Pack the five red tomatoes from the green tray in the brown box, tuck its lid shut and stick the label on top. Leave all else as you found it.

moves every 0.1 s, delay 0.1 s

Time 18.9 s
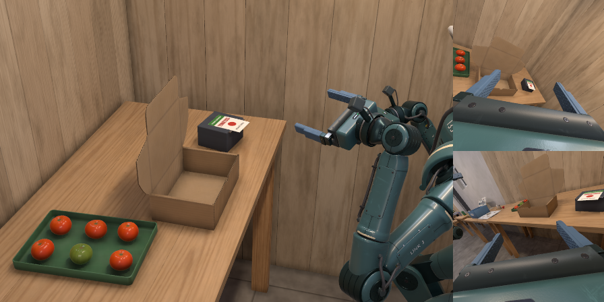C531 R585698605407511464465510593110e683750615 L544640526432507573566464565110e567706460

hold
B503502501
B510506502
B519512504
B529519507
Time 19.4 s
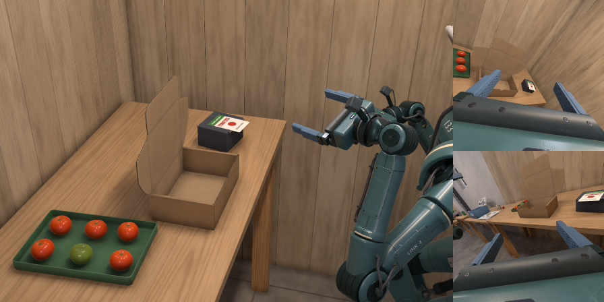C531 R580698605407510464465510593110e677750615 L539640526431507572566464566110e563706460

B537524509
B544529511
B549532512
B553534513
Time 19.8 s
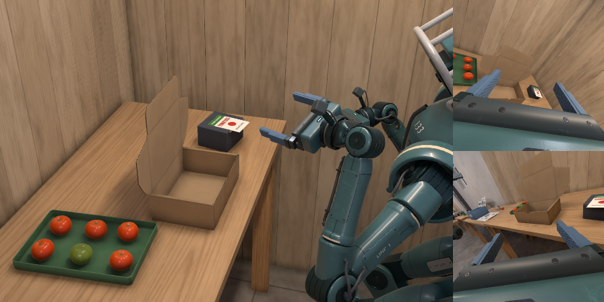C531 R556698602409510461462510592110e653750614 L518640521429507570564464568110e543706456

B555535513
B554535512
B552534512
B548531512
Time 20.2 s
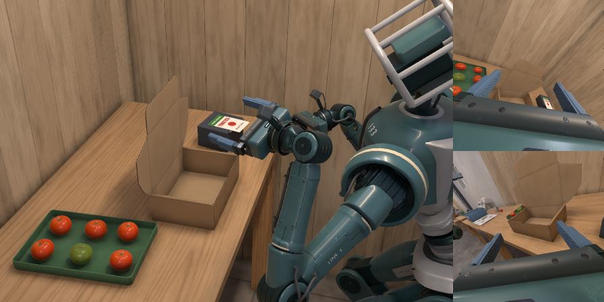C531 R525698597410511457458510590110e622750613 L490640514426507567561464570110e518706451

B543528511
B537524509
B529518507
B519512504
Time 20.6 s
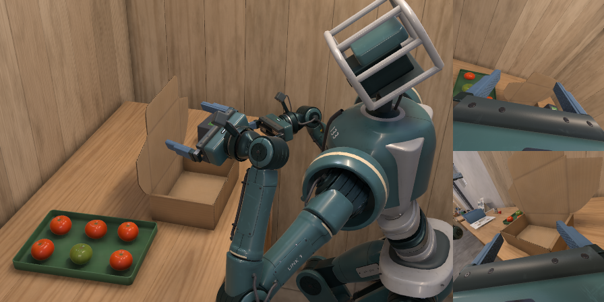C531 R503698592411511455456510589110e600750612 L471640509424507565559463572110e501706446

B509506502
hold
hold
hold
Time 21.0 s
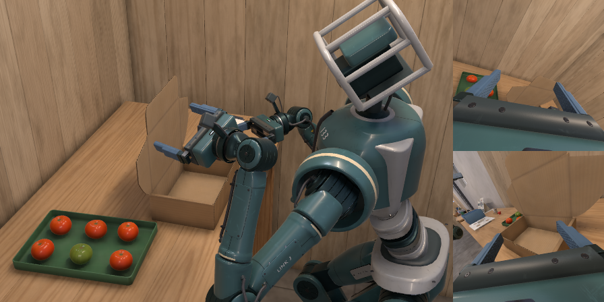C531 R501698592412511455455510589110e597750611 L469640508424507565559464572110e499706445

hold
hold
R499500502500500499488 L499502500499500499496
R493501513502503494500 L494513499496498496500
R485503527505505488476 L488527498493497493494
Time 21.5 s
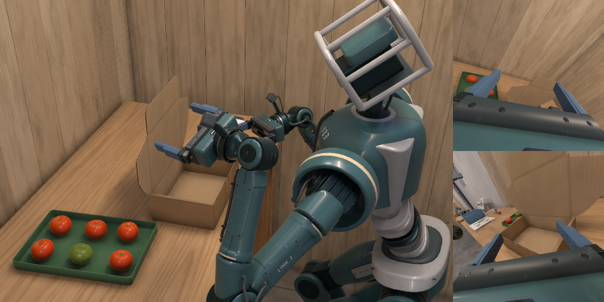C531 R500698592412512455456510589102e595749613 L468641508424508565558464573106e500706445

R480504537507507483500 L482540498490496489500
R478504543508509481476 L478547497488494486494
R477503546508510480500 L478550496486494486500
R477503547508510480476 L479550496486494486494
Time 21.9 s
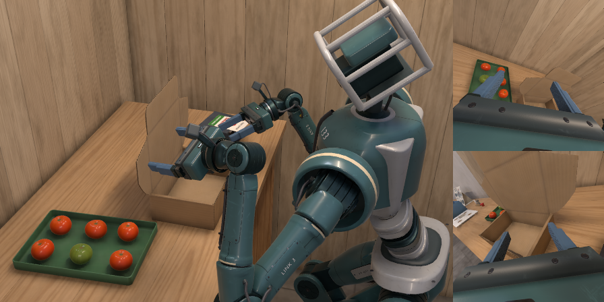C531 R492699610414539468470510595069e578739630 L460659507423532556546467582095e504709443

R478502546508509480500e465465529 L479550496487494486500
R479502546509509479478e471460532 L479550496486494485494
R480502544508509480500e481452540 L479550496486494485500
R482502543508509482487e489450539 L480549495486494486494
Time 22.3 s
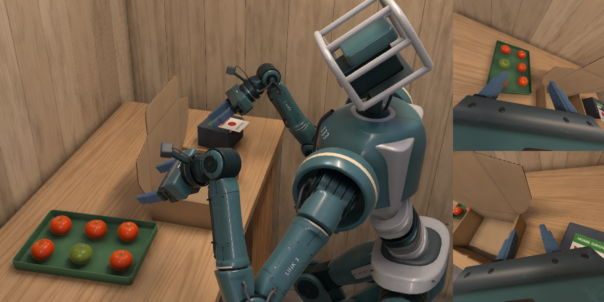C531 R482700629427566485485506599037e566721645 L450681506429558540533477592083e506707439

R486501534506507486500e490461525 L480549495487494486500
R491500522504505491500e493474513 L480547495487494486495
R496500510502502496500e497487506 L481544496487495487500
R499500503501501499500 L484539496488495489500
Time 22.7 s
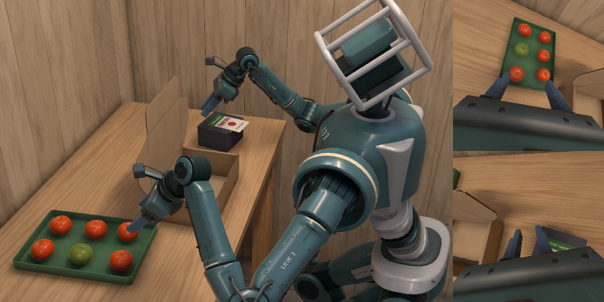C531 R477700643440580497496500600028e563709653 L441703504441578520520491598072e503704440

R500501500 L489529497492496492500
L493517498495498495500
L497507499
L499502500
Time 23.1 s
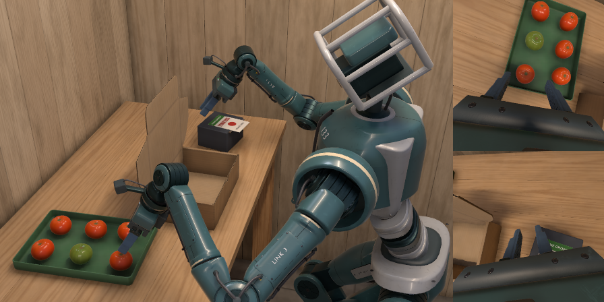C531 R477700643440580498496500600028e563709653 L437714502449586508515500599072e500705444

hold
hold
L497511500500500499497
L493522500
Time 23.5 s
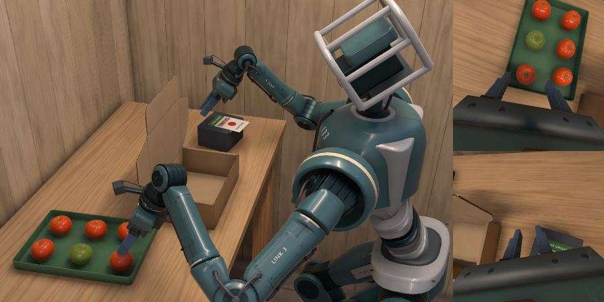C531 R477700643440580498496500600028e563709653 L436716502450586508515500599069e500705444

L490527500500500500497
L490526499
L492525499501500500497e506510501
L493521499
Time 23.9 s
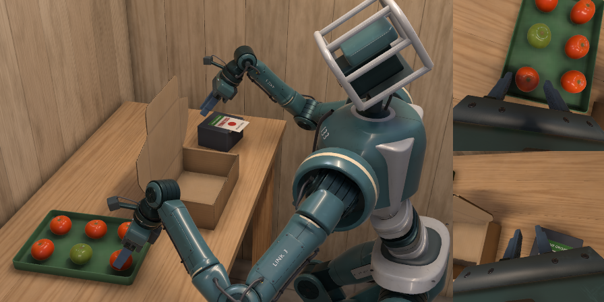C531 R477700643440580498496500600028e563709653 L432727502450586508515500599063e503709444

L496512500500500500497
hold
L500500500500500500497
hold
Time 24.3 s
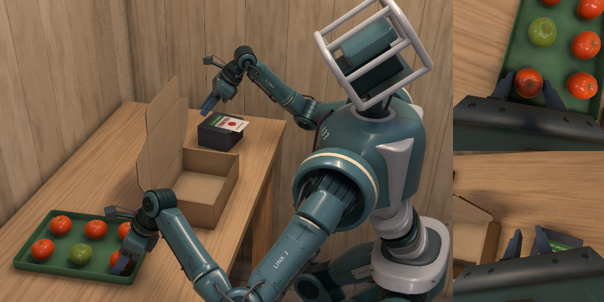C531 R477700643440580498496500600028e563709653 L431730502450586508515500599057e503710444

L500500500500500500497
hold
L500500500500500500497
hold
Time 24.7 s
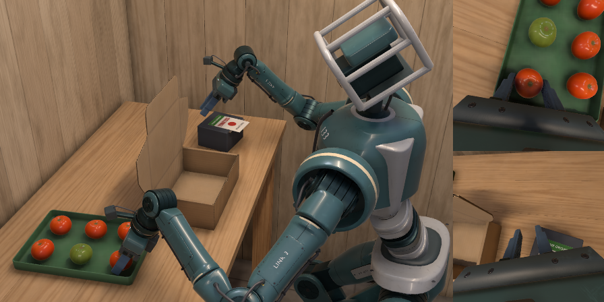C531 R477700643440580498496500600028e563709653 L431730502450586508515500599051e503710444

L500500500500500500497
hold
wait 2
L502494500
L508480499500500500497
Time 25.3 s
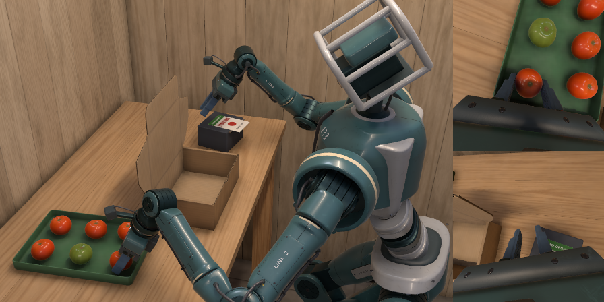C531 R477700643440580498496500600028e563709653 L431730502450586508515500599049e503710444

L513467500
L517462506500501501500
L521464516500502501500e486485505
L523473531500503500500e481482509
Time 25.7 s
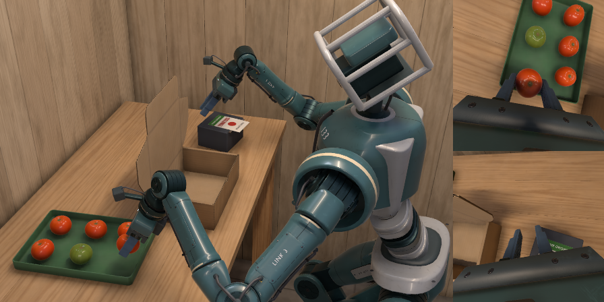C531 R477700643440580498496500600028e563709653 L439714505449586509517500599048e500705444

L524481541500504500500e477482516
L524485547501505501500e476485522
L522488548501505501500e475485527
L521490549501505500500e475482531
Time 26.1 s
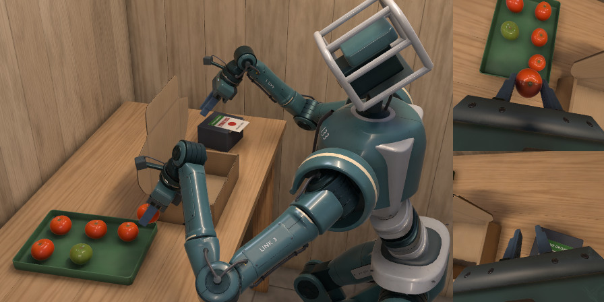C531 R477700643440580498496500600028e563709653 L449707525449585512523500597048e489698454

L519492551500505501500e476482533
L517496552500505501500e478480536
L516498553501505501500e480476538
L515499553501505500500e483475539
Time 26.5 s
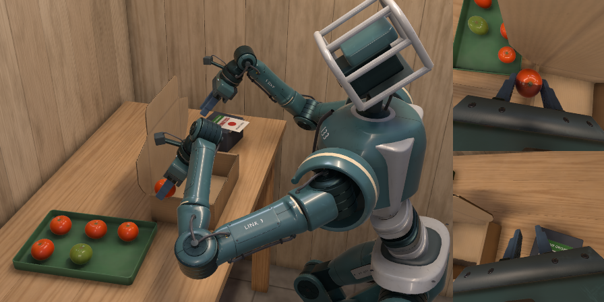C531 R477700643440580498496500600028e563709653 L457705547449585516530500595048e479688470

L514499553501505500500e487484542
L513499553501506501500
L514500554501506501500e495495547
L514500553501505501500e498485547
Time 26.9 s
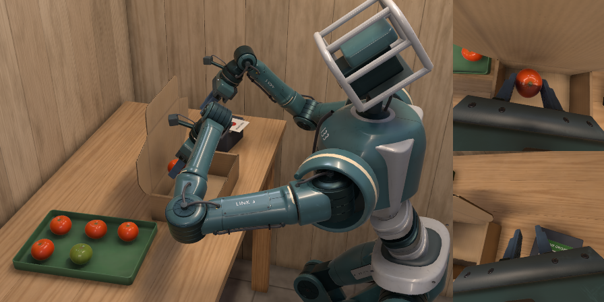C531 R477700643440580498496500600028e563709653 L463705571450584520537500593048e475683490

L512504550501504501500
L509514545501504501500
L505526534501504501500
L500536519
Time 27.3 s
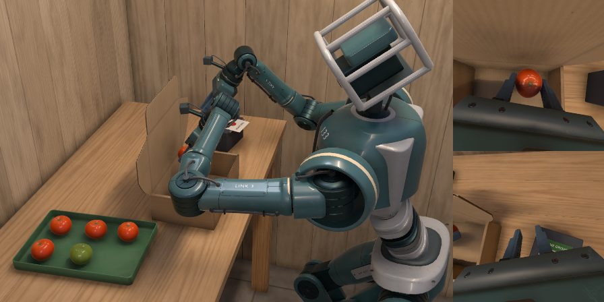C531 R477700643440580498496500600028e563709653 L467711590450583523543500590048e476682506

L497539507
L496535502
L497529501
L499523500
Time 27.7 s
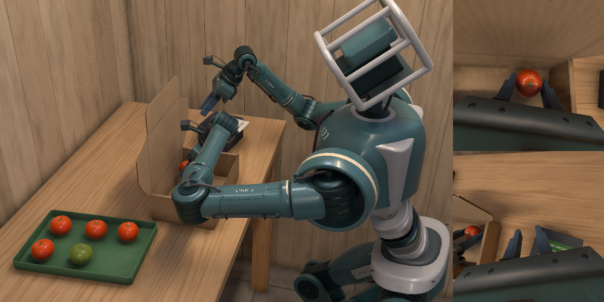C531 R477700643440580498496500600028e563709653 L465726592450583524543500590048e477690506

L500516499
hold
L500502500
hold
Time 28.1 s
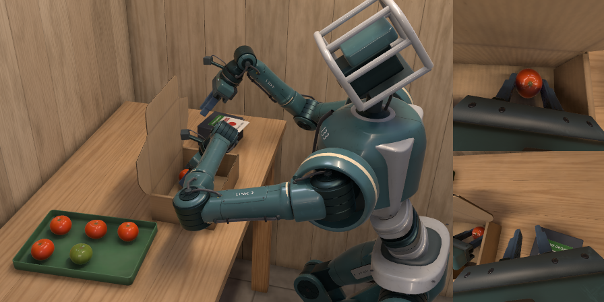C531 R477700643440580498496500600028e563709653 L465730592450583524543500590048e478692506

hold
L500500500500500499514
hold
L500500500500500500500
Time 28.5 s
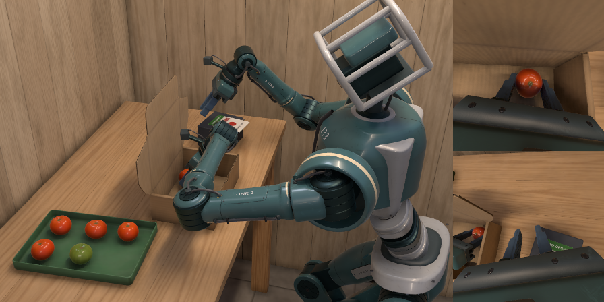C531 R477700643440580498496500600028e563709653 L465730592450583524543499590058e478692506

hold
L501494500
L502480499
L503467498
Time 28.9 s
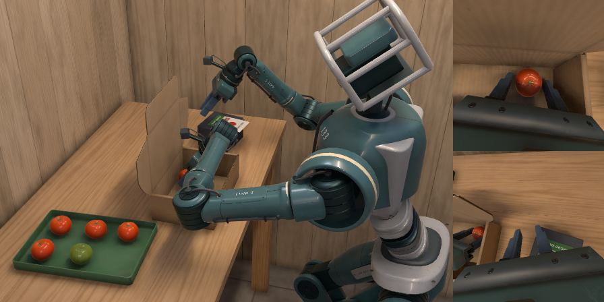C531 R477700643440580498496500600028e563709653 L466727592450583524543500590062e477690506

L504461498
L503460494500501500503
L500462484500503500500
L495470471499505500500
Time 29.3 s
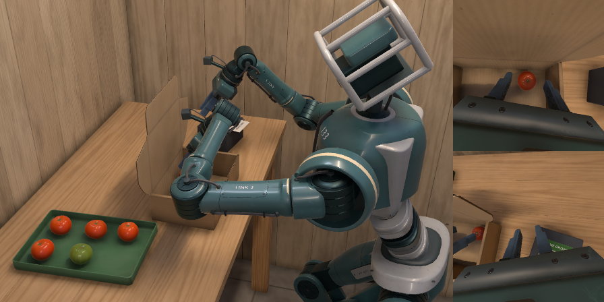C531 R477700643440580498496500600028e563709653 L467709588451583526545499589065e476683504

L491484461499508499500
L489493454499510499500
L488499451499510499500
L488501452499510499500
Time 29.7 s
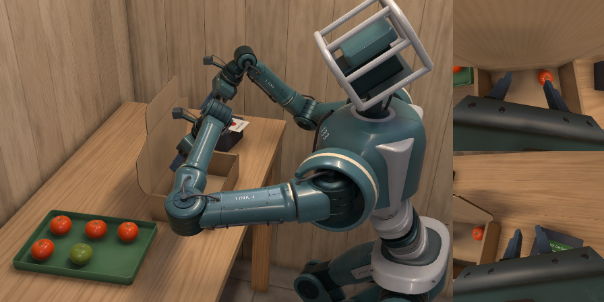C531 R477700643440580498496500600028e563709653 L463705569455584531557500582065e476682481

L488501452499510499500
L488501451499510499503e520497440
L487502452499510499500
L484504454499510499500
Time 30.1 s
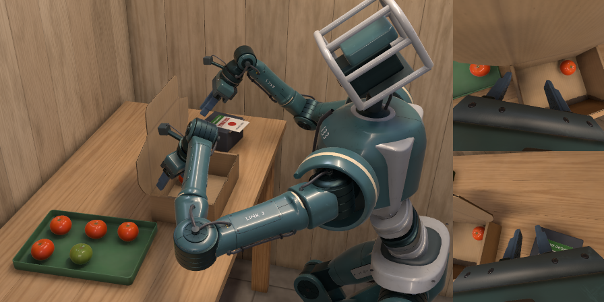C531 R477700643440580498496500600028e563709653 L457705548461584537569500572068e484681456

L479508457499510499500
L473510460499511499500
L468514465499511499500
L466516472499511499500
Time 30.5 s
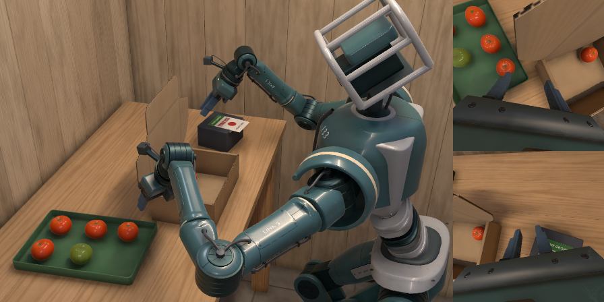C531 R477700643440580498496500600028e563709653 L446709530468585542580499561068e494680441

L468517480499509499500
L476513488500506500500
L488507495500503500500
L496501498
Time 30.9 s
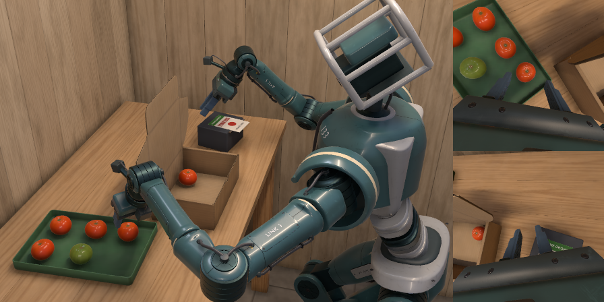C531 R477700643440580498496500600028e563709653 L435715524473585545585499552068e495682441

hold
hold
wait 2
L501500500
hold
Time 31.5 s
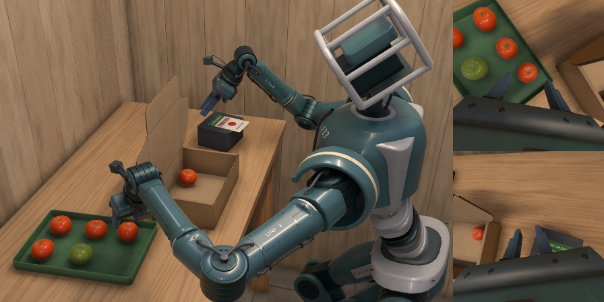C531 R477700643440580498496500600028e563709653 L435714524473585545585499552068e495682441

hold
L498511504500500500497
L495521508500500501496
L493526510
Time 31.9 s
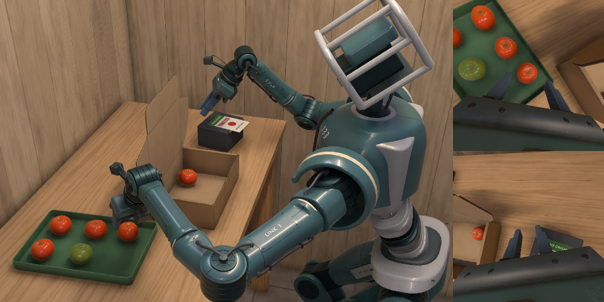C531 R477700643440580498496500600028e563709653 L435719526473585545585500553068e494683442

L494525510
L495523509
L495519507
L497511504499501500497
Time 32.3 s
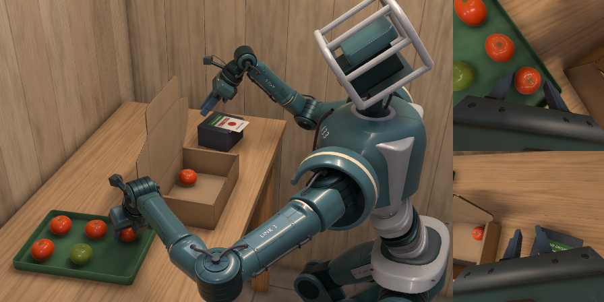C531 R477700643440580498496500600028e563709653 L432729530473585545585500553064e492687445

hold
L500500501500500501497
hold
L500500500500500500497
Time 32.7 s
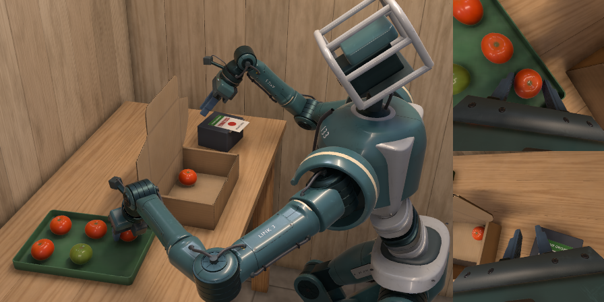C531 R477700643440580498496500600028e563709653 L432730530472585544585501552058e492688446

hold
L500500500500500500497
hold
L500500500500500500497
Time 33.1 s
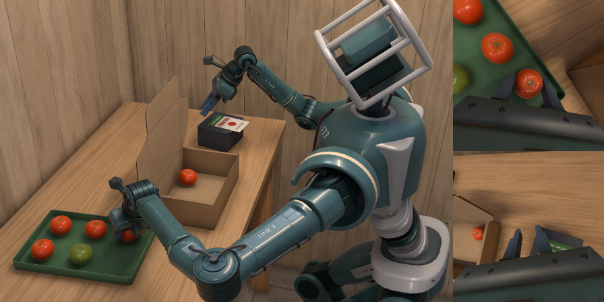C531 R477700643440580498496500600028e563709653 L432730530472585544585501552051e492688446

hold
L501499499
L503487495500500500497
L506472490
L512461490500497500500
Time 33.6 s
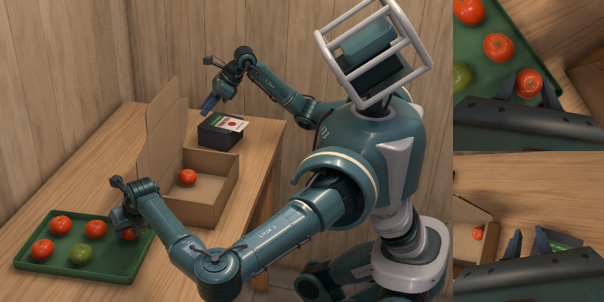C531 R477700643440580498496500600028e563709653 L433724528472585544585501552050e493685444

L520461493500494500500
L528466501501489501500
L535474510501484501500
L535480520501482501500
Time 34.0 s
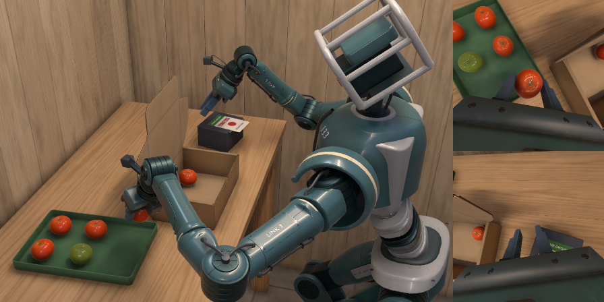C531 R477700643440580498496500600028e563709653 L445710528465585540576501565049e495681440

L529486526501482501500e482497521
L522492534501481501500
L516495540501481501500
L513498544501482501500
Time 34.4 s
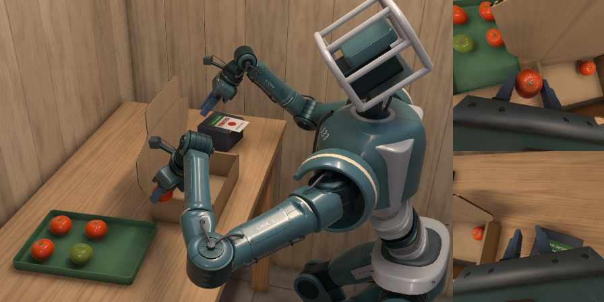C531 R477700643440580498496500600028e562709653 L455705542454584529555501584049e485681455

L512500546501481501500
L509508544502482501500
L507518540502485501500
L503530527501490500500
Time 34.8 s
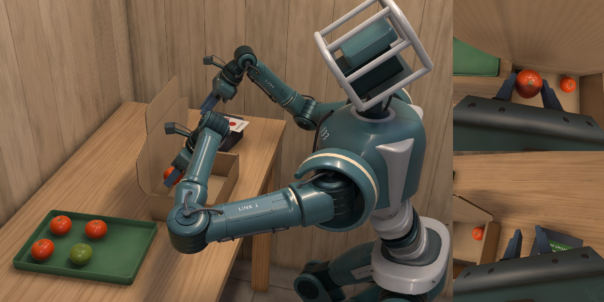C531 R477700643440580498496500600028e563709653 L460709561447583517531500595049e476684481

L498538513500495500500
L496539505
L496534502e503512496
L498526501
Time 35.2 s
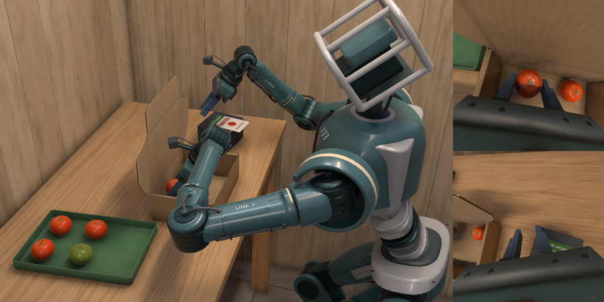C531 R477700643440580498496500600028e563709653 L458725565446583514527501596049e477691484

L499520500
L500512499
hold
L501500500
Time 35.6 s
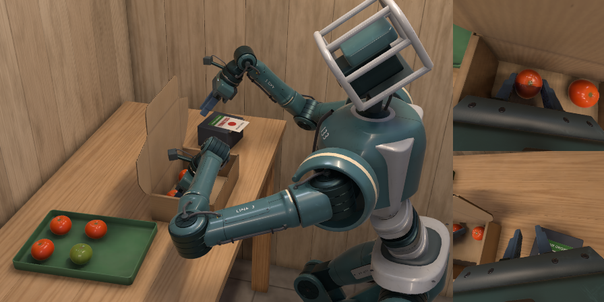C531 R477700643440580498496500600028e563709653 L458731565446583515527501596049e477693483

hold
L500500500500500500513
hold
hold
hold
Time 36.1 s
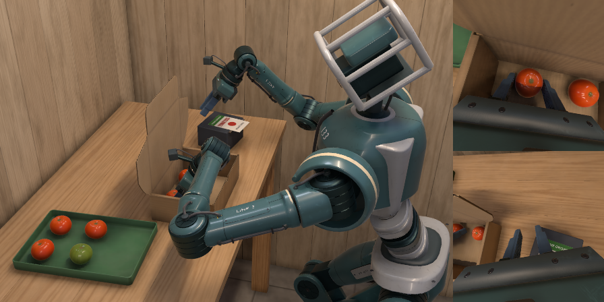C531 R477700643440580498496500600028e563709653 L458731565446583515527500596062e477693483

L500499500
L502486499
L503470499
L503460498
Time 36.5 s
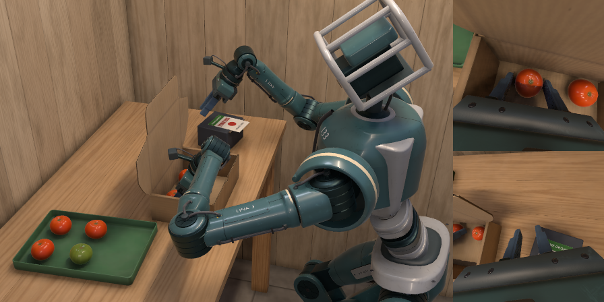C531 R477700643440580498496500600028e563709653 L459726565446583515527500596062e477690484

L503457495500500500503
L498460484500501500500
L491468471500503500500
L484480460500504500500
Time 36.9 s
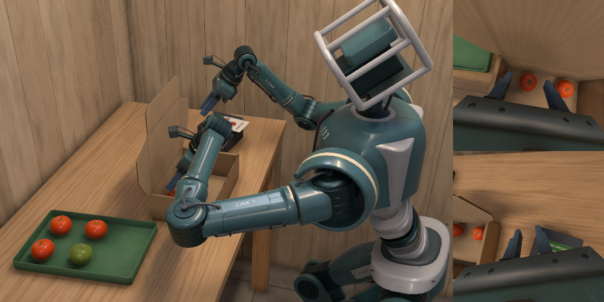C531 R477700643440580498496500600028e563709653 L459709560446583516528500596065e476683477

L479492454500505500500
L477499451500505500500
L477501450500505500500
L477501451499505500503
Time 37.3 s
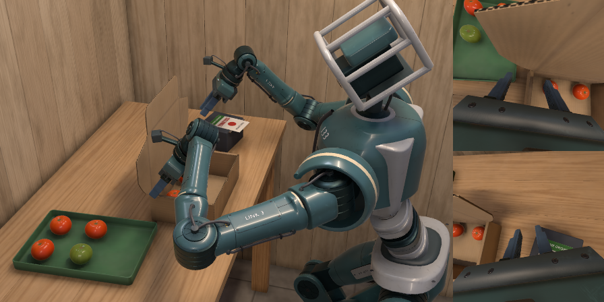C531 R477700643440580498496500600028e563709653 L449705539447582520535500594065e485681454

L475502452499505501500
L467505461500506501500
L459510474500507500500
L455515495500507500500e496503505
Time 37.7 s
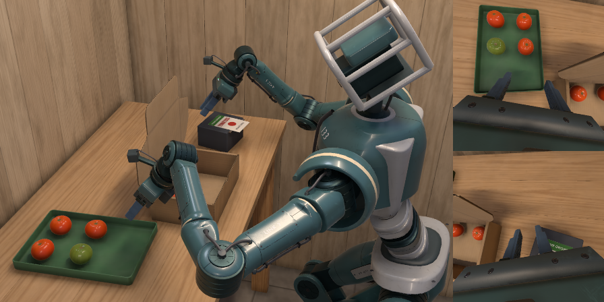C531 R477700643440580498496500600028e563709653 L437707521448582525544500590068e494680441

L454518513500506501500e484505520
L462516523500505501500e480507527
L471513523500504501500e483509526
L484508515
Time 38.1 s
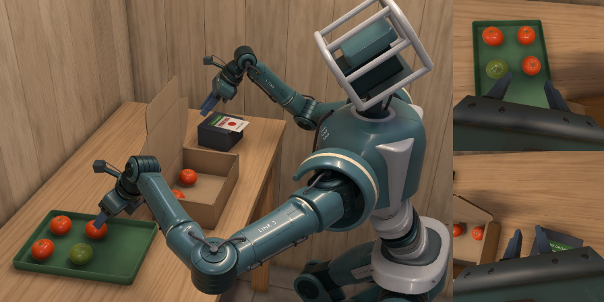C531 R477700643440580498496500600028e563709653 L418714526451582529551500586068e487683451

L495503506
L500500502500500500500
hold
L500500501
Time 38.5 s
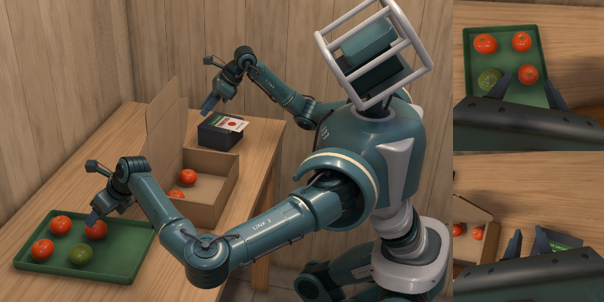C531 R477700643440580498496500600028e563709653 L416715528451582530552500585068e486684452

L497508503
L493518506500500500497
L490524507
L490525507
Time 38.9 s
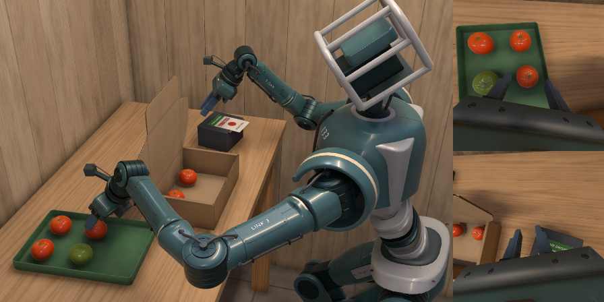C531 R477700643440580498496500600028e563709653 L413721530451582530552500585065e485686455

L491524507500500500497
L492521506
L495512503501500500497
L498504500
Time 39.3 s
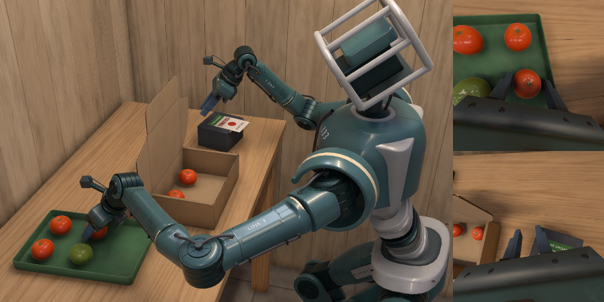C531 R477700643440580498496500600028e563709653 L410730533451582530552500585059e484690458

L500500500500500500497
hold
L500500501500500500497
L500500500
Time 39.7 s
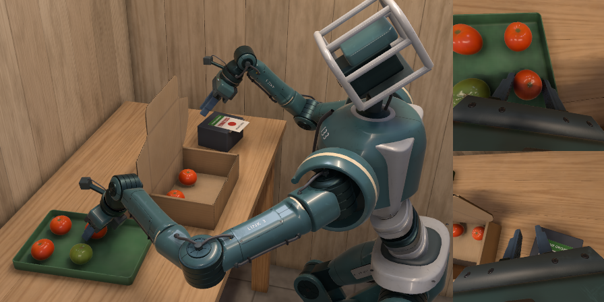C531 R477700643440580498496500600028e563709653 L410730533451582530552500585054e484690458

L500500500500500500497
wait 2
L504491498
L510477494
L515466489500500500497
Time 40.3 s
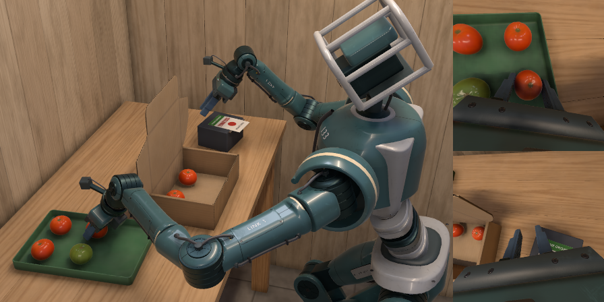C531 R477700643440580498496500600028e563709653 L411727532451582530552500585052e485688456

L520463486
L526469480499500498500
L533475474498499497500
L539480473497499495500
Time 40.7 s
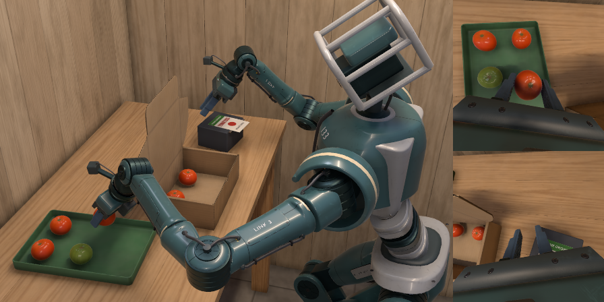C531 R477700643440580498496500600028e563709653 L421713525452583529552500585051e490682446

L543482477497499494500
L544486494497499494500
L542492515496499494500e494494506
L538497532496499494500e482497521
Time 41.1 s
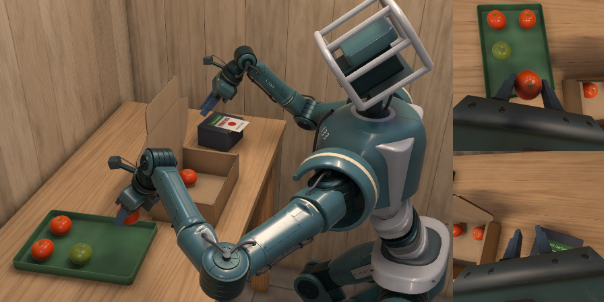C531 R477700643440580498496500600028e563709653 L439706519458587525551500586051e494679441

L534499541497499495500
L530500543498499495500
L529500544498499495500
L529500543497499495500
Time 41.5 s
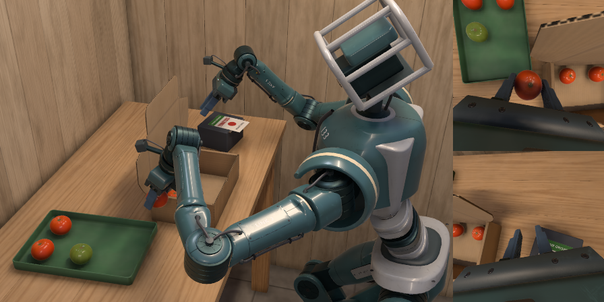C531 R477700643440580498496500600028e563709653 L454706537465591521549499587051e483679457

L529500543497499496500
L530501544498499496500
L530500544498500495500e488492549
L529500543498500495500e491482545
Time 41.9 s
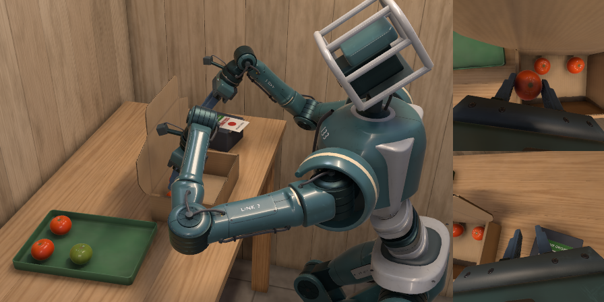C531 R477700643440580498496500600028e563709653 L467706556471594516548500588051e476678479

L529500543498499496500e494482547
L530501544498499496500e499481549
L530500544498500496500e502485548
L525507539498500496500e505496545
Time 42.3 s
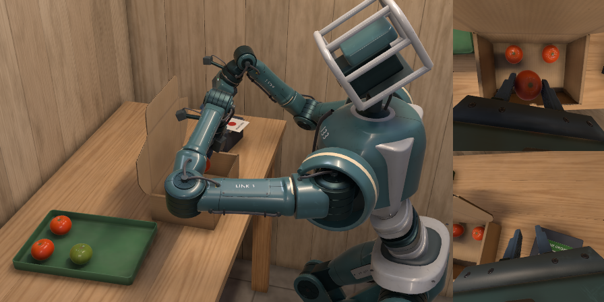C531 R477700643440580498496500600028e563709653 L480706575477597512547500588051e475670501

L520518535499499496500
L512530524499499497500
L502537512
L497536504
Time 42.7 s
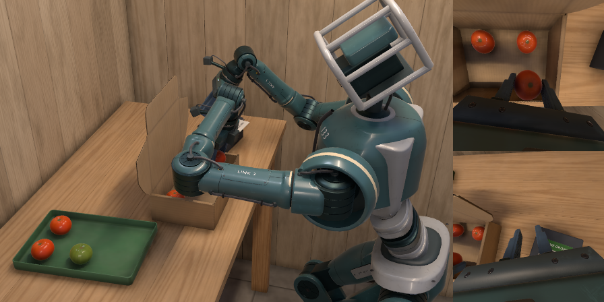C531 R477700643440580498496500600028e563709653 L487716588482598509546500589051e477675512

L496531501501501500500
L498524501
L499519500
L500512500
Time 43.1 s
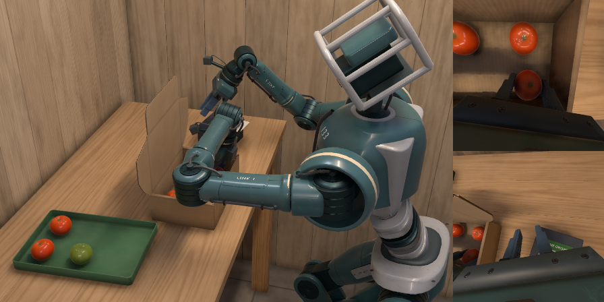C531 R477700643440580498496500600028e563709653 L486728589482598510547500588051e477681511

L500505500
hold
hold
L500500500500500500511
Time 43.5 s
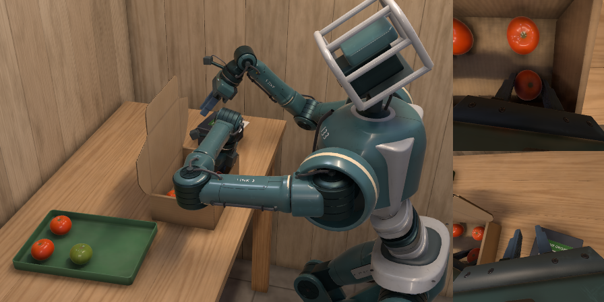C531 R477700643440580498496500600028e563709653 L486731589481598510547500588051e477682511

hold
hold
hold
L500497500
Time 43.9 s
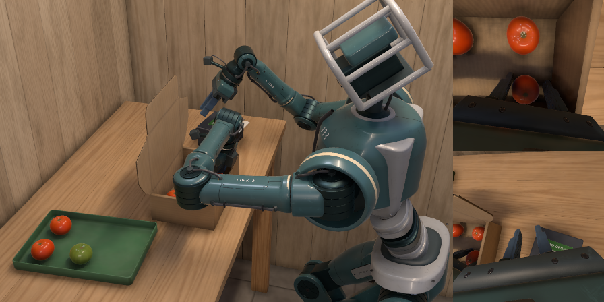C531 R477700643440580498496500600028e563709653 L486731589481598510547500588062e477682511

L502482499
L504467498500500500503
L503459497
L500458493500499501500
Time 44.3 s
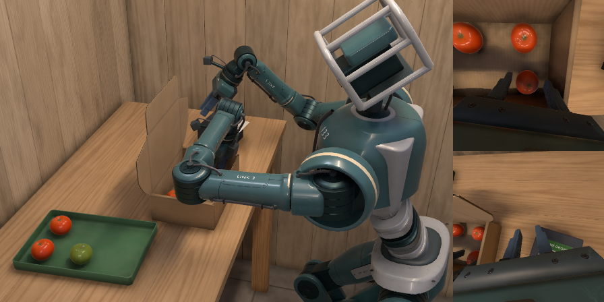C531 R477700643440580498496500600028e563709653 L487718588481598510547500588065e477676511

L492463481500499502500
L483472469501498503500
L475486461501498504500
L471495457502498505500
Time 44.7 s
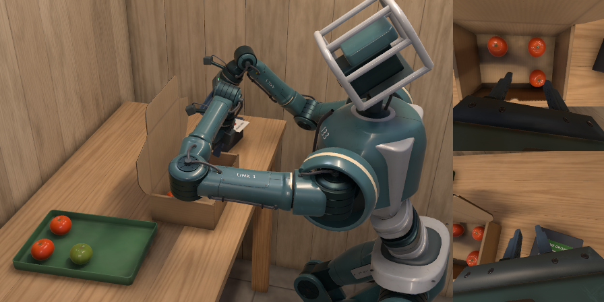C531 R477700643440580498496500600028e563709653 L481706576477597511545500590065e475670499

L469499454502498505500
L470500454501497504500
L470500455501497504500
L470500455501498505503
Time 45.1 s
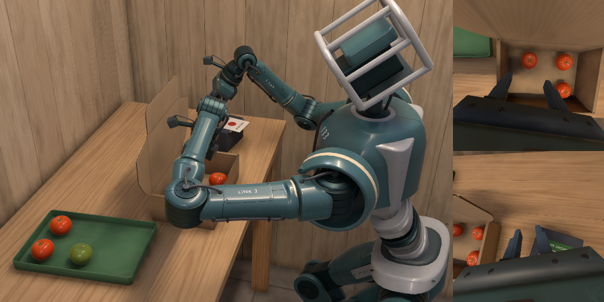C531 R477700643440580498496500600028e563709653 L467706556469594513541501591065e476672476

L469500455502498505500
L469500455502497505500
L469499454502497505500
L469499455501498505500
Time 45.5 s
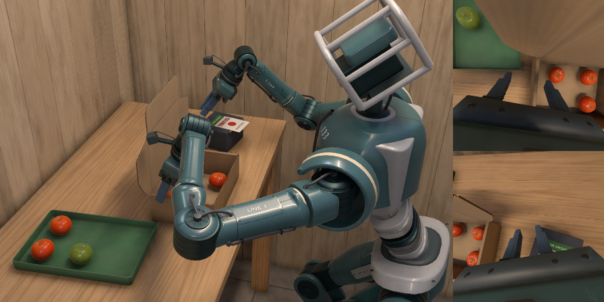C531 R477700643440580498496500600028e563709653 L454706536462591515538501593068e484674456

L467500456501498505500
L464501461502497505500
L458504470502497506500
L451506482502497507500e504501494
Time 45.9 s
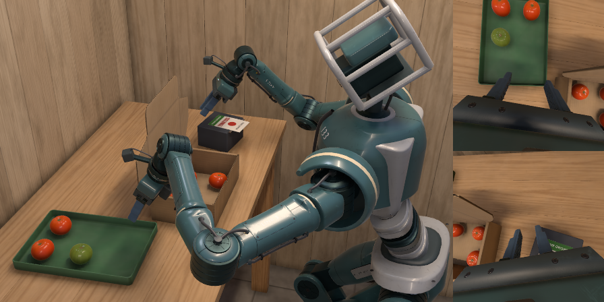C531 R477700643440580498496500600028e563709653 L437706519454587516534501594068e492675443

L448508498502497506500
L448509513503497506500
L451511522502497506500
L452512526502497506500
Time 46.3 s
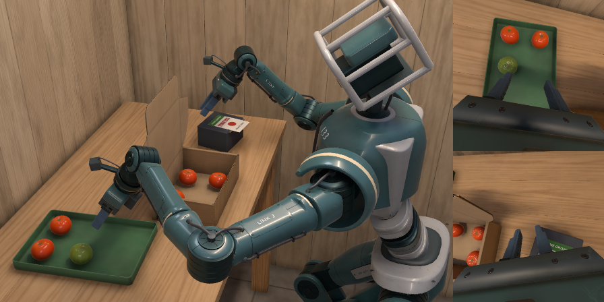C531 R477700643440580498496500600028e563709653 L415710522446583516530501595068e486677451

L452511528502498506500
L455510527502498505500
L464508523502498504500
L475506517501499504500e491501525
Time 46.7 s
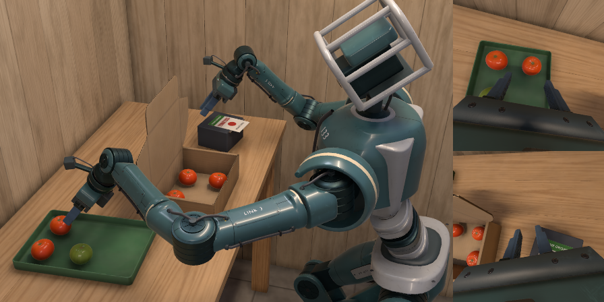C531 R477700643440580498496500600028e563709653 L396715532440578516526500596068e479680467

L488502509e496499512
L497499505e499500504
L500500502e500498500
Le500499500
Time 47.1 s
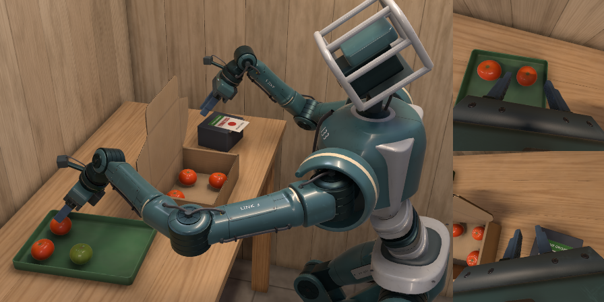C531 R477700643440580498496500600028e563709653 L393715534438577516526500596068e478680470

hold
hold
L495510502501500500497
L491520503501500500496
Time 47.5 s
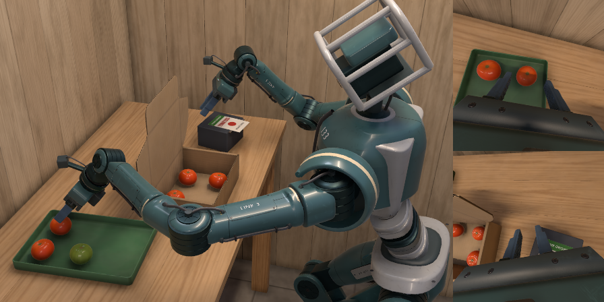C531 R477700643440580498496500600028e563709653 L392717534438577517526500597067e478680471

L489525502
L488524502500500500497
L489522502
L491519502500500500497
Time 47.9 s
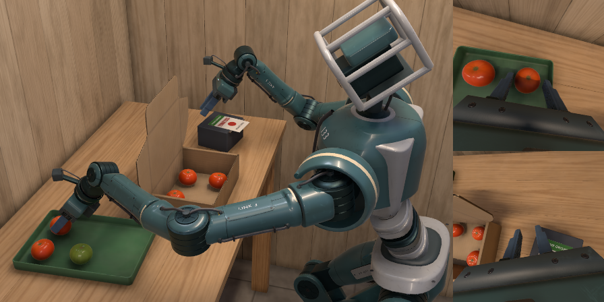C531 R477700643440580498496500600028e563709653 L387727535439577517526500597061e477684476

L495511501
L499503500500500500497
hold
L500500500500500500497
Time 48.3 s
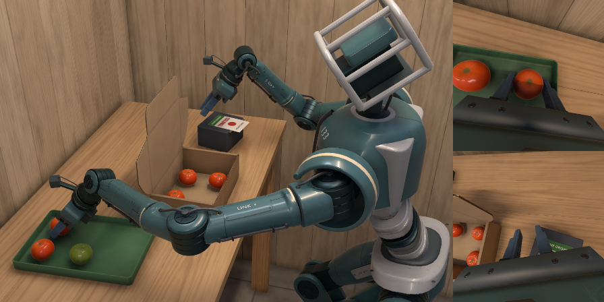C531 R477700643440580498496500600028e563709653 L386730536439577517526500597055e477686478

hold
hold
hold
L501497500500500500497
L508485498
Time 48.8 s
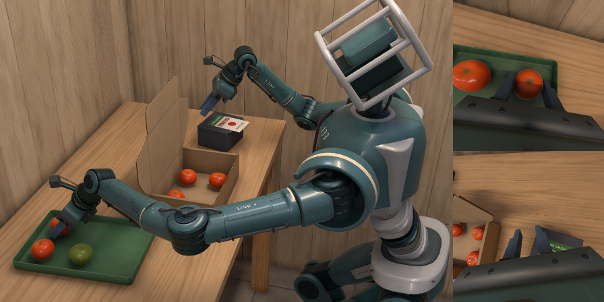C531 R477700643440580498496500600028e563709653 L386730536439577517526500597052e477686477

L515472496
L522466492500499500500
L529468488500499498500
L536475482499500496500
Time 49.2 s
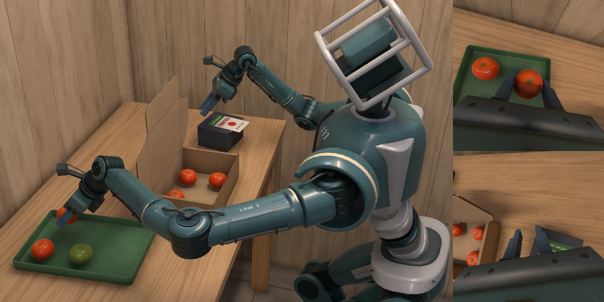C531 R477700643440580498496500600028e563709653 L395717532439578516525499597052e479681468

L543483477498500495500
L546488474498500494500
L548489474498500493500
L549489476498500492500
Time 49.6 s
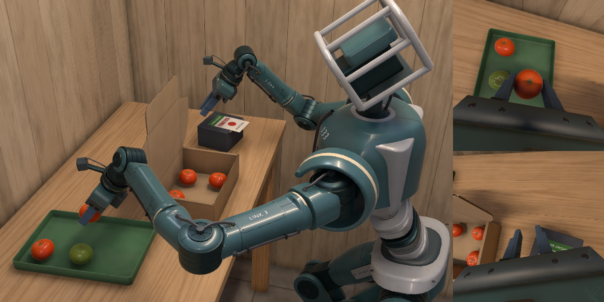C531 R477700643440580498496500600028e563709653 L415711522446583515526500597052e486678452

L550490479498500492500e518490472
L551492489498500492500
L552493500498500491500
L551495513498500491500
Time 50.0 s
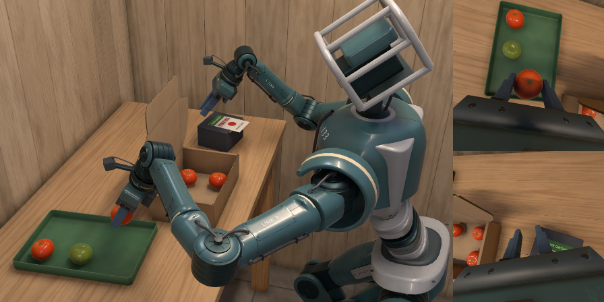C531 R477700643440580498496500600028e563709653 L437707517455589513526500597052e492674444

L547497524498500492500
L543499534498500492500
L539500538498500493500
Re500500500 L537500539498500493500e479494537
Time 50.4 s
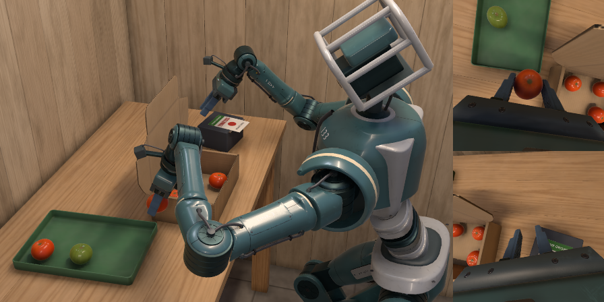C531 R477700643440580498496500600028e563709653 L456706531465593510526500597052e485674453

L537500540498501493500
L537500541498501493500
L536503539498500493500
L530511535499500494500
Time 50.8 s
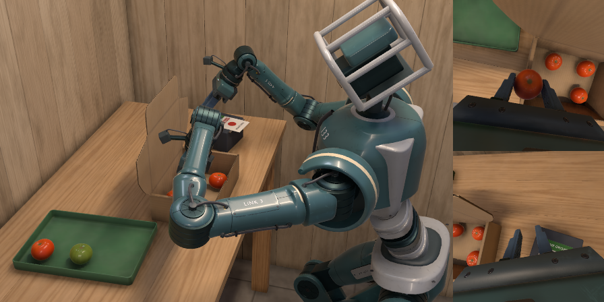C531 R477700643440580498496500600028e563709653 L472706548475597507527500596052e477672472

L524521530499500495500
L513532520
L501538510
L497536503
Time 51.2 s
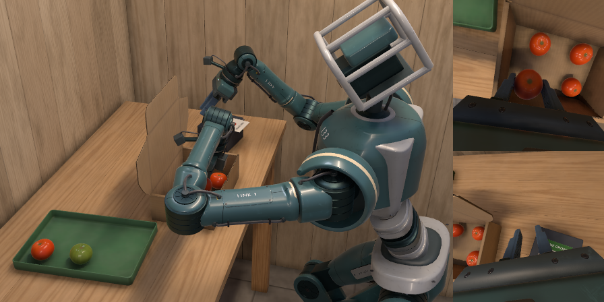C531 R477700643440580498496500600028e563709653 L478719557480598505526500596052e475678482

L497529501
L498522500
L499517500
L500510500
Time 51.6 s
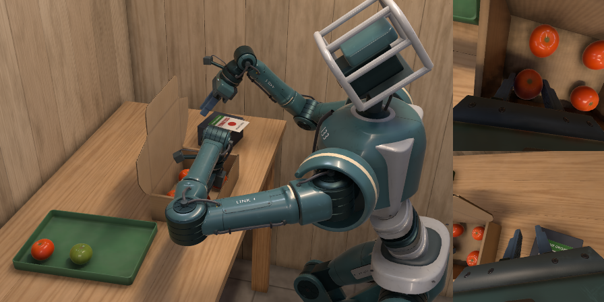C531 R477700643440580498496500600028e563709653 L477730558479598506526500596052e476683481

hold
hold
L500501500500501499510
hold
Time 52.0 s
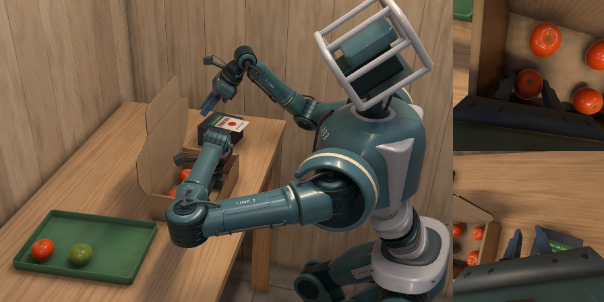C531 R477700643440580498496500600028e563709653 L477731558480598506527500596056e476683481

hold
hold
L501491500
L502476499e498484499
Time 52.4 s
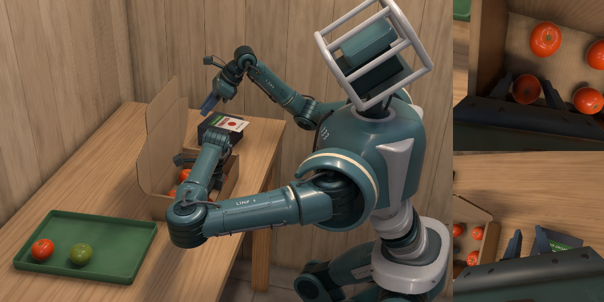C531 R477700643440580498496500600028e563709653 L477729558480598506527500596062e476683481

L503464498e498480500
L503459496500499501503e499479500
L498461491500499502500e500482495
L488466481500498503500e503485483
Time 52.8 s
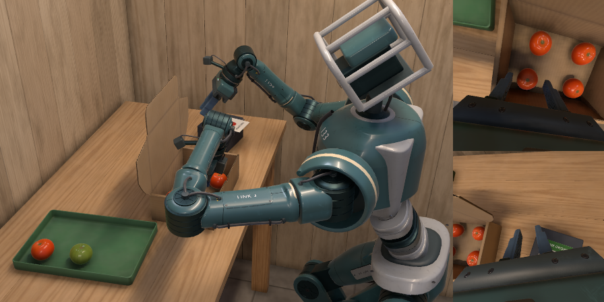C531 R477700643440580498496500600028e563709653 L478713555478597506527500596065e475674480

L477476471500497504500e506491472
L469487465501497506500e510496462
L466497462501497506500e513501460
L464500460501497506500e516502460
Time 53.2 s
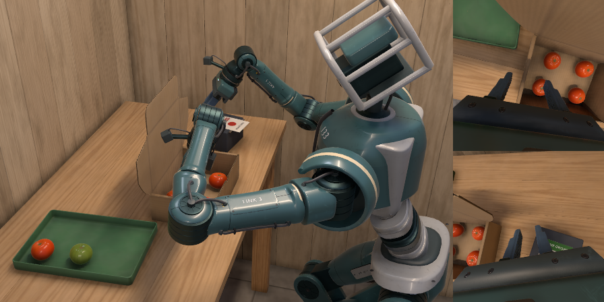C531 R477700643440580498496500600028e563709653 L466706541471595507522500597065e480672465

L463500461501497507503
L462501464501496507500
L459502467501496507500
L455503470500496508500
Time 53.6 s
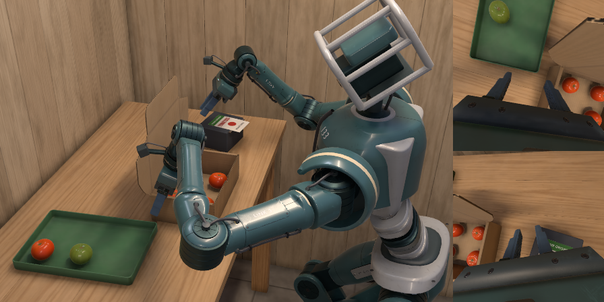C531 R477700643440580498496500600028e563709653 L449706525461592506517500599068e487673450

L454504476500496508500
L451506482501497507500
L449508487501497507500
L447509491501496507500
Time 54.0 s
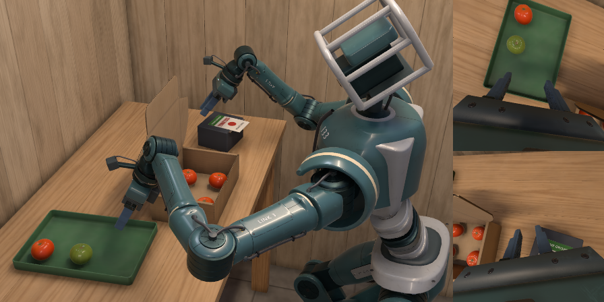C531 R477700643440580498496500600028e563709653 L427709516451587505512501599068e488676448

L447509494501496507500
L449509495501497507500e491501514
L449509495501497508500
L449507495501497508500
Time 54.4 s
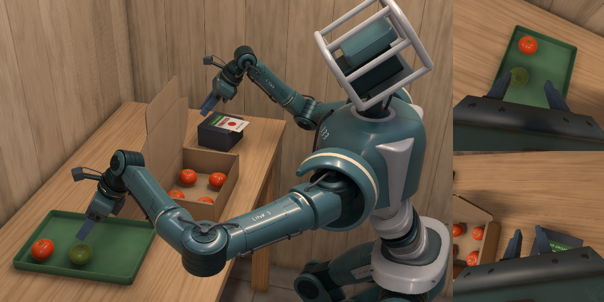C531 R477700643440580498496500600028e563709653 L404713512442581503506501600068e484677454

L456508497501497506500
L467506498501498505500
L479503499501499504500
L491501501
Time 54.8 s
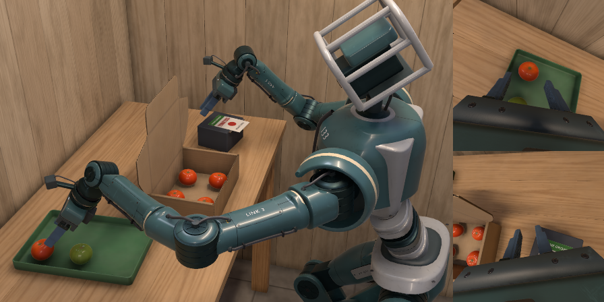C531 R477700643440580498496500600028e563709653 L389715511436577502503500600068e481679461

hold
hold
hold
hold
L495510501
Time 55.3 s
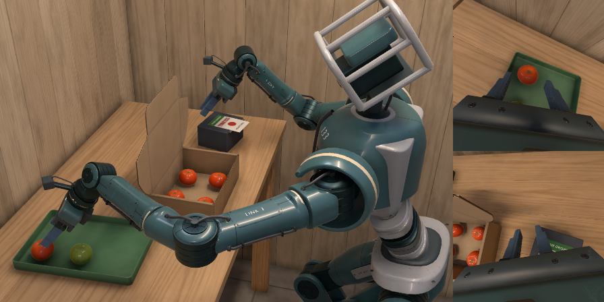C531 R477700643440580498496500600028e563709653 L389715511436577502503500600068e481679461

L489520501500500500497
L487525501
L487523501500500500497
L488522501
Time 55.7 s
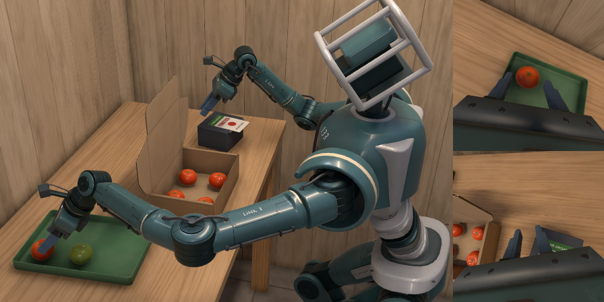C531 R477700643440580498496500600028e563709653 L384724511436577502503500600062e479682466

L490518501500500500497
L494511500
L498503500500500500497
hold
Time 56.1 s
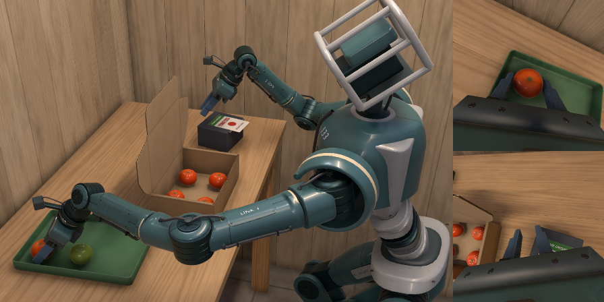C531 R477700643440580498496500600028e563709653 L381730511436577502503500600056e479684469

L500499500500500500497
hold
L501497500
L507487500
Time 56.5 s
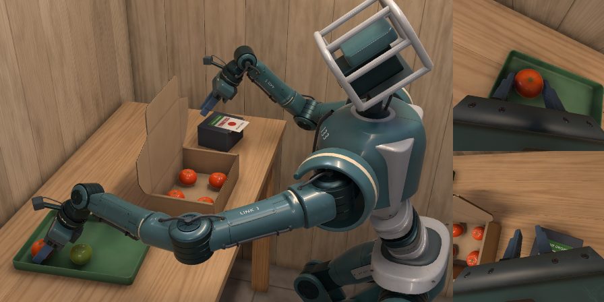C531 R477700643440580498496500600028e563709653 L381730511437577502503500600054e479684469

L513475499500500500497
L517467499
L518464499
L516461500
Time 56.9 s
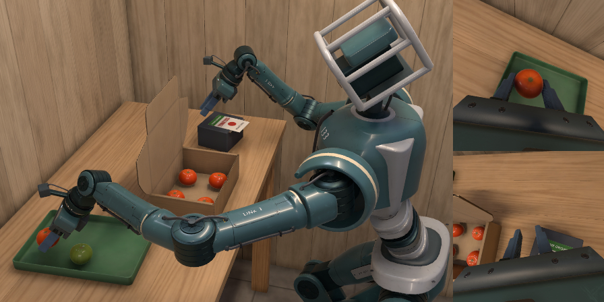C531 R477700643440580498496500600028e563709653 L388717511436577502503500600053e481680463

L515460500
L512465500
L509473499
L505486500
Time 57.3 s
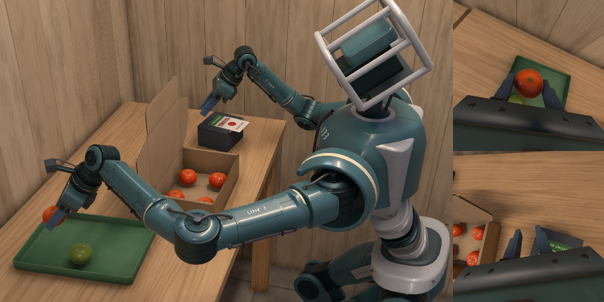C531 R477700643440580498496500600028e563709653 L393702511437577502503500600053e482675460

hold
hold
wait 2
B499499501
B493494511
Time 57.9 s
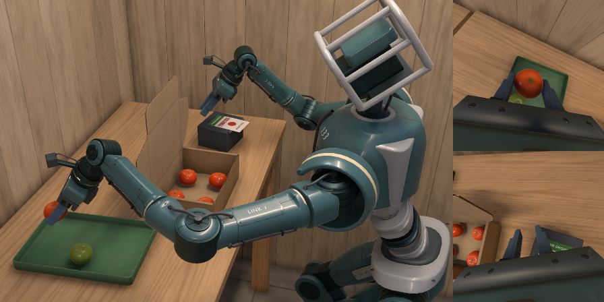C531 R477700643440580498496500600028e563709653 L394701511437577502503500600053e482674459

L500499500 B482486529
B473478545
L502497499500500501500 B469475551
B472477547
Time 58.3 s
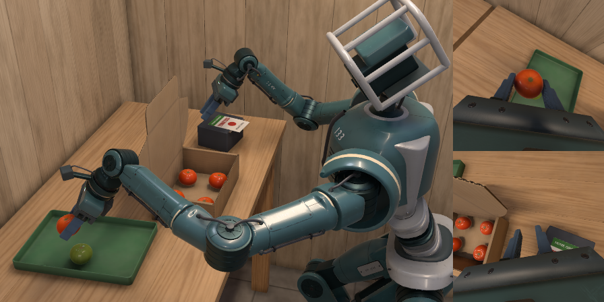C531 R478700632440580491484500599028e562709652 L411700492437577495491500600053e504674451

B480483534
B491493515
hold
hold
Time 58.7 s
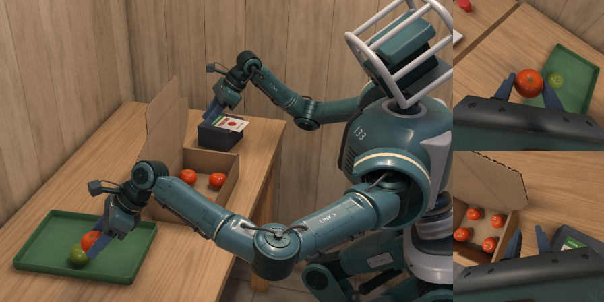C531 R480700627441580487478500598028e562709652 L421701482437577491485500599053e517674447

hold
hold
hold
hold
L510503516500503498500
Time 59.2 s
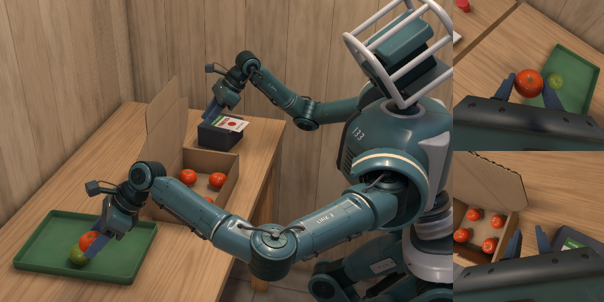C531 R479700627441580487478500598028e562709652 L421701482437577491485500599053e517674447

L520505533500505496500
L526507544499507495500
L527507547499508494500
L529507548499508494500
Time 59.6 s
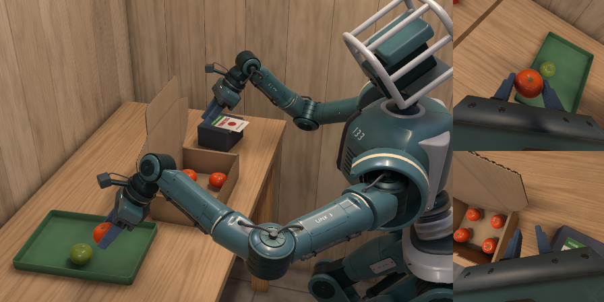C531 R479700627441580487478500598028e562709652 L429703497441581495494501600053e515675450

L529505548499508494500
L529504549499508493500
L529502548500508494500
L529502548500508494500e489496522
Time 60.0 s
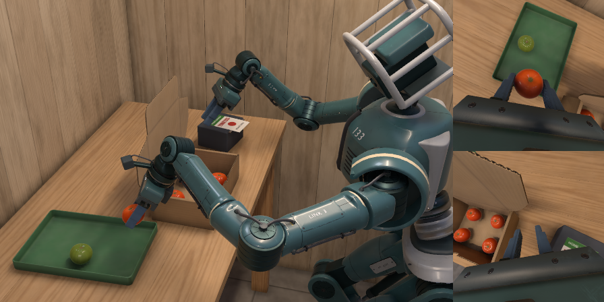C531 R479700627441580487478500598028e562709652 L442705518449586501506503600053e510675458

L530501548499508494500e488495526
L529500547499507494500e488497528
L529501547500508494500e489498530
Re500500500 L530501548500508494500e491497533
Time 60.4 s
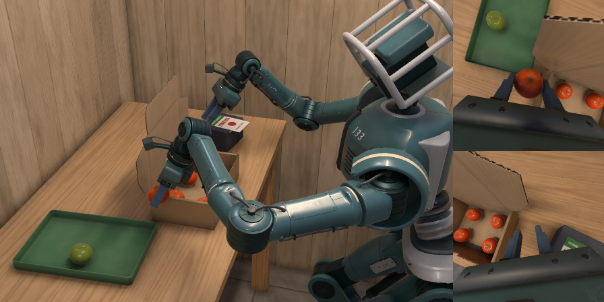C531 R479700627441580487478500598028e562709652 L455706539457590505518503598053e506674470

L530500548499508494500
L529500548499508494500
L529501547499508494500
L527509545500508494500
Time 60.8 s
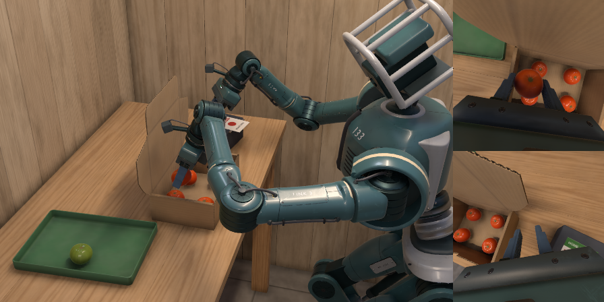C531 R479700627441580487478500598028e562709652 L468706560466594509530502595053e503673487

L521519539500506495500
L511531525500504497500
L501538511500502499500
L497537503
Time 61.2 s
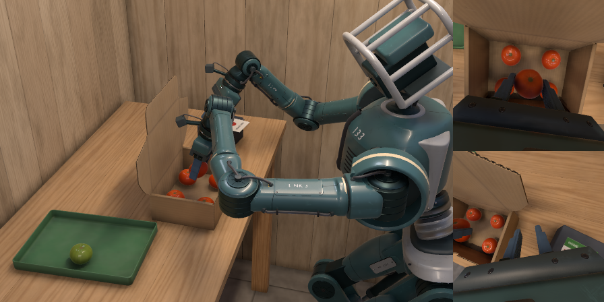C531 R479700627441580487478500598028e562709652 L475716574473596510538501593053e503678496

L497532502
L498524501
L499518500
L500509499
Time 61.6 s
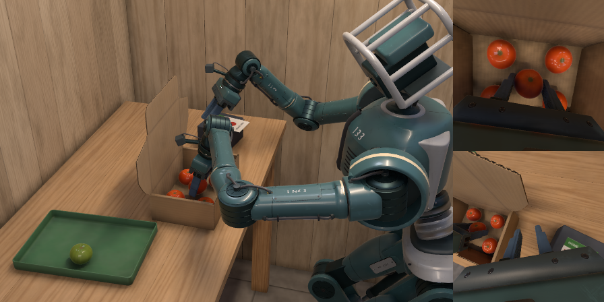C531 R479700627441580487478500598028e562709652 L474729575473596511538501593053e503684496

L500503500
hold
hold
L500502500500500499509
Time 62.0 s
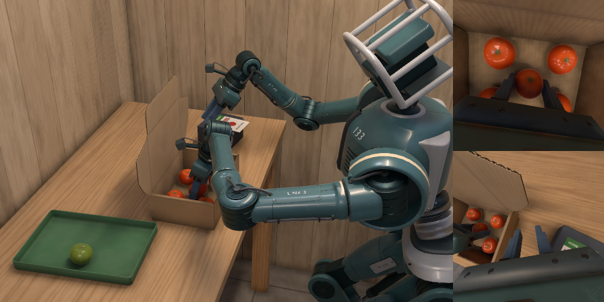C531 R479700627441580487478500598028e562709652 L474730575472596511538500593053e503684496

hold
hold
hold
L501491500
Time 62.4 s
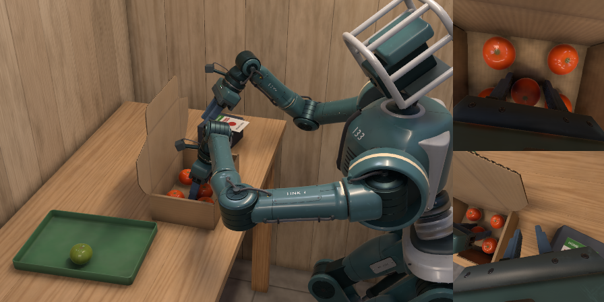C531 R479700627441580487478500598028e562709652 L474731575473596511538500593062e503684496

L502476499
L503464499
L504460498
R499498501500498500500 L502460494500502501500
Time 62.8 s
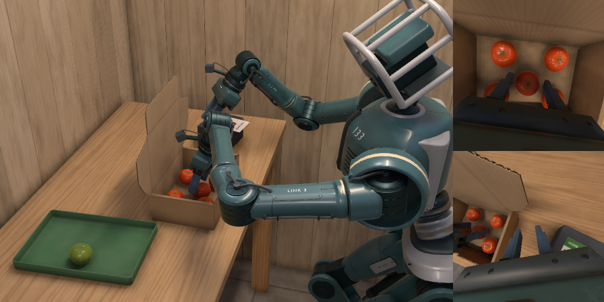C531 R479700627441580487478500598028e562709652 L475720575473596511538500593062e503678496

R498494502501494500500 L498460486501505501500
R498490504502491499500 L493464476501509502497
R497488505503488499500 L488473466502514502500
R496487505503487499500 L485481460502517503497
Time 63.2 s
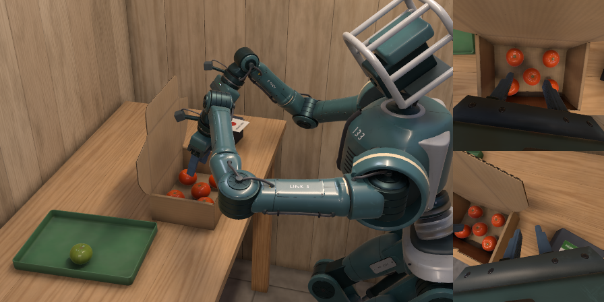C531 R479697628443580483469498595028e560705653 L474703567472595516547500588059e503672485

R496487505502486499500 L483485456503518503500
R496487505502486499500 L482487456503518503497
R496486506503487499500e494478505 L482488456503519503500
R497487505503487498500e497475508 L481487458502519503497
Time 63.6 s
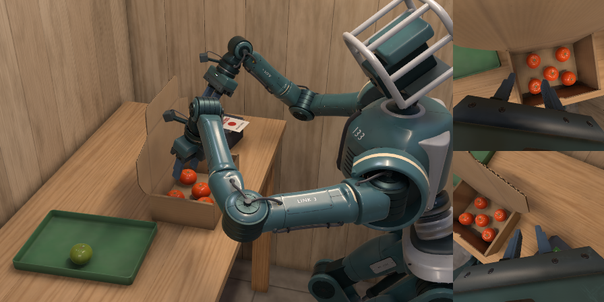C531 R477691630449582474449496586028e557697654 L466696548473592528570499572053e507673465

R497487506503486498500e499474508 L480485461501520503500
R497487507502486499500e496476504 L478484468499521503497
R496487506502487499500e495479500 L476485476498521503500
R495488505503487499500e493479497 L475485483496521502497
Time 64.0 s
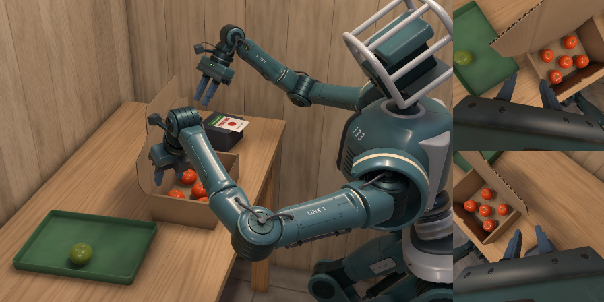C531 R476685633457584467432494573028e556686656 L457690532478591536588502547047e510671459

R494489504503487499500 L475485488495521502500
R493492503502487499500 L475486493495521503497
R491495502502487499500 L475488497494521502500
R489496500502487500500 L478492501494520501497
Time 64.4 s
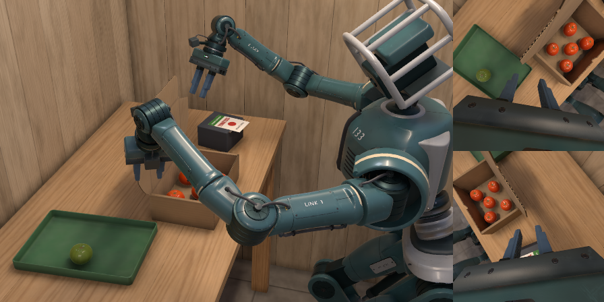C531 R473681634465586463419493558028e551678652 L446683527487592536598507517041e506665469

R490498500502490500500 L482496505494518501500
R493499500502493500500 L488498505495512501497
L495499503
L498500500499501500497
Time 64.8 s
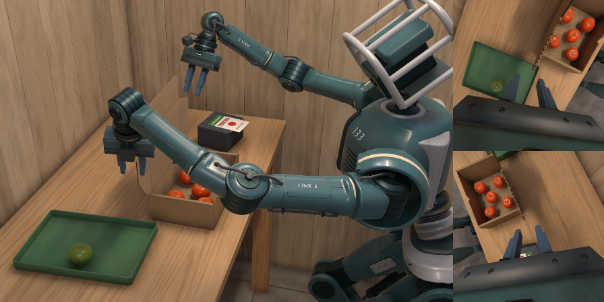C531 R469680634471587460412491546028e548673649 L440682529494595532600508494035e504660481

hold
L500500500500500500497
R499501496500500499500 L502501503500500500500
R498503488499499498500 L505501509499501499500
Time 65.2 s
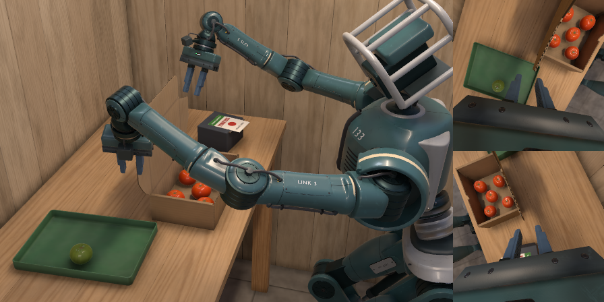C531 R469680634471587460412491546028e548673648 L439682529494595531599508494029e504660482

R497505483499499497500 L507502514499502498500
R497506482499499497500 L507502516499502497500
R497504481500499498487 L507503515500501498486
R498503483500499498500 L506502513500501499500
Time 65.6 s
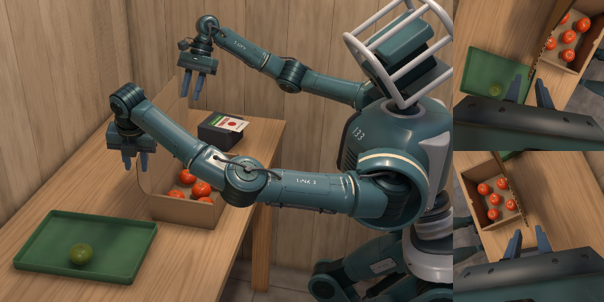C531 R468682627475588459411496545027e545673645 L442683535498595530600505491025e504660486

R500501487500499499477 L505502509500501499480
R501500494500501500500 L504501505500499499500
R502500498
hold
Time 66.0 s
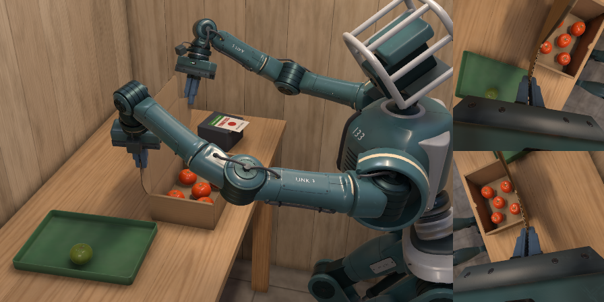C531 R468683622476588459411497545002e545674644 L444683538499595530600503491002e504660486

hold
hold
R505500497499507500500 L506500500500492501500
R511501494499515500500e513514518 L512500499500485501500
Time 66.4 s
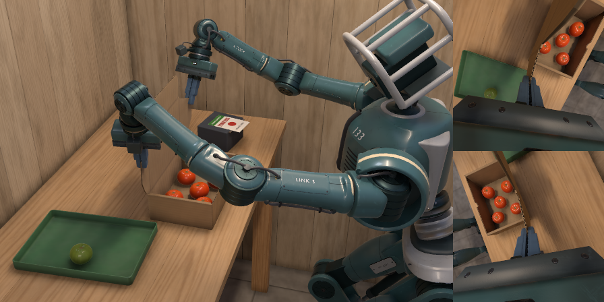C531 R468683622476588459411497546002e546675645 L445683538499595530600503493002e504661484

R513501492499517501500 L513501500501483500500
R511501492499518500500 L511501501501482500500
R508501492499518500500 L510500502500481500500
R506501491499518499500 L509500503500482500500
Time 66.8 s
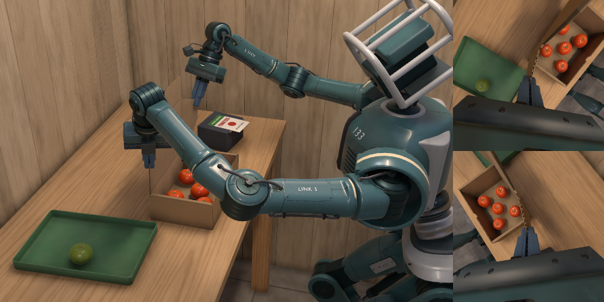C531 R473683620464587467427496568002e551681652 L450683538490595530598504520002e505664475

R506501491499517499500 L509500504500482500500
R506501491499517500500 L509500504501482500500
R505500490499518500500 L508500505501482500500
R505500490499518499500 L508500505500482500500
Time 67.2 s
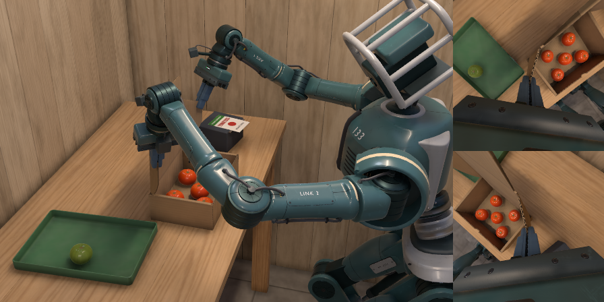C531 R476683616456587477448497586002e552683653 L453684539483595527589503546002e506665472

R504500490499517500500e498496499 L507500506500482500500
R503500490499517500500e500494501 L507500506501482500500
R503500489499517500500e498495498 L507500507501482501500
R503501489499517501500e496496496 L507500507501482501500
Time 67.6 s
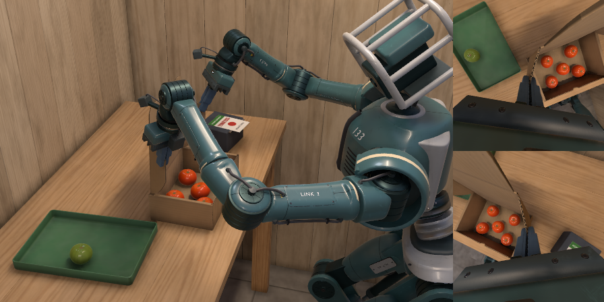C531 R477683613451587489474498597002e552682653 L457684541476595522573502569002e506664472

R503501488499517502500e497495497 L507501507501482502500
R504502488500517503500e498490499 L508501507502483503500
R504502488500517504500e498488499 L508502507502483504500
R505503488500516505500e499489500 L509502507503484505500
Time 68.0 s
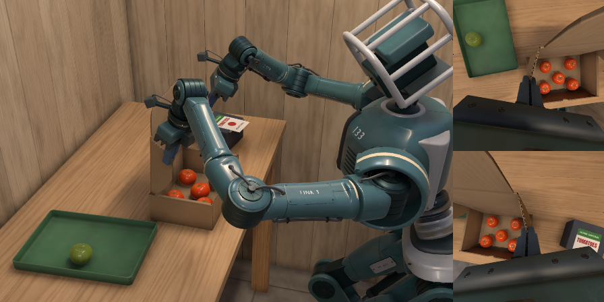C531 R479684608446584503502498600002e551678652 L460684544468593517551502586002e506664472

R507505488500514507500e499495499 L511504506504485507500e499501501
R509507488500513510500e500498500 L512505505505486510500e501503494
R511510489501511512500e503498503 L514508503505489512500e503503489
R512513491502507514500e504504505 L515511501505492514500e503508487
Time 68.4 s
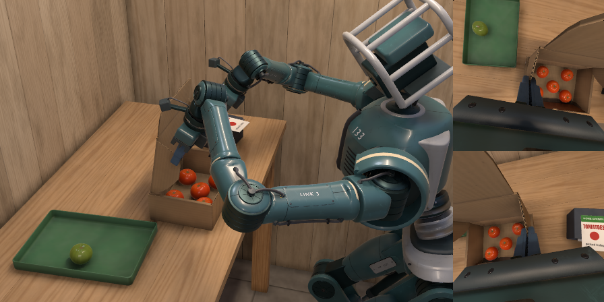C531 R482686604438576517525500597002e551677653 L465687546454587514530500596002e506666469

R513514492503504516500e507511508 L515512499506496516500
R514516493504501516500e508508508 L514514498505499517500
R514518495504500516500e510503511 L514515498504500517500
R513518495504499516500e508501508 L513515499504501517500
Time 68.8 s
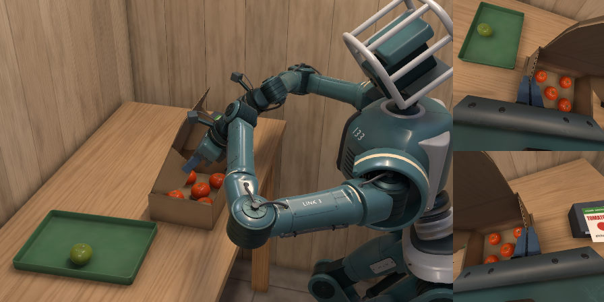C531 R488693601422557525531502595002e555680657 L471693545433572517523498597002e509672462

R510517496504499515500e505500505 L511514499504501516500
R508515496504499512500e502499503 L509513499504501513500
R505509497503499507500e500499501 L505507500502501508500
hold
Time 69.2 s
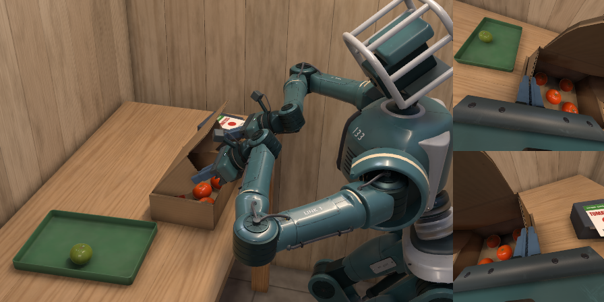C531 R492699600412538527531503595002e556680658 L475699544419555521523497597002e510678458

R500501499500499499500
hold
hold
L500498502499501501515
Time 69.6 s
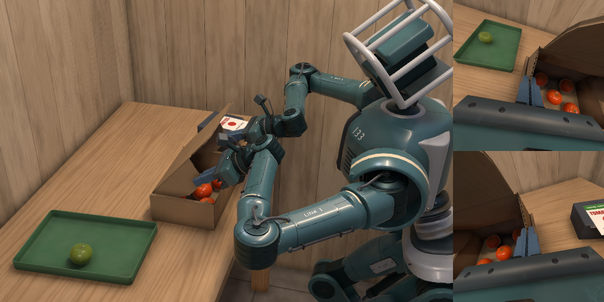C531 R492699600411537527531503595002e556680658 L475700544419554521523497597002e510678458

hold
hold
hold
L500500500500500500508
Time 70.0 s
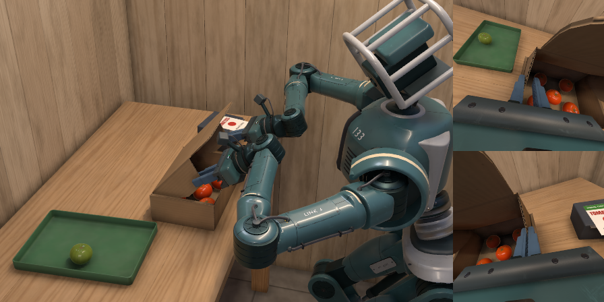C531 R492699600411537527530503595002e556679658 L475699544419554521524498597017e510677459

L507502496500500498500
L516505491499500495500
L522507489498500493500
L523507488497500491497
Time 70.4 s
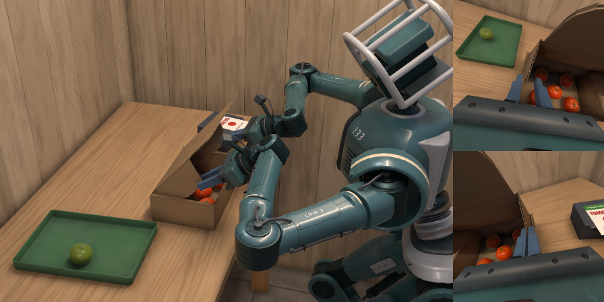C531 R492699600411537527530503595002e556679658 L482701541422559521524498597025e511677457

L514505484497500490500
L503501478497500491490
L494490474497504494500
L488476475497509497494
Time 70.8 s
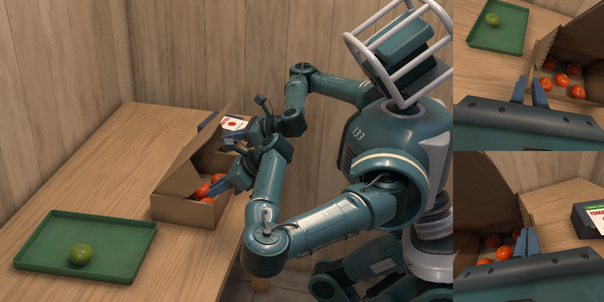C531 R492699600411537527530503595002e556679658 L484700532431569520527499596015e516675448

Re500499500 L484464485498511499500e518483477
L481455497499512499500e508480492
L481452506499511499500
L482452513499511500493
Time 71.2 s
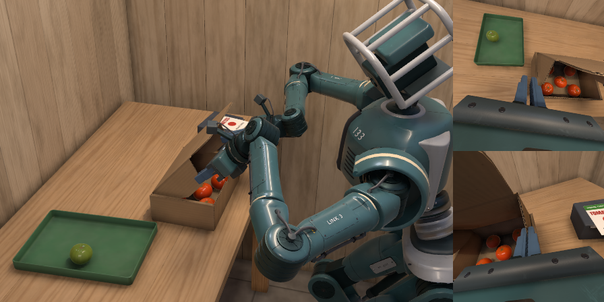C531 R492699600411537527530502595002e556679658 L477682530436571530543500590007e520668443

L486456522499512500500
L492461532500514500500
L503475543500516500500
L512489550499516500500
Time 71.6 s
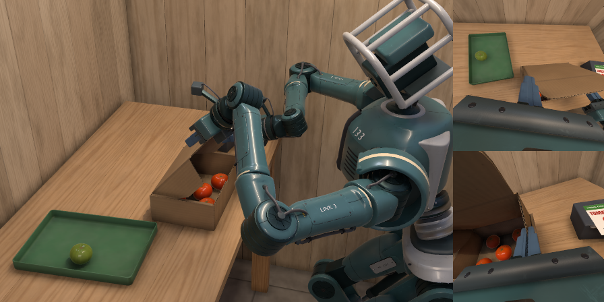C531 R492699600411537527530502595002e556679658 L474666543444571543561500579000e514662454

L516495555499516500500
L517498555500516499500
L518499554500517499500e489492537
L518499552499516499500e491492538
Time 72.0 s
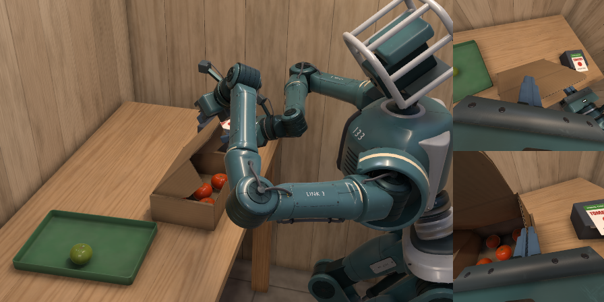C531 R492699600411537527530502595002e556679658 L482664567457572554579500562000e507659471

L519501546499514500500
L521505538500511500500
L521509526
L520512514501502500500
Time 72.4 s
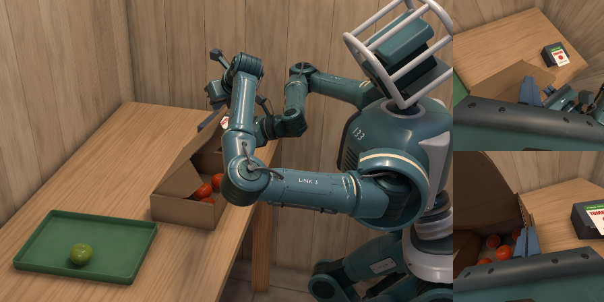C531 R492699600411537527530502595002e556679658 L490666584466573559587501549000e505658484

L519516504
L517520497
L514523496
L511526497
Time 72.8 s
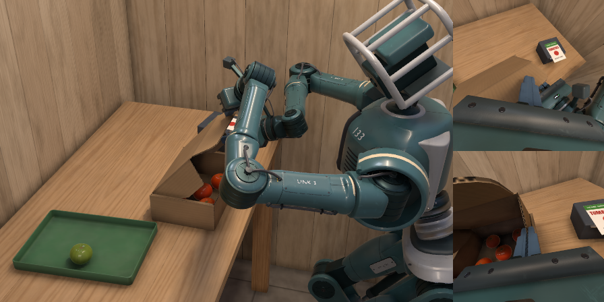C531 R492700600411537527530502595002e556680658 L497673584466572560588501548000e504661482

L507527498
L504525499
L501517499
hold
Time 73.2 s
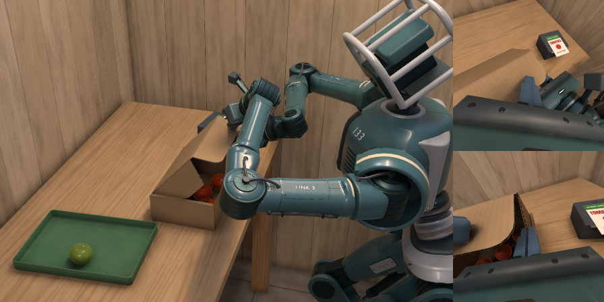C531 R492700600411537527530502595002e556680658 L499682584466572560588501548000e504666481

L501504499
hold
R498499500500499499515
hold
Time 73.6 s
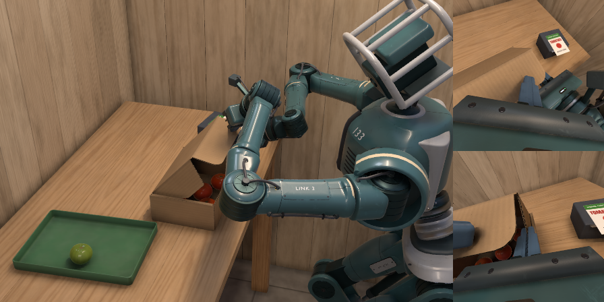C531 R492700599411537527530502595007e556679658 L500683584466572560588501548000e504666481

hold
hold
R501501500500500500508
R507505500499500499500e501495501
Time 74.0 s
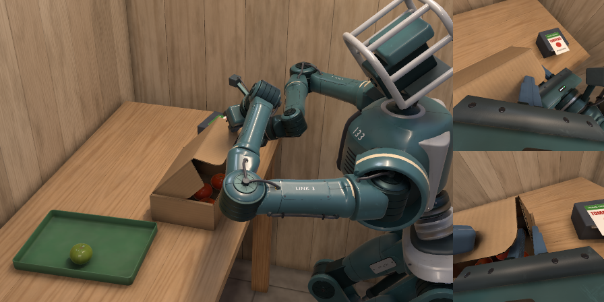C531 R492700599411538526529502596025e556679658 L500683584467573560588500548000e504666481

R513511500499500497500e501490501
R517515499499501495500e499489500
R519516500498501493497e500490501
R517512508498500492500e510493510
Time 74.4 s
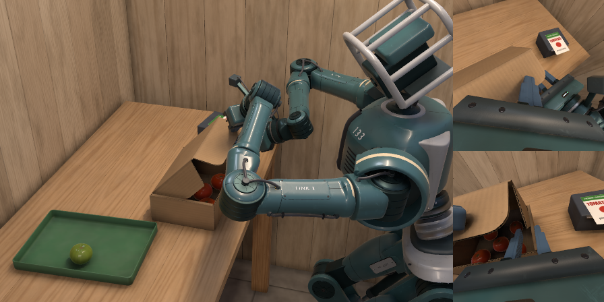C531 R499706599414544526530502595022e557675659 L500683584467573560588500548000e504666481

R511505518498499493500e521496519
R503499528499496494500e537494528
R496496533501491494503e548492533 Le500500499
R486496530501486495500e549492528
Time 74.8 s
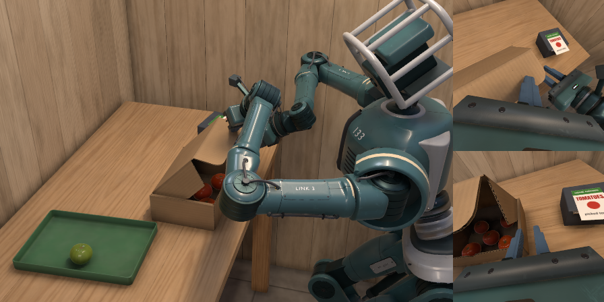C531 R501706610417553520523500597023e571672670 L500683584467573560588500548000e504666481

R477498522501484495500
R471501514501483496500
R469503509501482496500
R468503508501482496500
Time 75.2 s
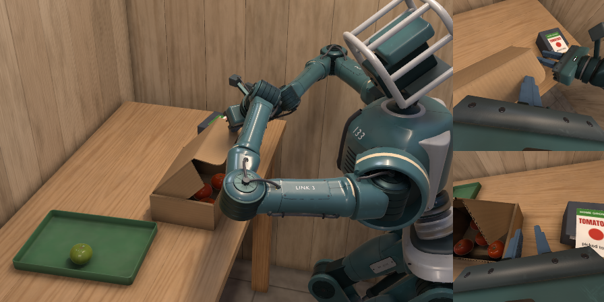C531 R490706617418558500498498600025e582671675 L500683584467573560588500548000e504665481

R469503507500482496500
R469504507500482496500
R469504507501482496500
R469503507501483496500
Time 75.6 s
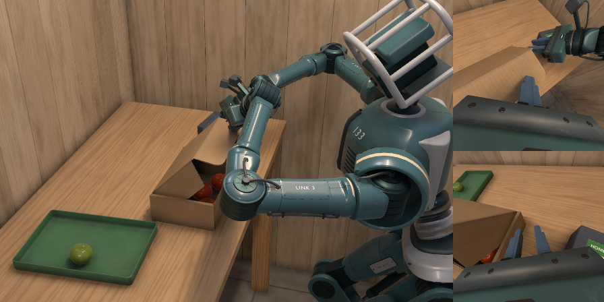C531 R476707621425563479472498596025e580669674 L500683584467573560588500548000e504665481

R469503508501483496500
R470503507501482497500
R472503504501482497500
R475504498501482497500
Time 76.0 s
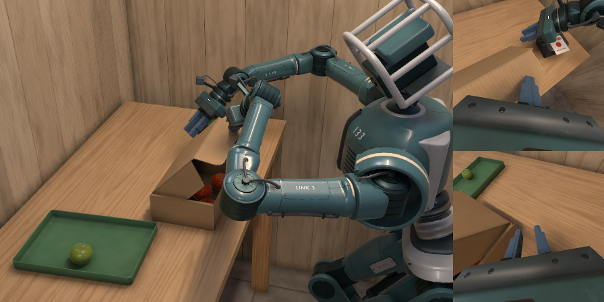C531 R463708624436567461448500585025e569671668 L500683584467573560588500548000e504665481

R478504492501482498500
R482505486502482498500
R485505481502482499500
R486506476501482499500
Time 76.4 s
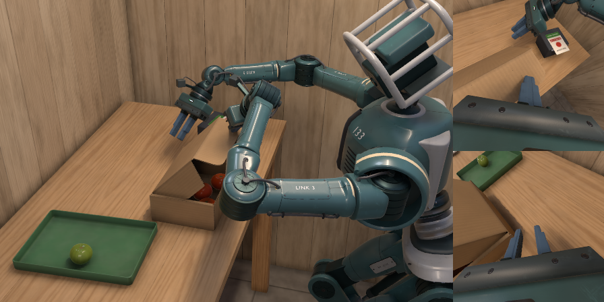C531 R455710618451569447426500568025e556675658 L500683584467573560588500548000e504665481

R488507474501483499500
R493509472501486500500
R497511471501490500500
R500512476501495500500
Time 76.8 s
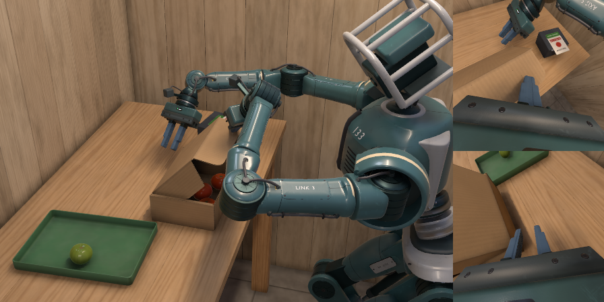C531 R452714606464570439414500550025e546678646 L500683584467573560588500548000e504666481

R502511481 L497502500
R502506490500500500500 L495509501
R502503496 L492516502
L492520502
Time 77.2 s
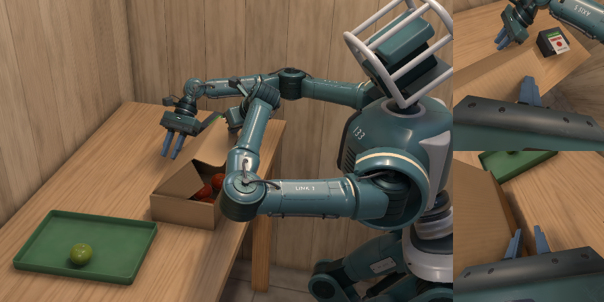C531 R452716602465571439413500549024e546679645 L499686584467573560588500548000e504667480

L494520501
L497521500
L499519500
L499512500
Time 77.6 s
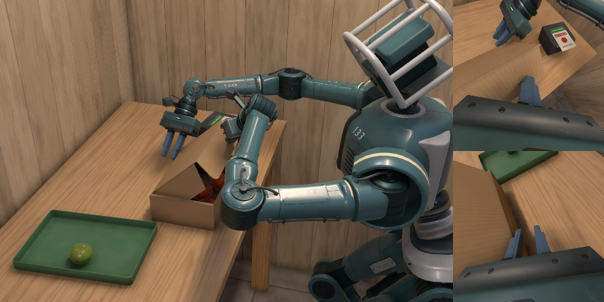C531 R452716601465571439413500549024e546679645 L498694584467573560588501548000e503672480

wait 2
L498502500
L498503500
L498510500
L498518500
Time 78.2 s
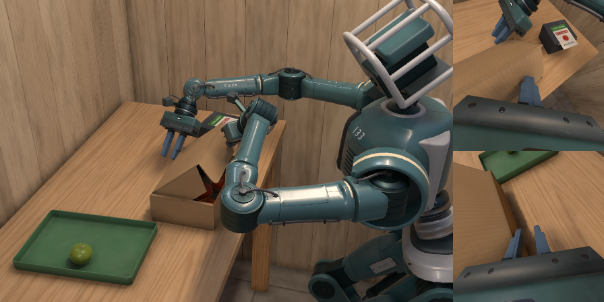C531 R452716601465571439413500549024e546679645 L498695584467573560588501548000e503673479

L498522500
L500522499
L502521499
L504520498
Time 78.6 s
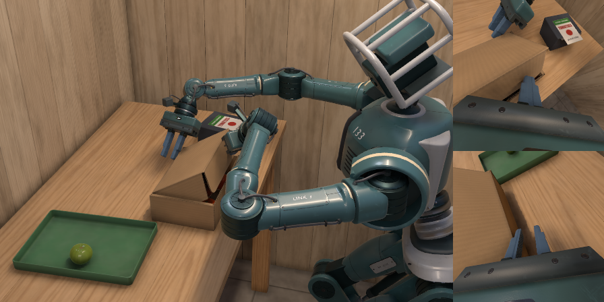C531 R452716601465571439413500549024e546679645 L499704584467573560588501548000e504678478

L507517497
L510513496500499499500
L512497494499498499500
R500500500 L511480491497498499500e499482502
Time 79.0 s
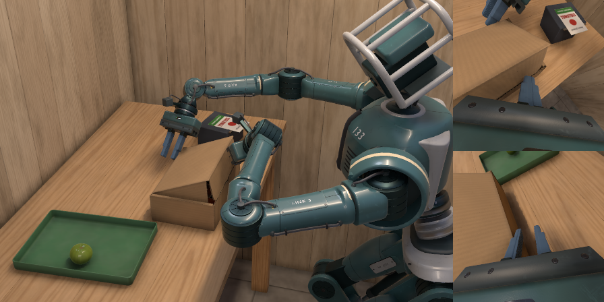C531 R452716601465571438413500549024e546679645 L503709582467573559587500549000e504680478

R500487503 L503469487494496497500e498472502
R503474509502501501500 L492467485493494496500
R513472516509503503500 L478476488494495496500
R523479521516506505500 L467485492496497497500
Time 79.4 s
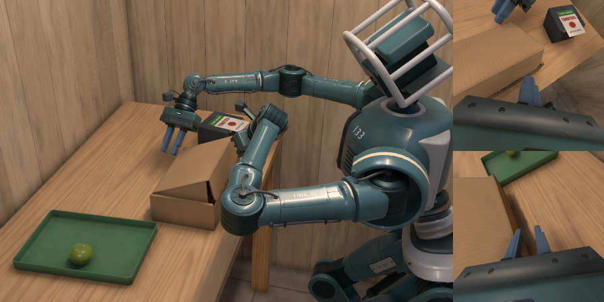C531 R454709603464572441413498550025e549673649 L502697577466579552584500554000e504670478

R531490523520508506500e534468535 L462495496498498499500
R535498522522509507500e535469530 L464503498
R537502521523509507500 L479512499
R537501521523509507500 L494520499
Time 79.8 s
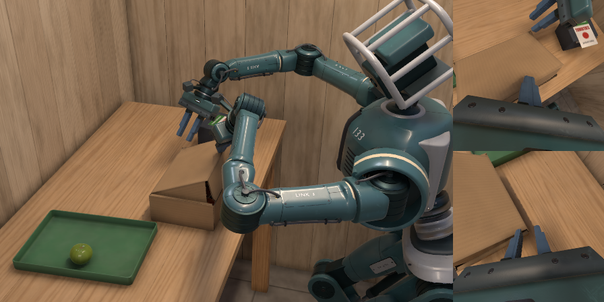C531 R467705613451582471422473556025e563660663 L487695575467581549583500556000e504672476

R538500521523510506500 L503524499
R537500521524510506500 L505524499
R538500522524510507500 L504523498
R538499522524510507500 L504523499e501509497
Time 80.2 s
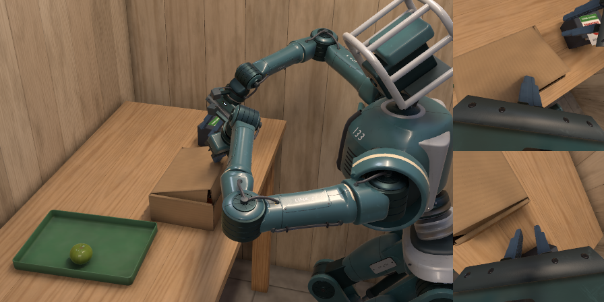C531 R484705622440580508434446552025e573653667 L488704575467581549583500556000e504677475

R538500523524510507500 L503522499e501507498
R538504525524510507503 L502520500
R539510527523509507500 L501513500
R538516527521509506500e498505502
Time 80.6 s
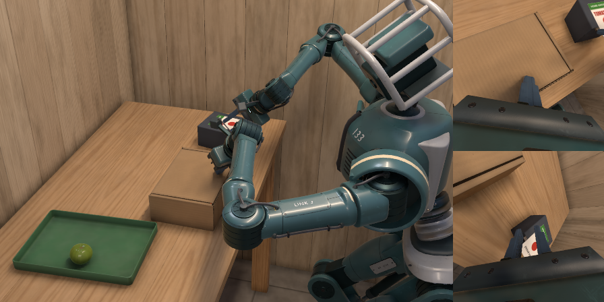C531 R501706632436564542449423537028e577652669 L489712575466580549583501556000e505679474

R532516524517507504500
R523513518513505503500
R513509510507504501500
R504503503503502500500
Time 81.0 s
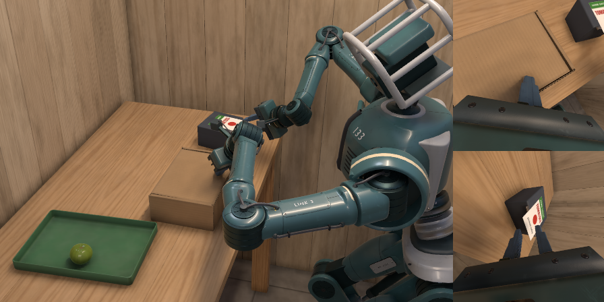C531 R513712641436548561457413523028e576655670 L489712575466580549583501556000e505679473

hold
hold
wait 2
R499501500
R499501501
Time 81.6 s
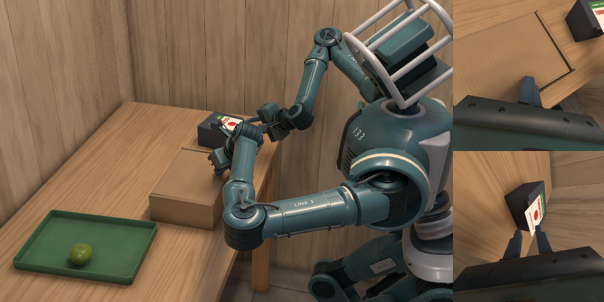C531 R514712641437547562457413522028e576655669 L489712575466580549583501556000e505679473

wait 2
R499500500
hold
R496501503 L500499498
R489504509 L499491496
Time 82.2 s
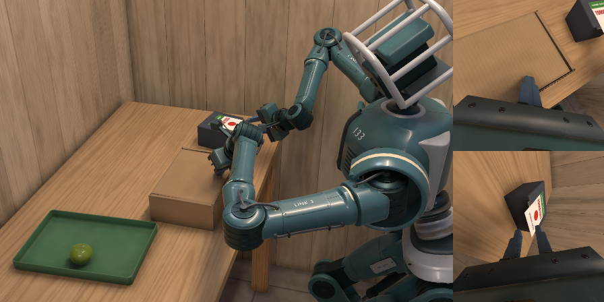C531 R513713642437547562457413522028e576656670 L489712575466580549583501556000e505679473

R484505513 L498482494
R484505513 L498479493
R488501510500500500472 L499485495
R493494505 L499493498
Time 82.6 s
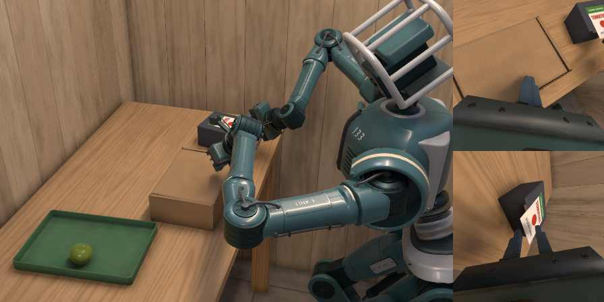C531 R507714647437547562457413523027e577657670 L488706572466581549583501556000e505675471

R497492502
R496495502
R499500501
hold
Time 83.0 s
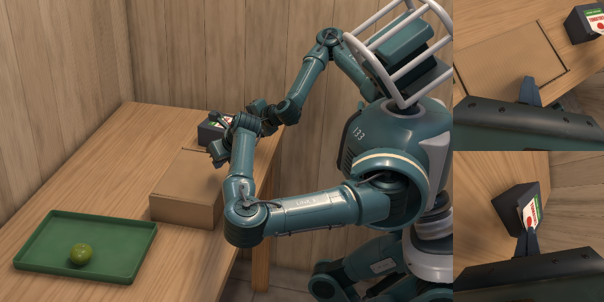C531 R506712648438547562457413523000e578656671 L488705572466581549583501556000e505675471

hold
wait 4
L499500500
hold
hold
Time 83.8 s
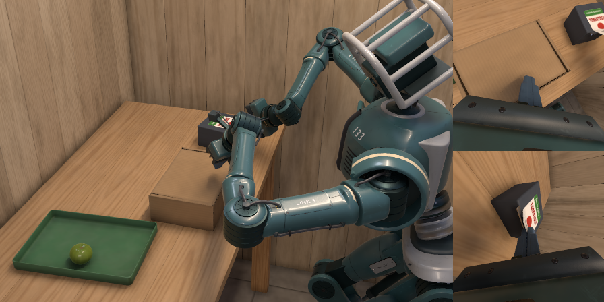C531 R506712648437547562457413523000e578656671 L488705572466581549583501556000e505675471

hold
R503486497 L494499495500502500500
R505472493e507484499 L488498490500505500500
R502459488e505478495 L484497484500507499500
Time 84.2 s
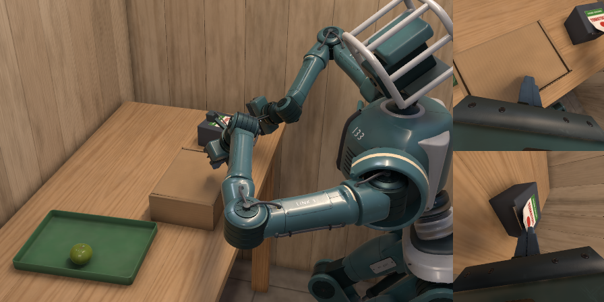C531 R507706646437547562457413523000e579653671 L485704569468581550585501553000e506676469

R494456483e498477491 L481497482499507499500
R487464472500498500500e484478483 L479496481499508500500
R483476460500496500500e472480475 L478496480499509500500
R480488453500496500500 L477496479500508500500
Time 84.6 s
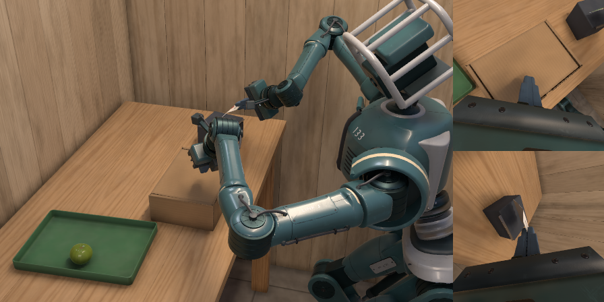C531 R502691634435547560456413521000e573643663 L477702561475581552591501543000e509676462

R479496451500495500500 L478496480500508500500
R478499450500494500500 L478496480499508500500
R478500451500495501500 L479496481499508499500
R478500450500495501500e469496461 L481496483499508499500
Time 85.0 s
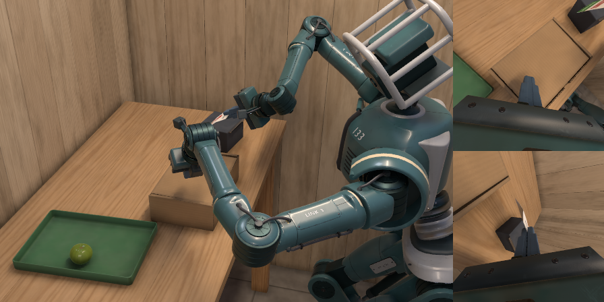C531 R493690612431547555455413518000e557641648 L467700552482582555595500531000e510676458

R479500450500494500500 L484497486500506500500
R479499449500494500500 L488498489500505500500
R479500450500494500500 L492499492
R480503452500495501500 L496499497500501500500
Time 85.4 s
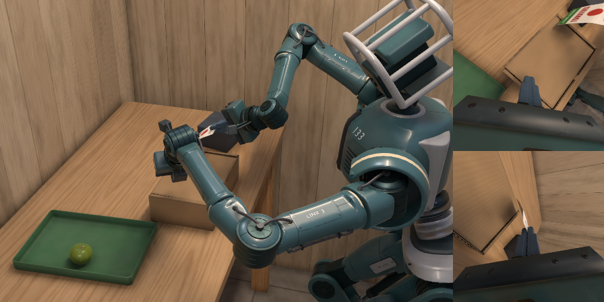C531 R483689590427547549453413514000e546641631 L462699547486582556597500524000e510676458

R482507456500495501500
R486513465 L500500500
R492520477
R501522486
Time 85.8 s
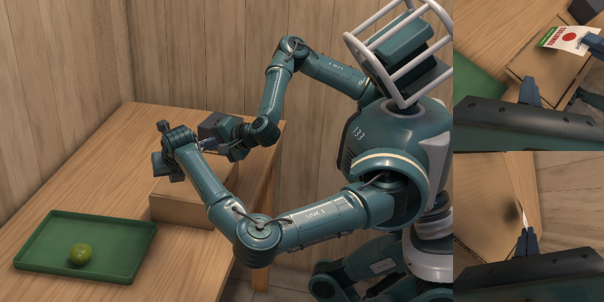C531 R477695575425547547453413512000e540646617 L461699547486582556597500524000e510676458

R508521492
R511521496
R509519498
R508519499
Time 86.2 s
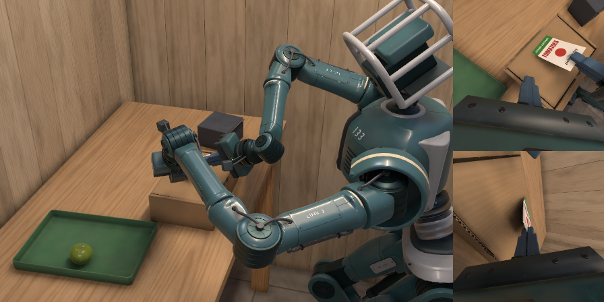C531 R481704572425547546453412512000e537650614 L461699547486582556597500524000e510676458

R507517499
R504510499
hold
hold
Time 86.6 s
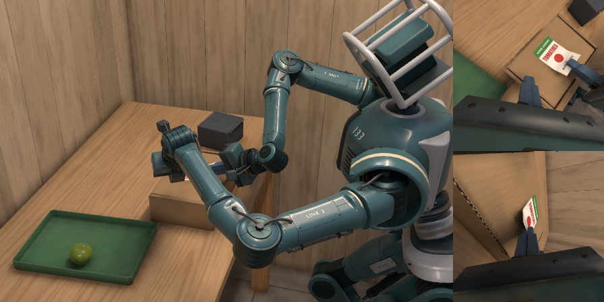C531 R483709572425547546453412512000e537653613 L461699547486582556597500524000e510676458

hold
hold
hold
R501499499
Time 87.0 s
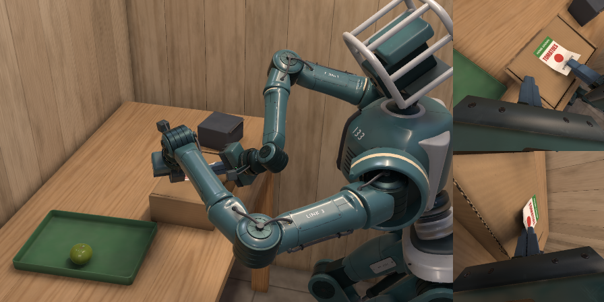C531 R483709572425547546453412512000e537653614 L461699547486582556597500524000e510676458

hold
hold
hold
L501504516500503500500
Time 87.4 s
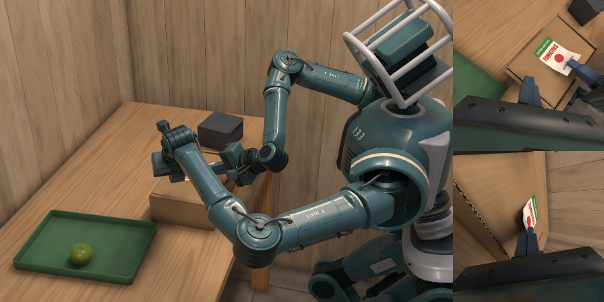C531 R483709572425547546453412512000e537652613 L461699547486582556597500524000e510676458

L502509533500506500500
L503513543499507500500
L504513547500508501500
L505514547500508501500
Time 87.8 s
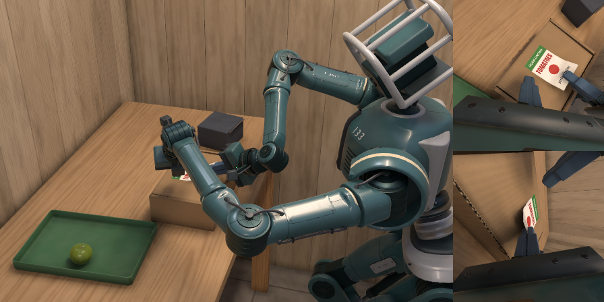C531 R483709572425547546453412512000e537652613 L462704564492582557599500513000e505678472

R500500500500500500514 L504516543500507500500
R500499500 L503519529
R502498500 L502519513501502500500
R514498498499500500500 L501512504
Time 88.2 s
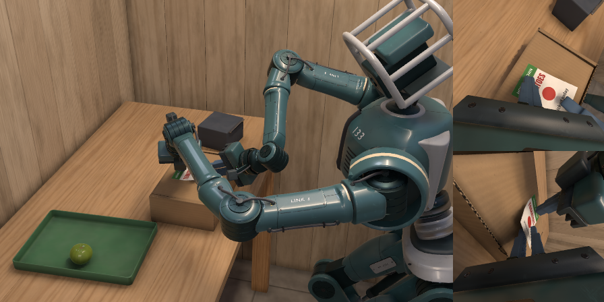C531 R483708572425547546453412512014e537652613 L464711577496582557600500506000e503681482

R526497499497501500500e505485499
R530489513491504500500e511476514 L500508501
R529480527484508500506e516479537
R523478536479511500500
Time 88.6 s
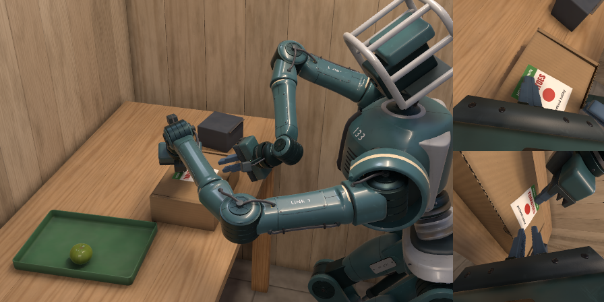C531 R496703576427552544455415527019e541645621 L464711577496581558600501506000e503681482

R517481538477511501511 L501506501
R511486538476512501500 L504499501
R506490538477512500513 L509493499
R503492536478512500500 L518492496
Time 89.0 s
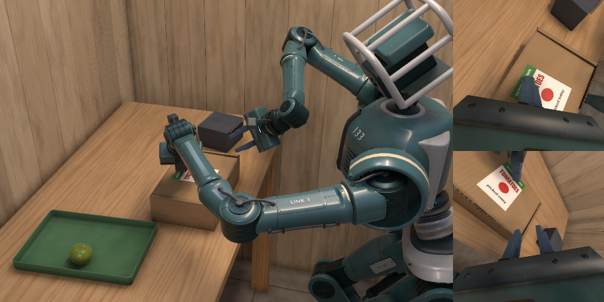C531 R501697593433565535464430561039e552646646 L466710578497582557600500506000e503681482

R502492535477512500515 L524498492
R502492535477511500500 L518508494
R502492535478511501514 L508514498
R501493534478511501500 L502510500
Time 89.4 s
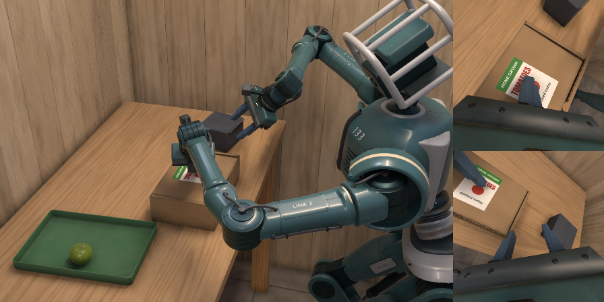C531 R502693608437575521477456587063e569652664 L473712575496581558600501506000e505682476

R501493532479511500507e538514526 L501507500
R500494526483508500500e531508517
R500496517489505500500e521506511 L502506500
R500498509495503500500 L505499499
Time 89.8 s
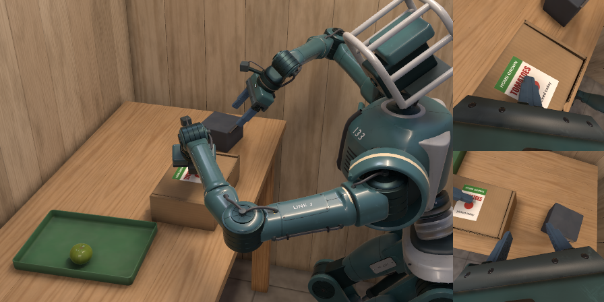C531 R503690620439578509488479597070e582657673 L473711575495581558600501506000e505682476

L510492498
L518492495
L524498493
R500500500500500500500 L518508495
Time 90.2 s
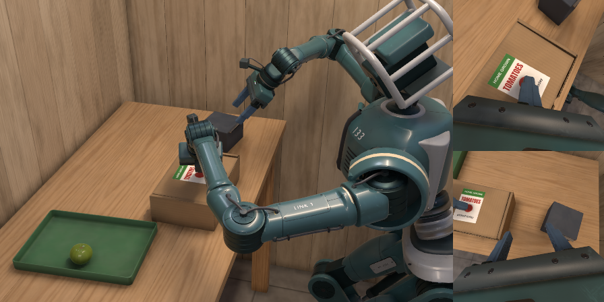C531 R503690620439578509489481598070e583657673 L480710573496582557600500506000e505681472

L508514498
L502511500
hold
hold
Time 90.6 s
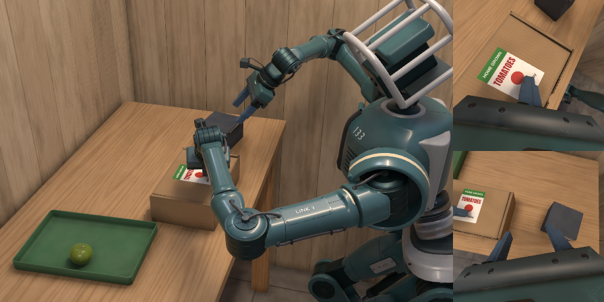C531 R503690620439578509489481598070e583657673 L482712573496581558600501506000e506683471

hold
hold
R499501500
hold
R499501501
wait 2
L501491497499499499510
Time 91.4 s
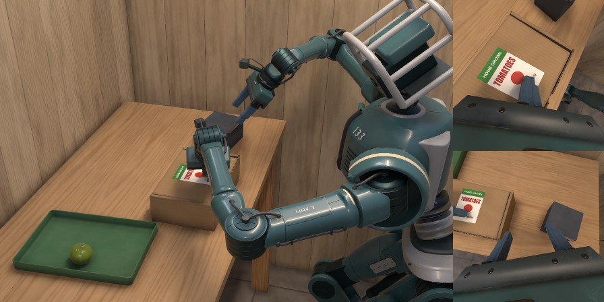C531 R503690621439578509489481598070e583658673 L482712573496581558600501506000e506683471

L500476492499497499520
L497468478500492500500
L495472463500487500528e510481469
R500500499 L494478454499484500500e515485463
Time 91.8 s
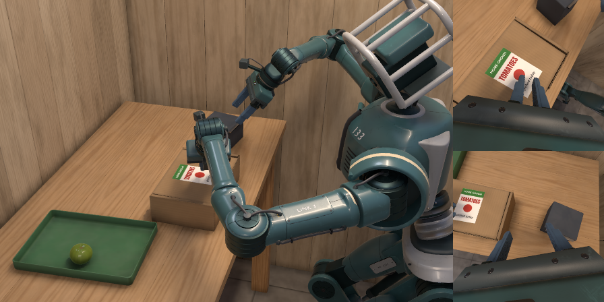C531 R503690621439579509489481598070e583658673 L482702566491582557599500515024e508677463

L494481451500483500532e518490461
L494483450500482500500
L495484451500483500523
L496487461500486500500
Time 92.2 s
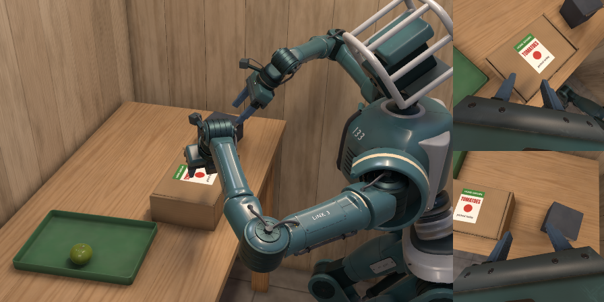C531 R503690621439579509489481598070e583658673 L479694544477582553592500540060e517673446

L497491473499491500500
L498495486499495500500
L499499496
hold
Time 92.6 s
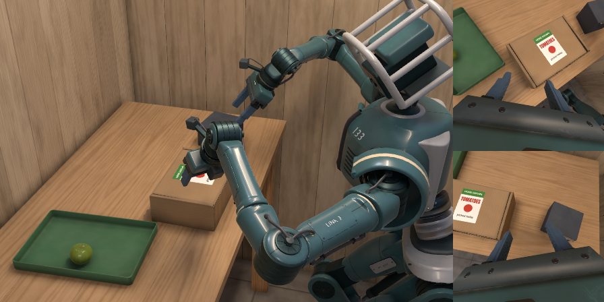C531 R503690621439579509489481598070e583658673 L478690534470582549586501551070e521672442

hold
hold
hold
hold
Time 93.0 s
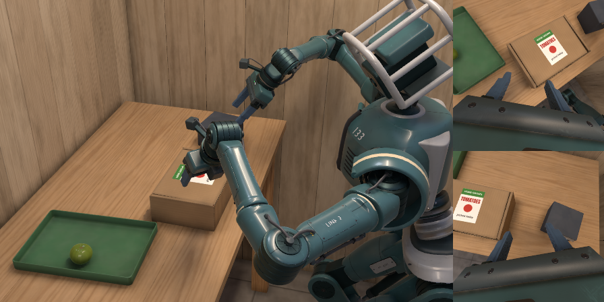C531 R503690621439579509489481598070e583658673 L478690534470582549586501551070e521672442

hold
hold
hold
hold
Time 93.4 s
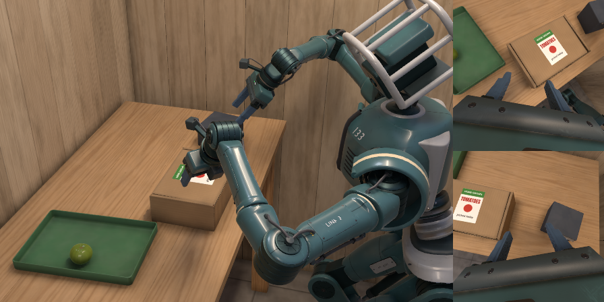C531 R503690621439579509489481598070e583658673 L478690534470582549586501551070e521672442

done
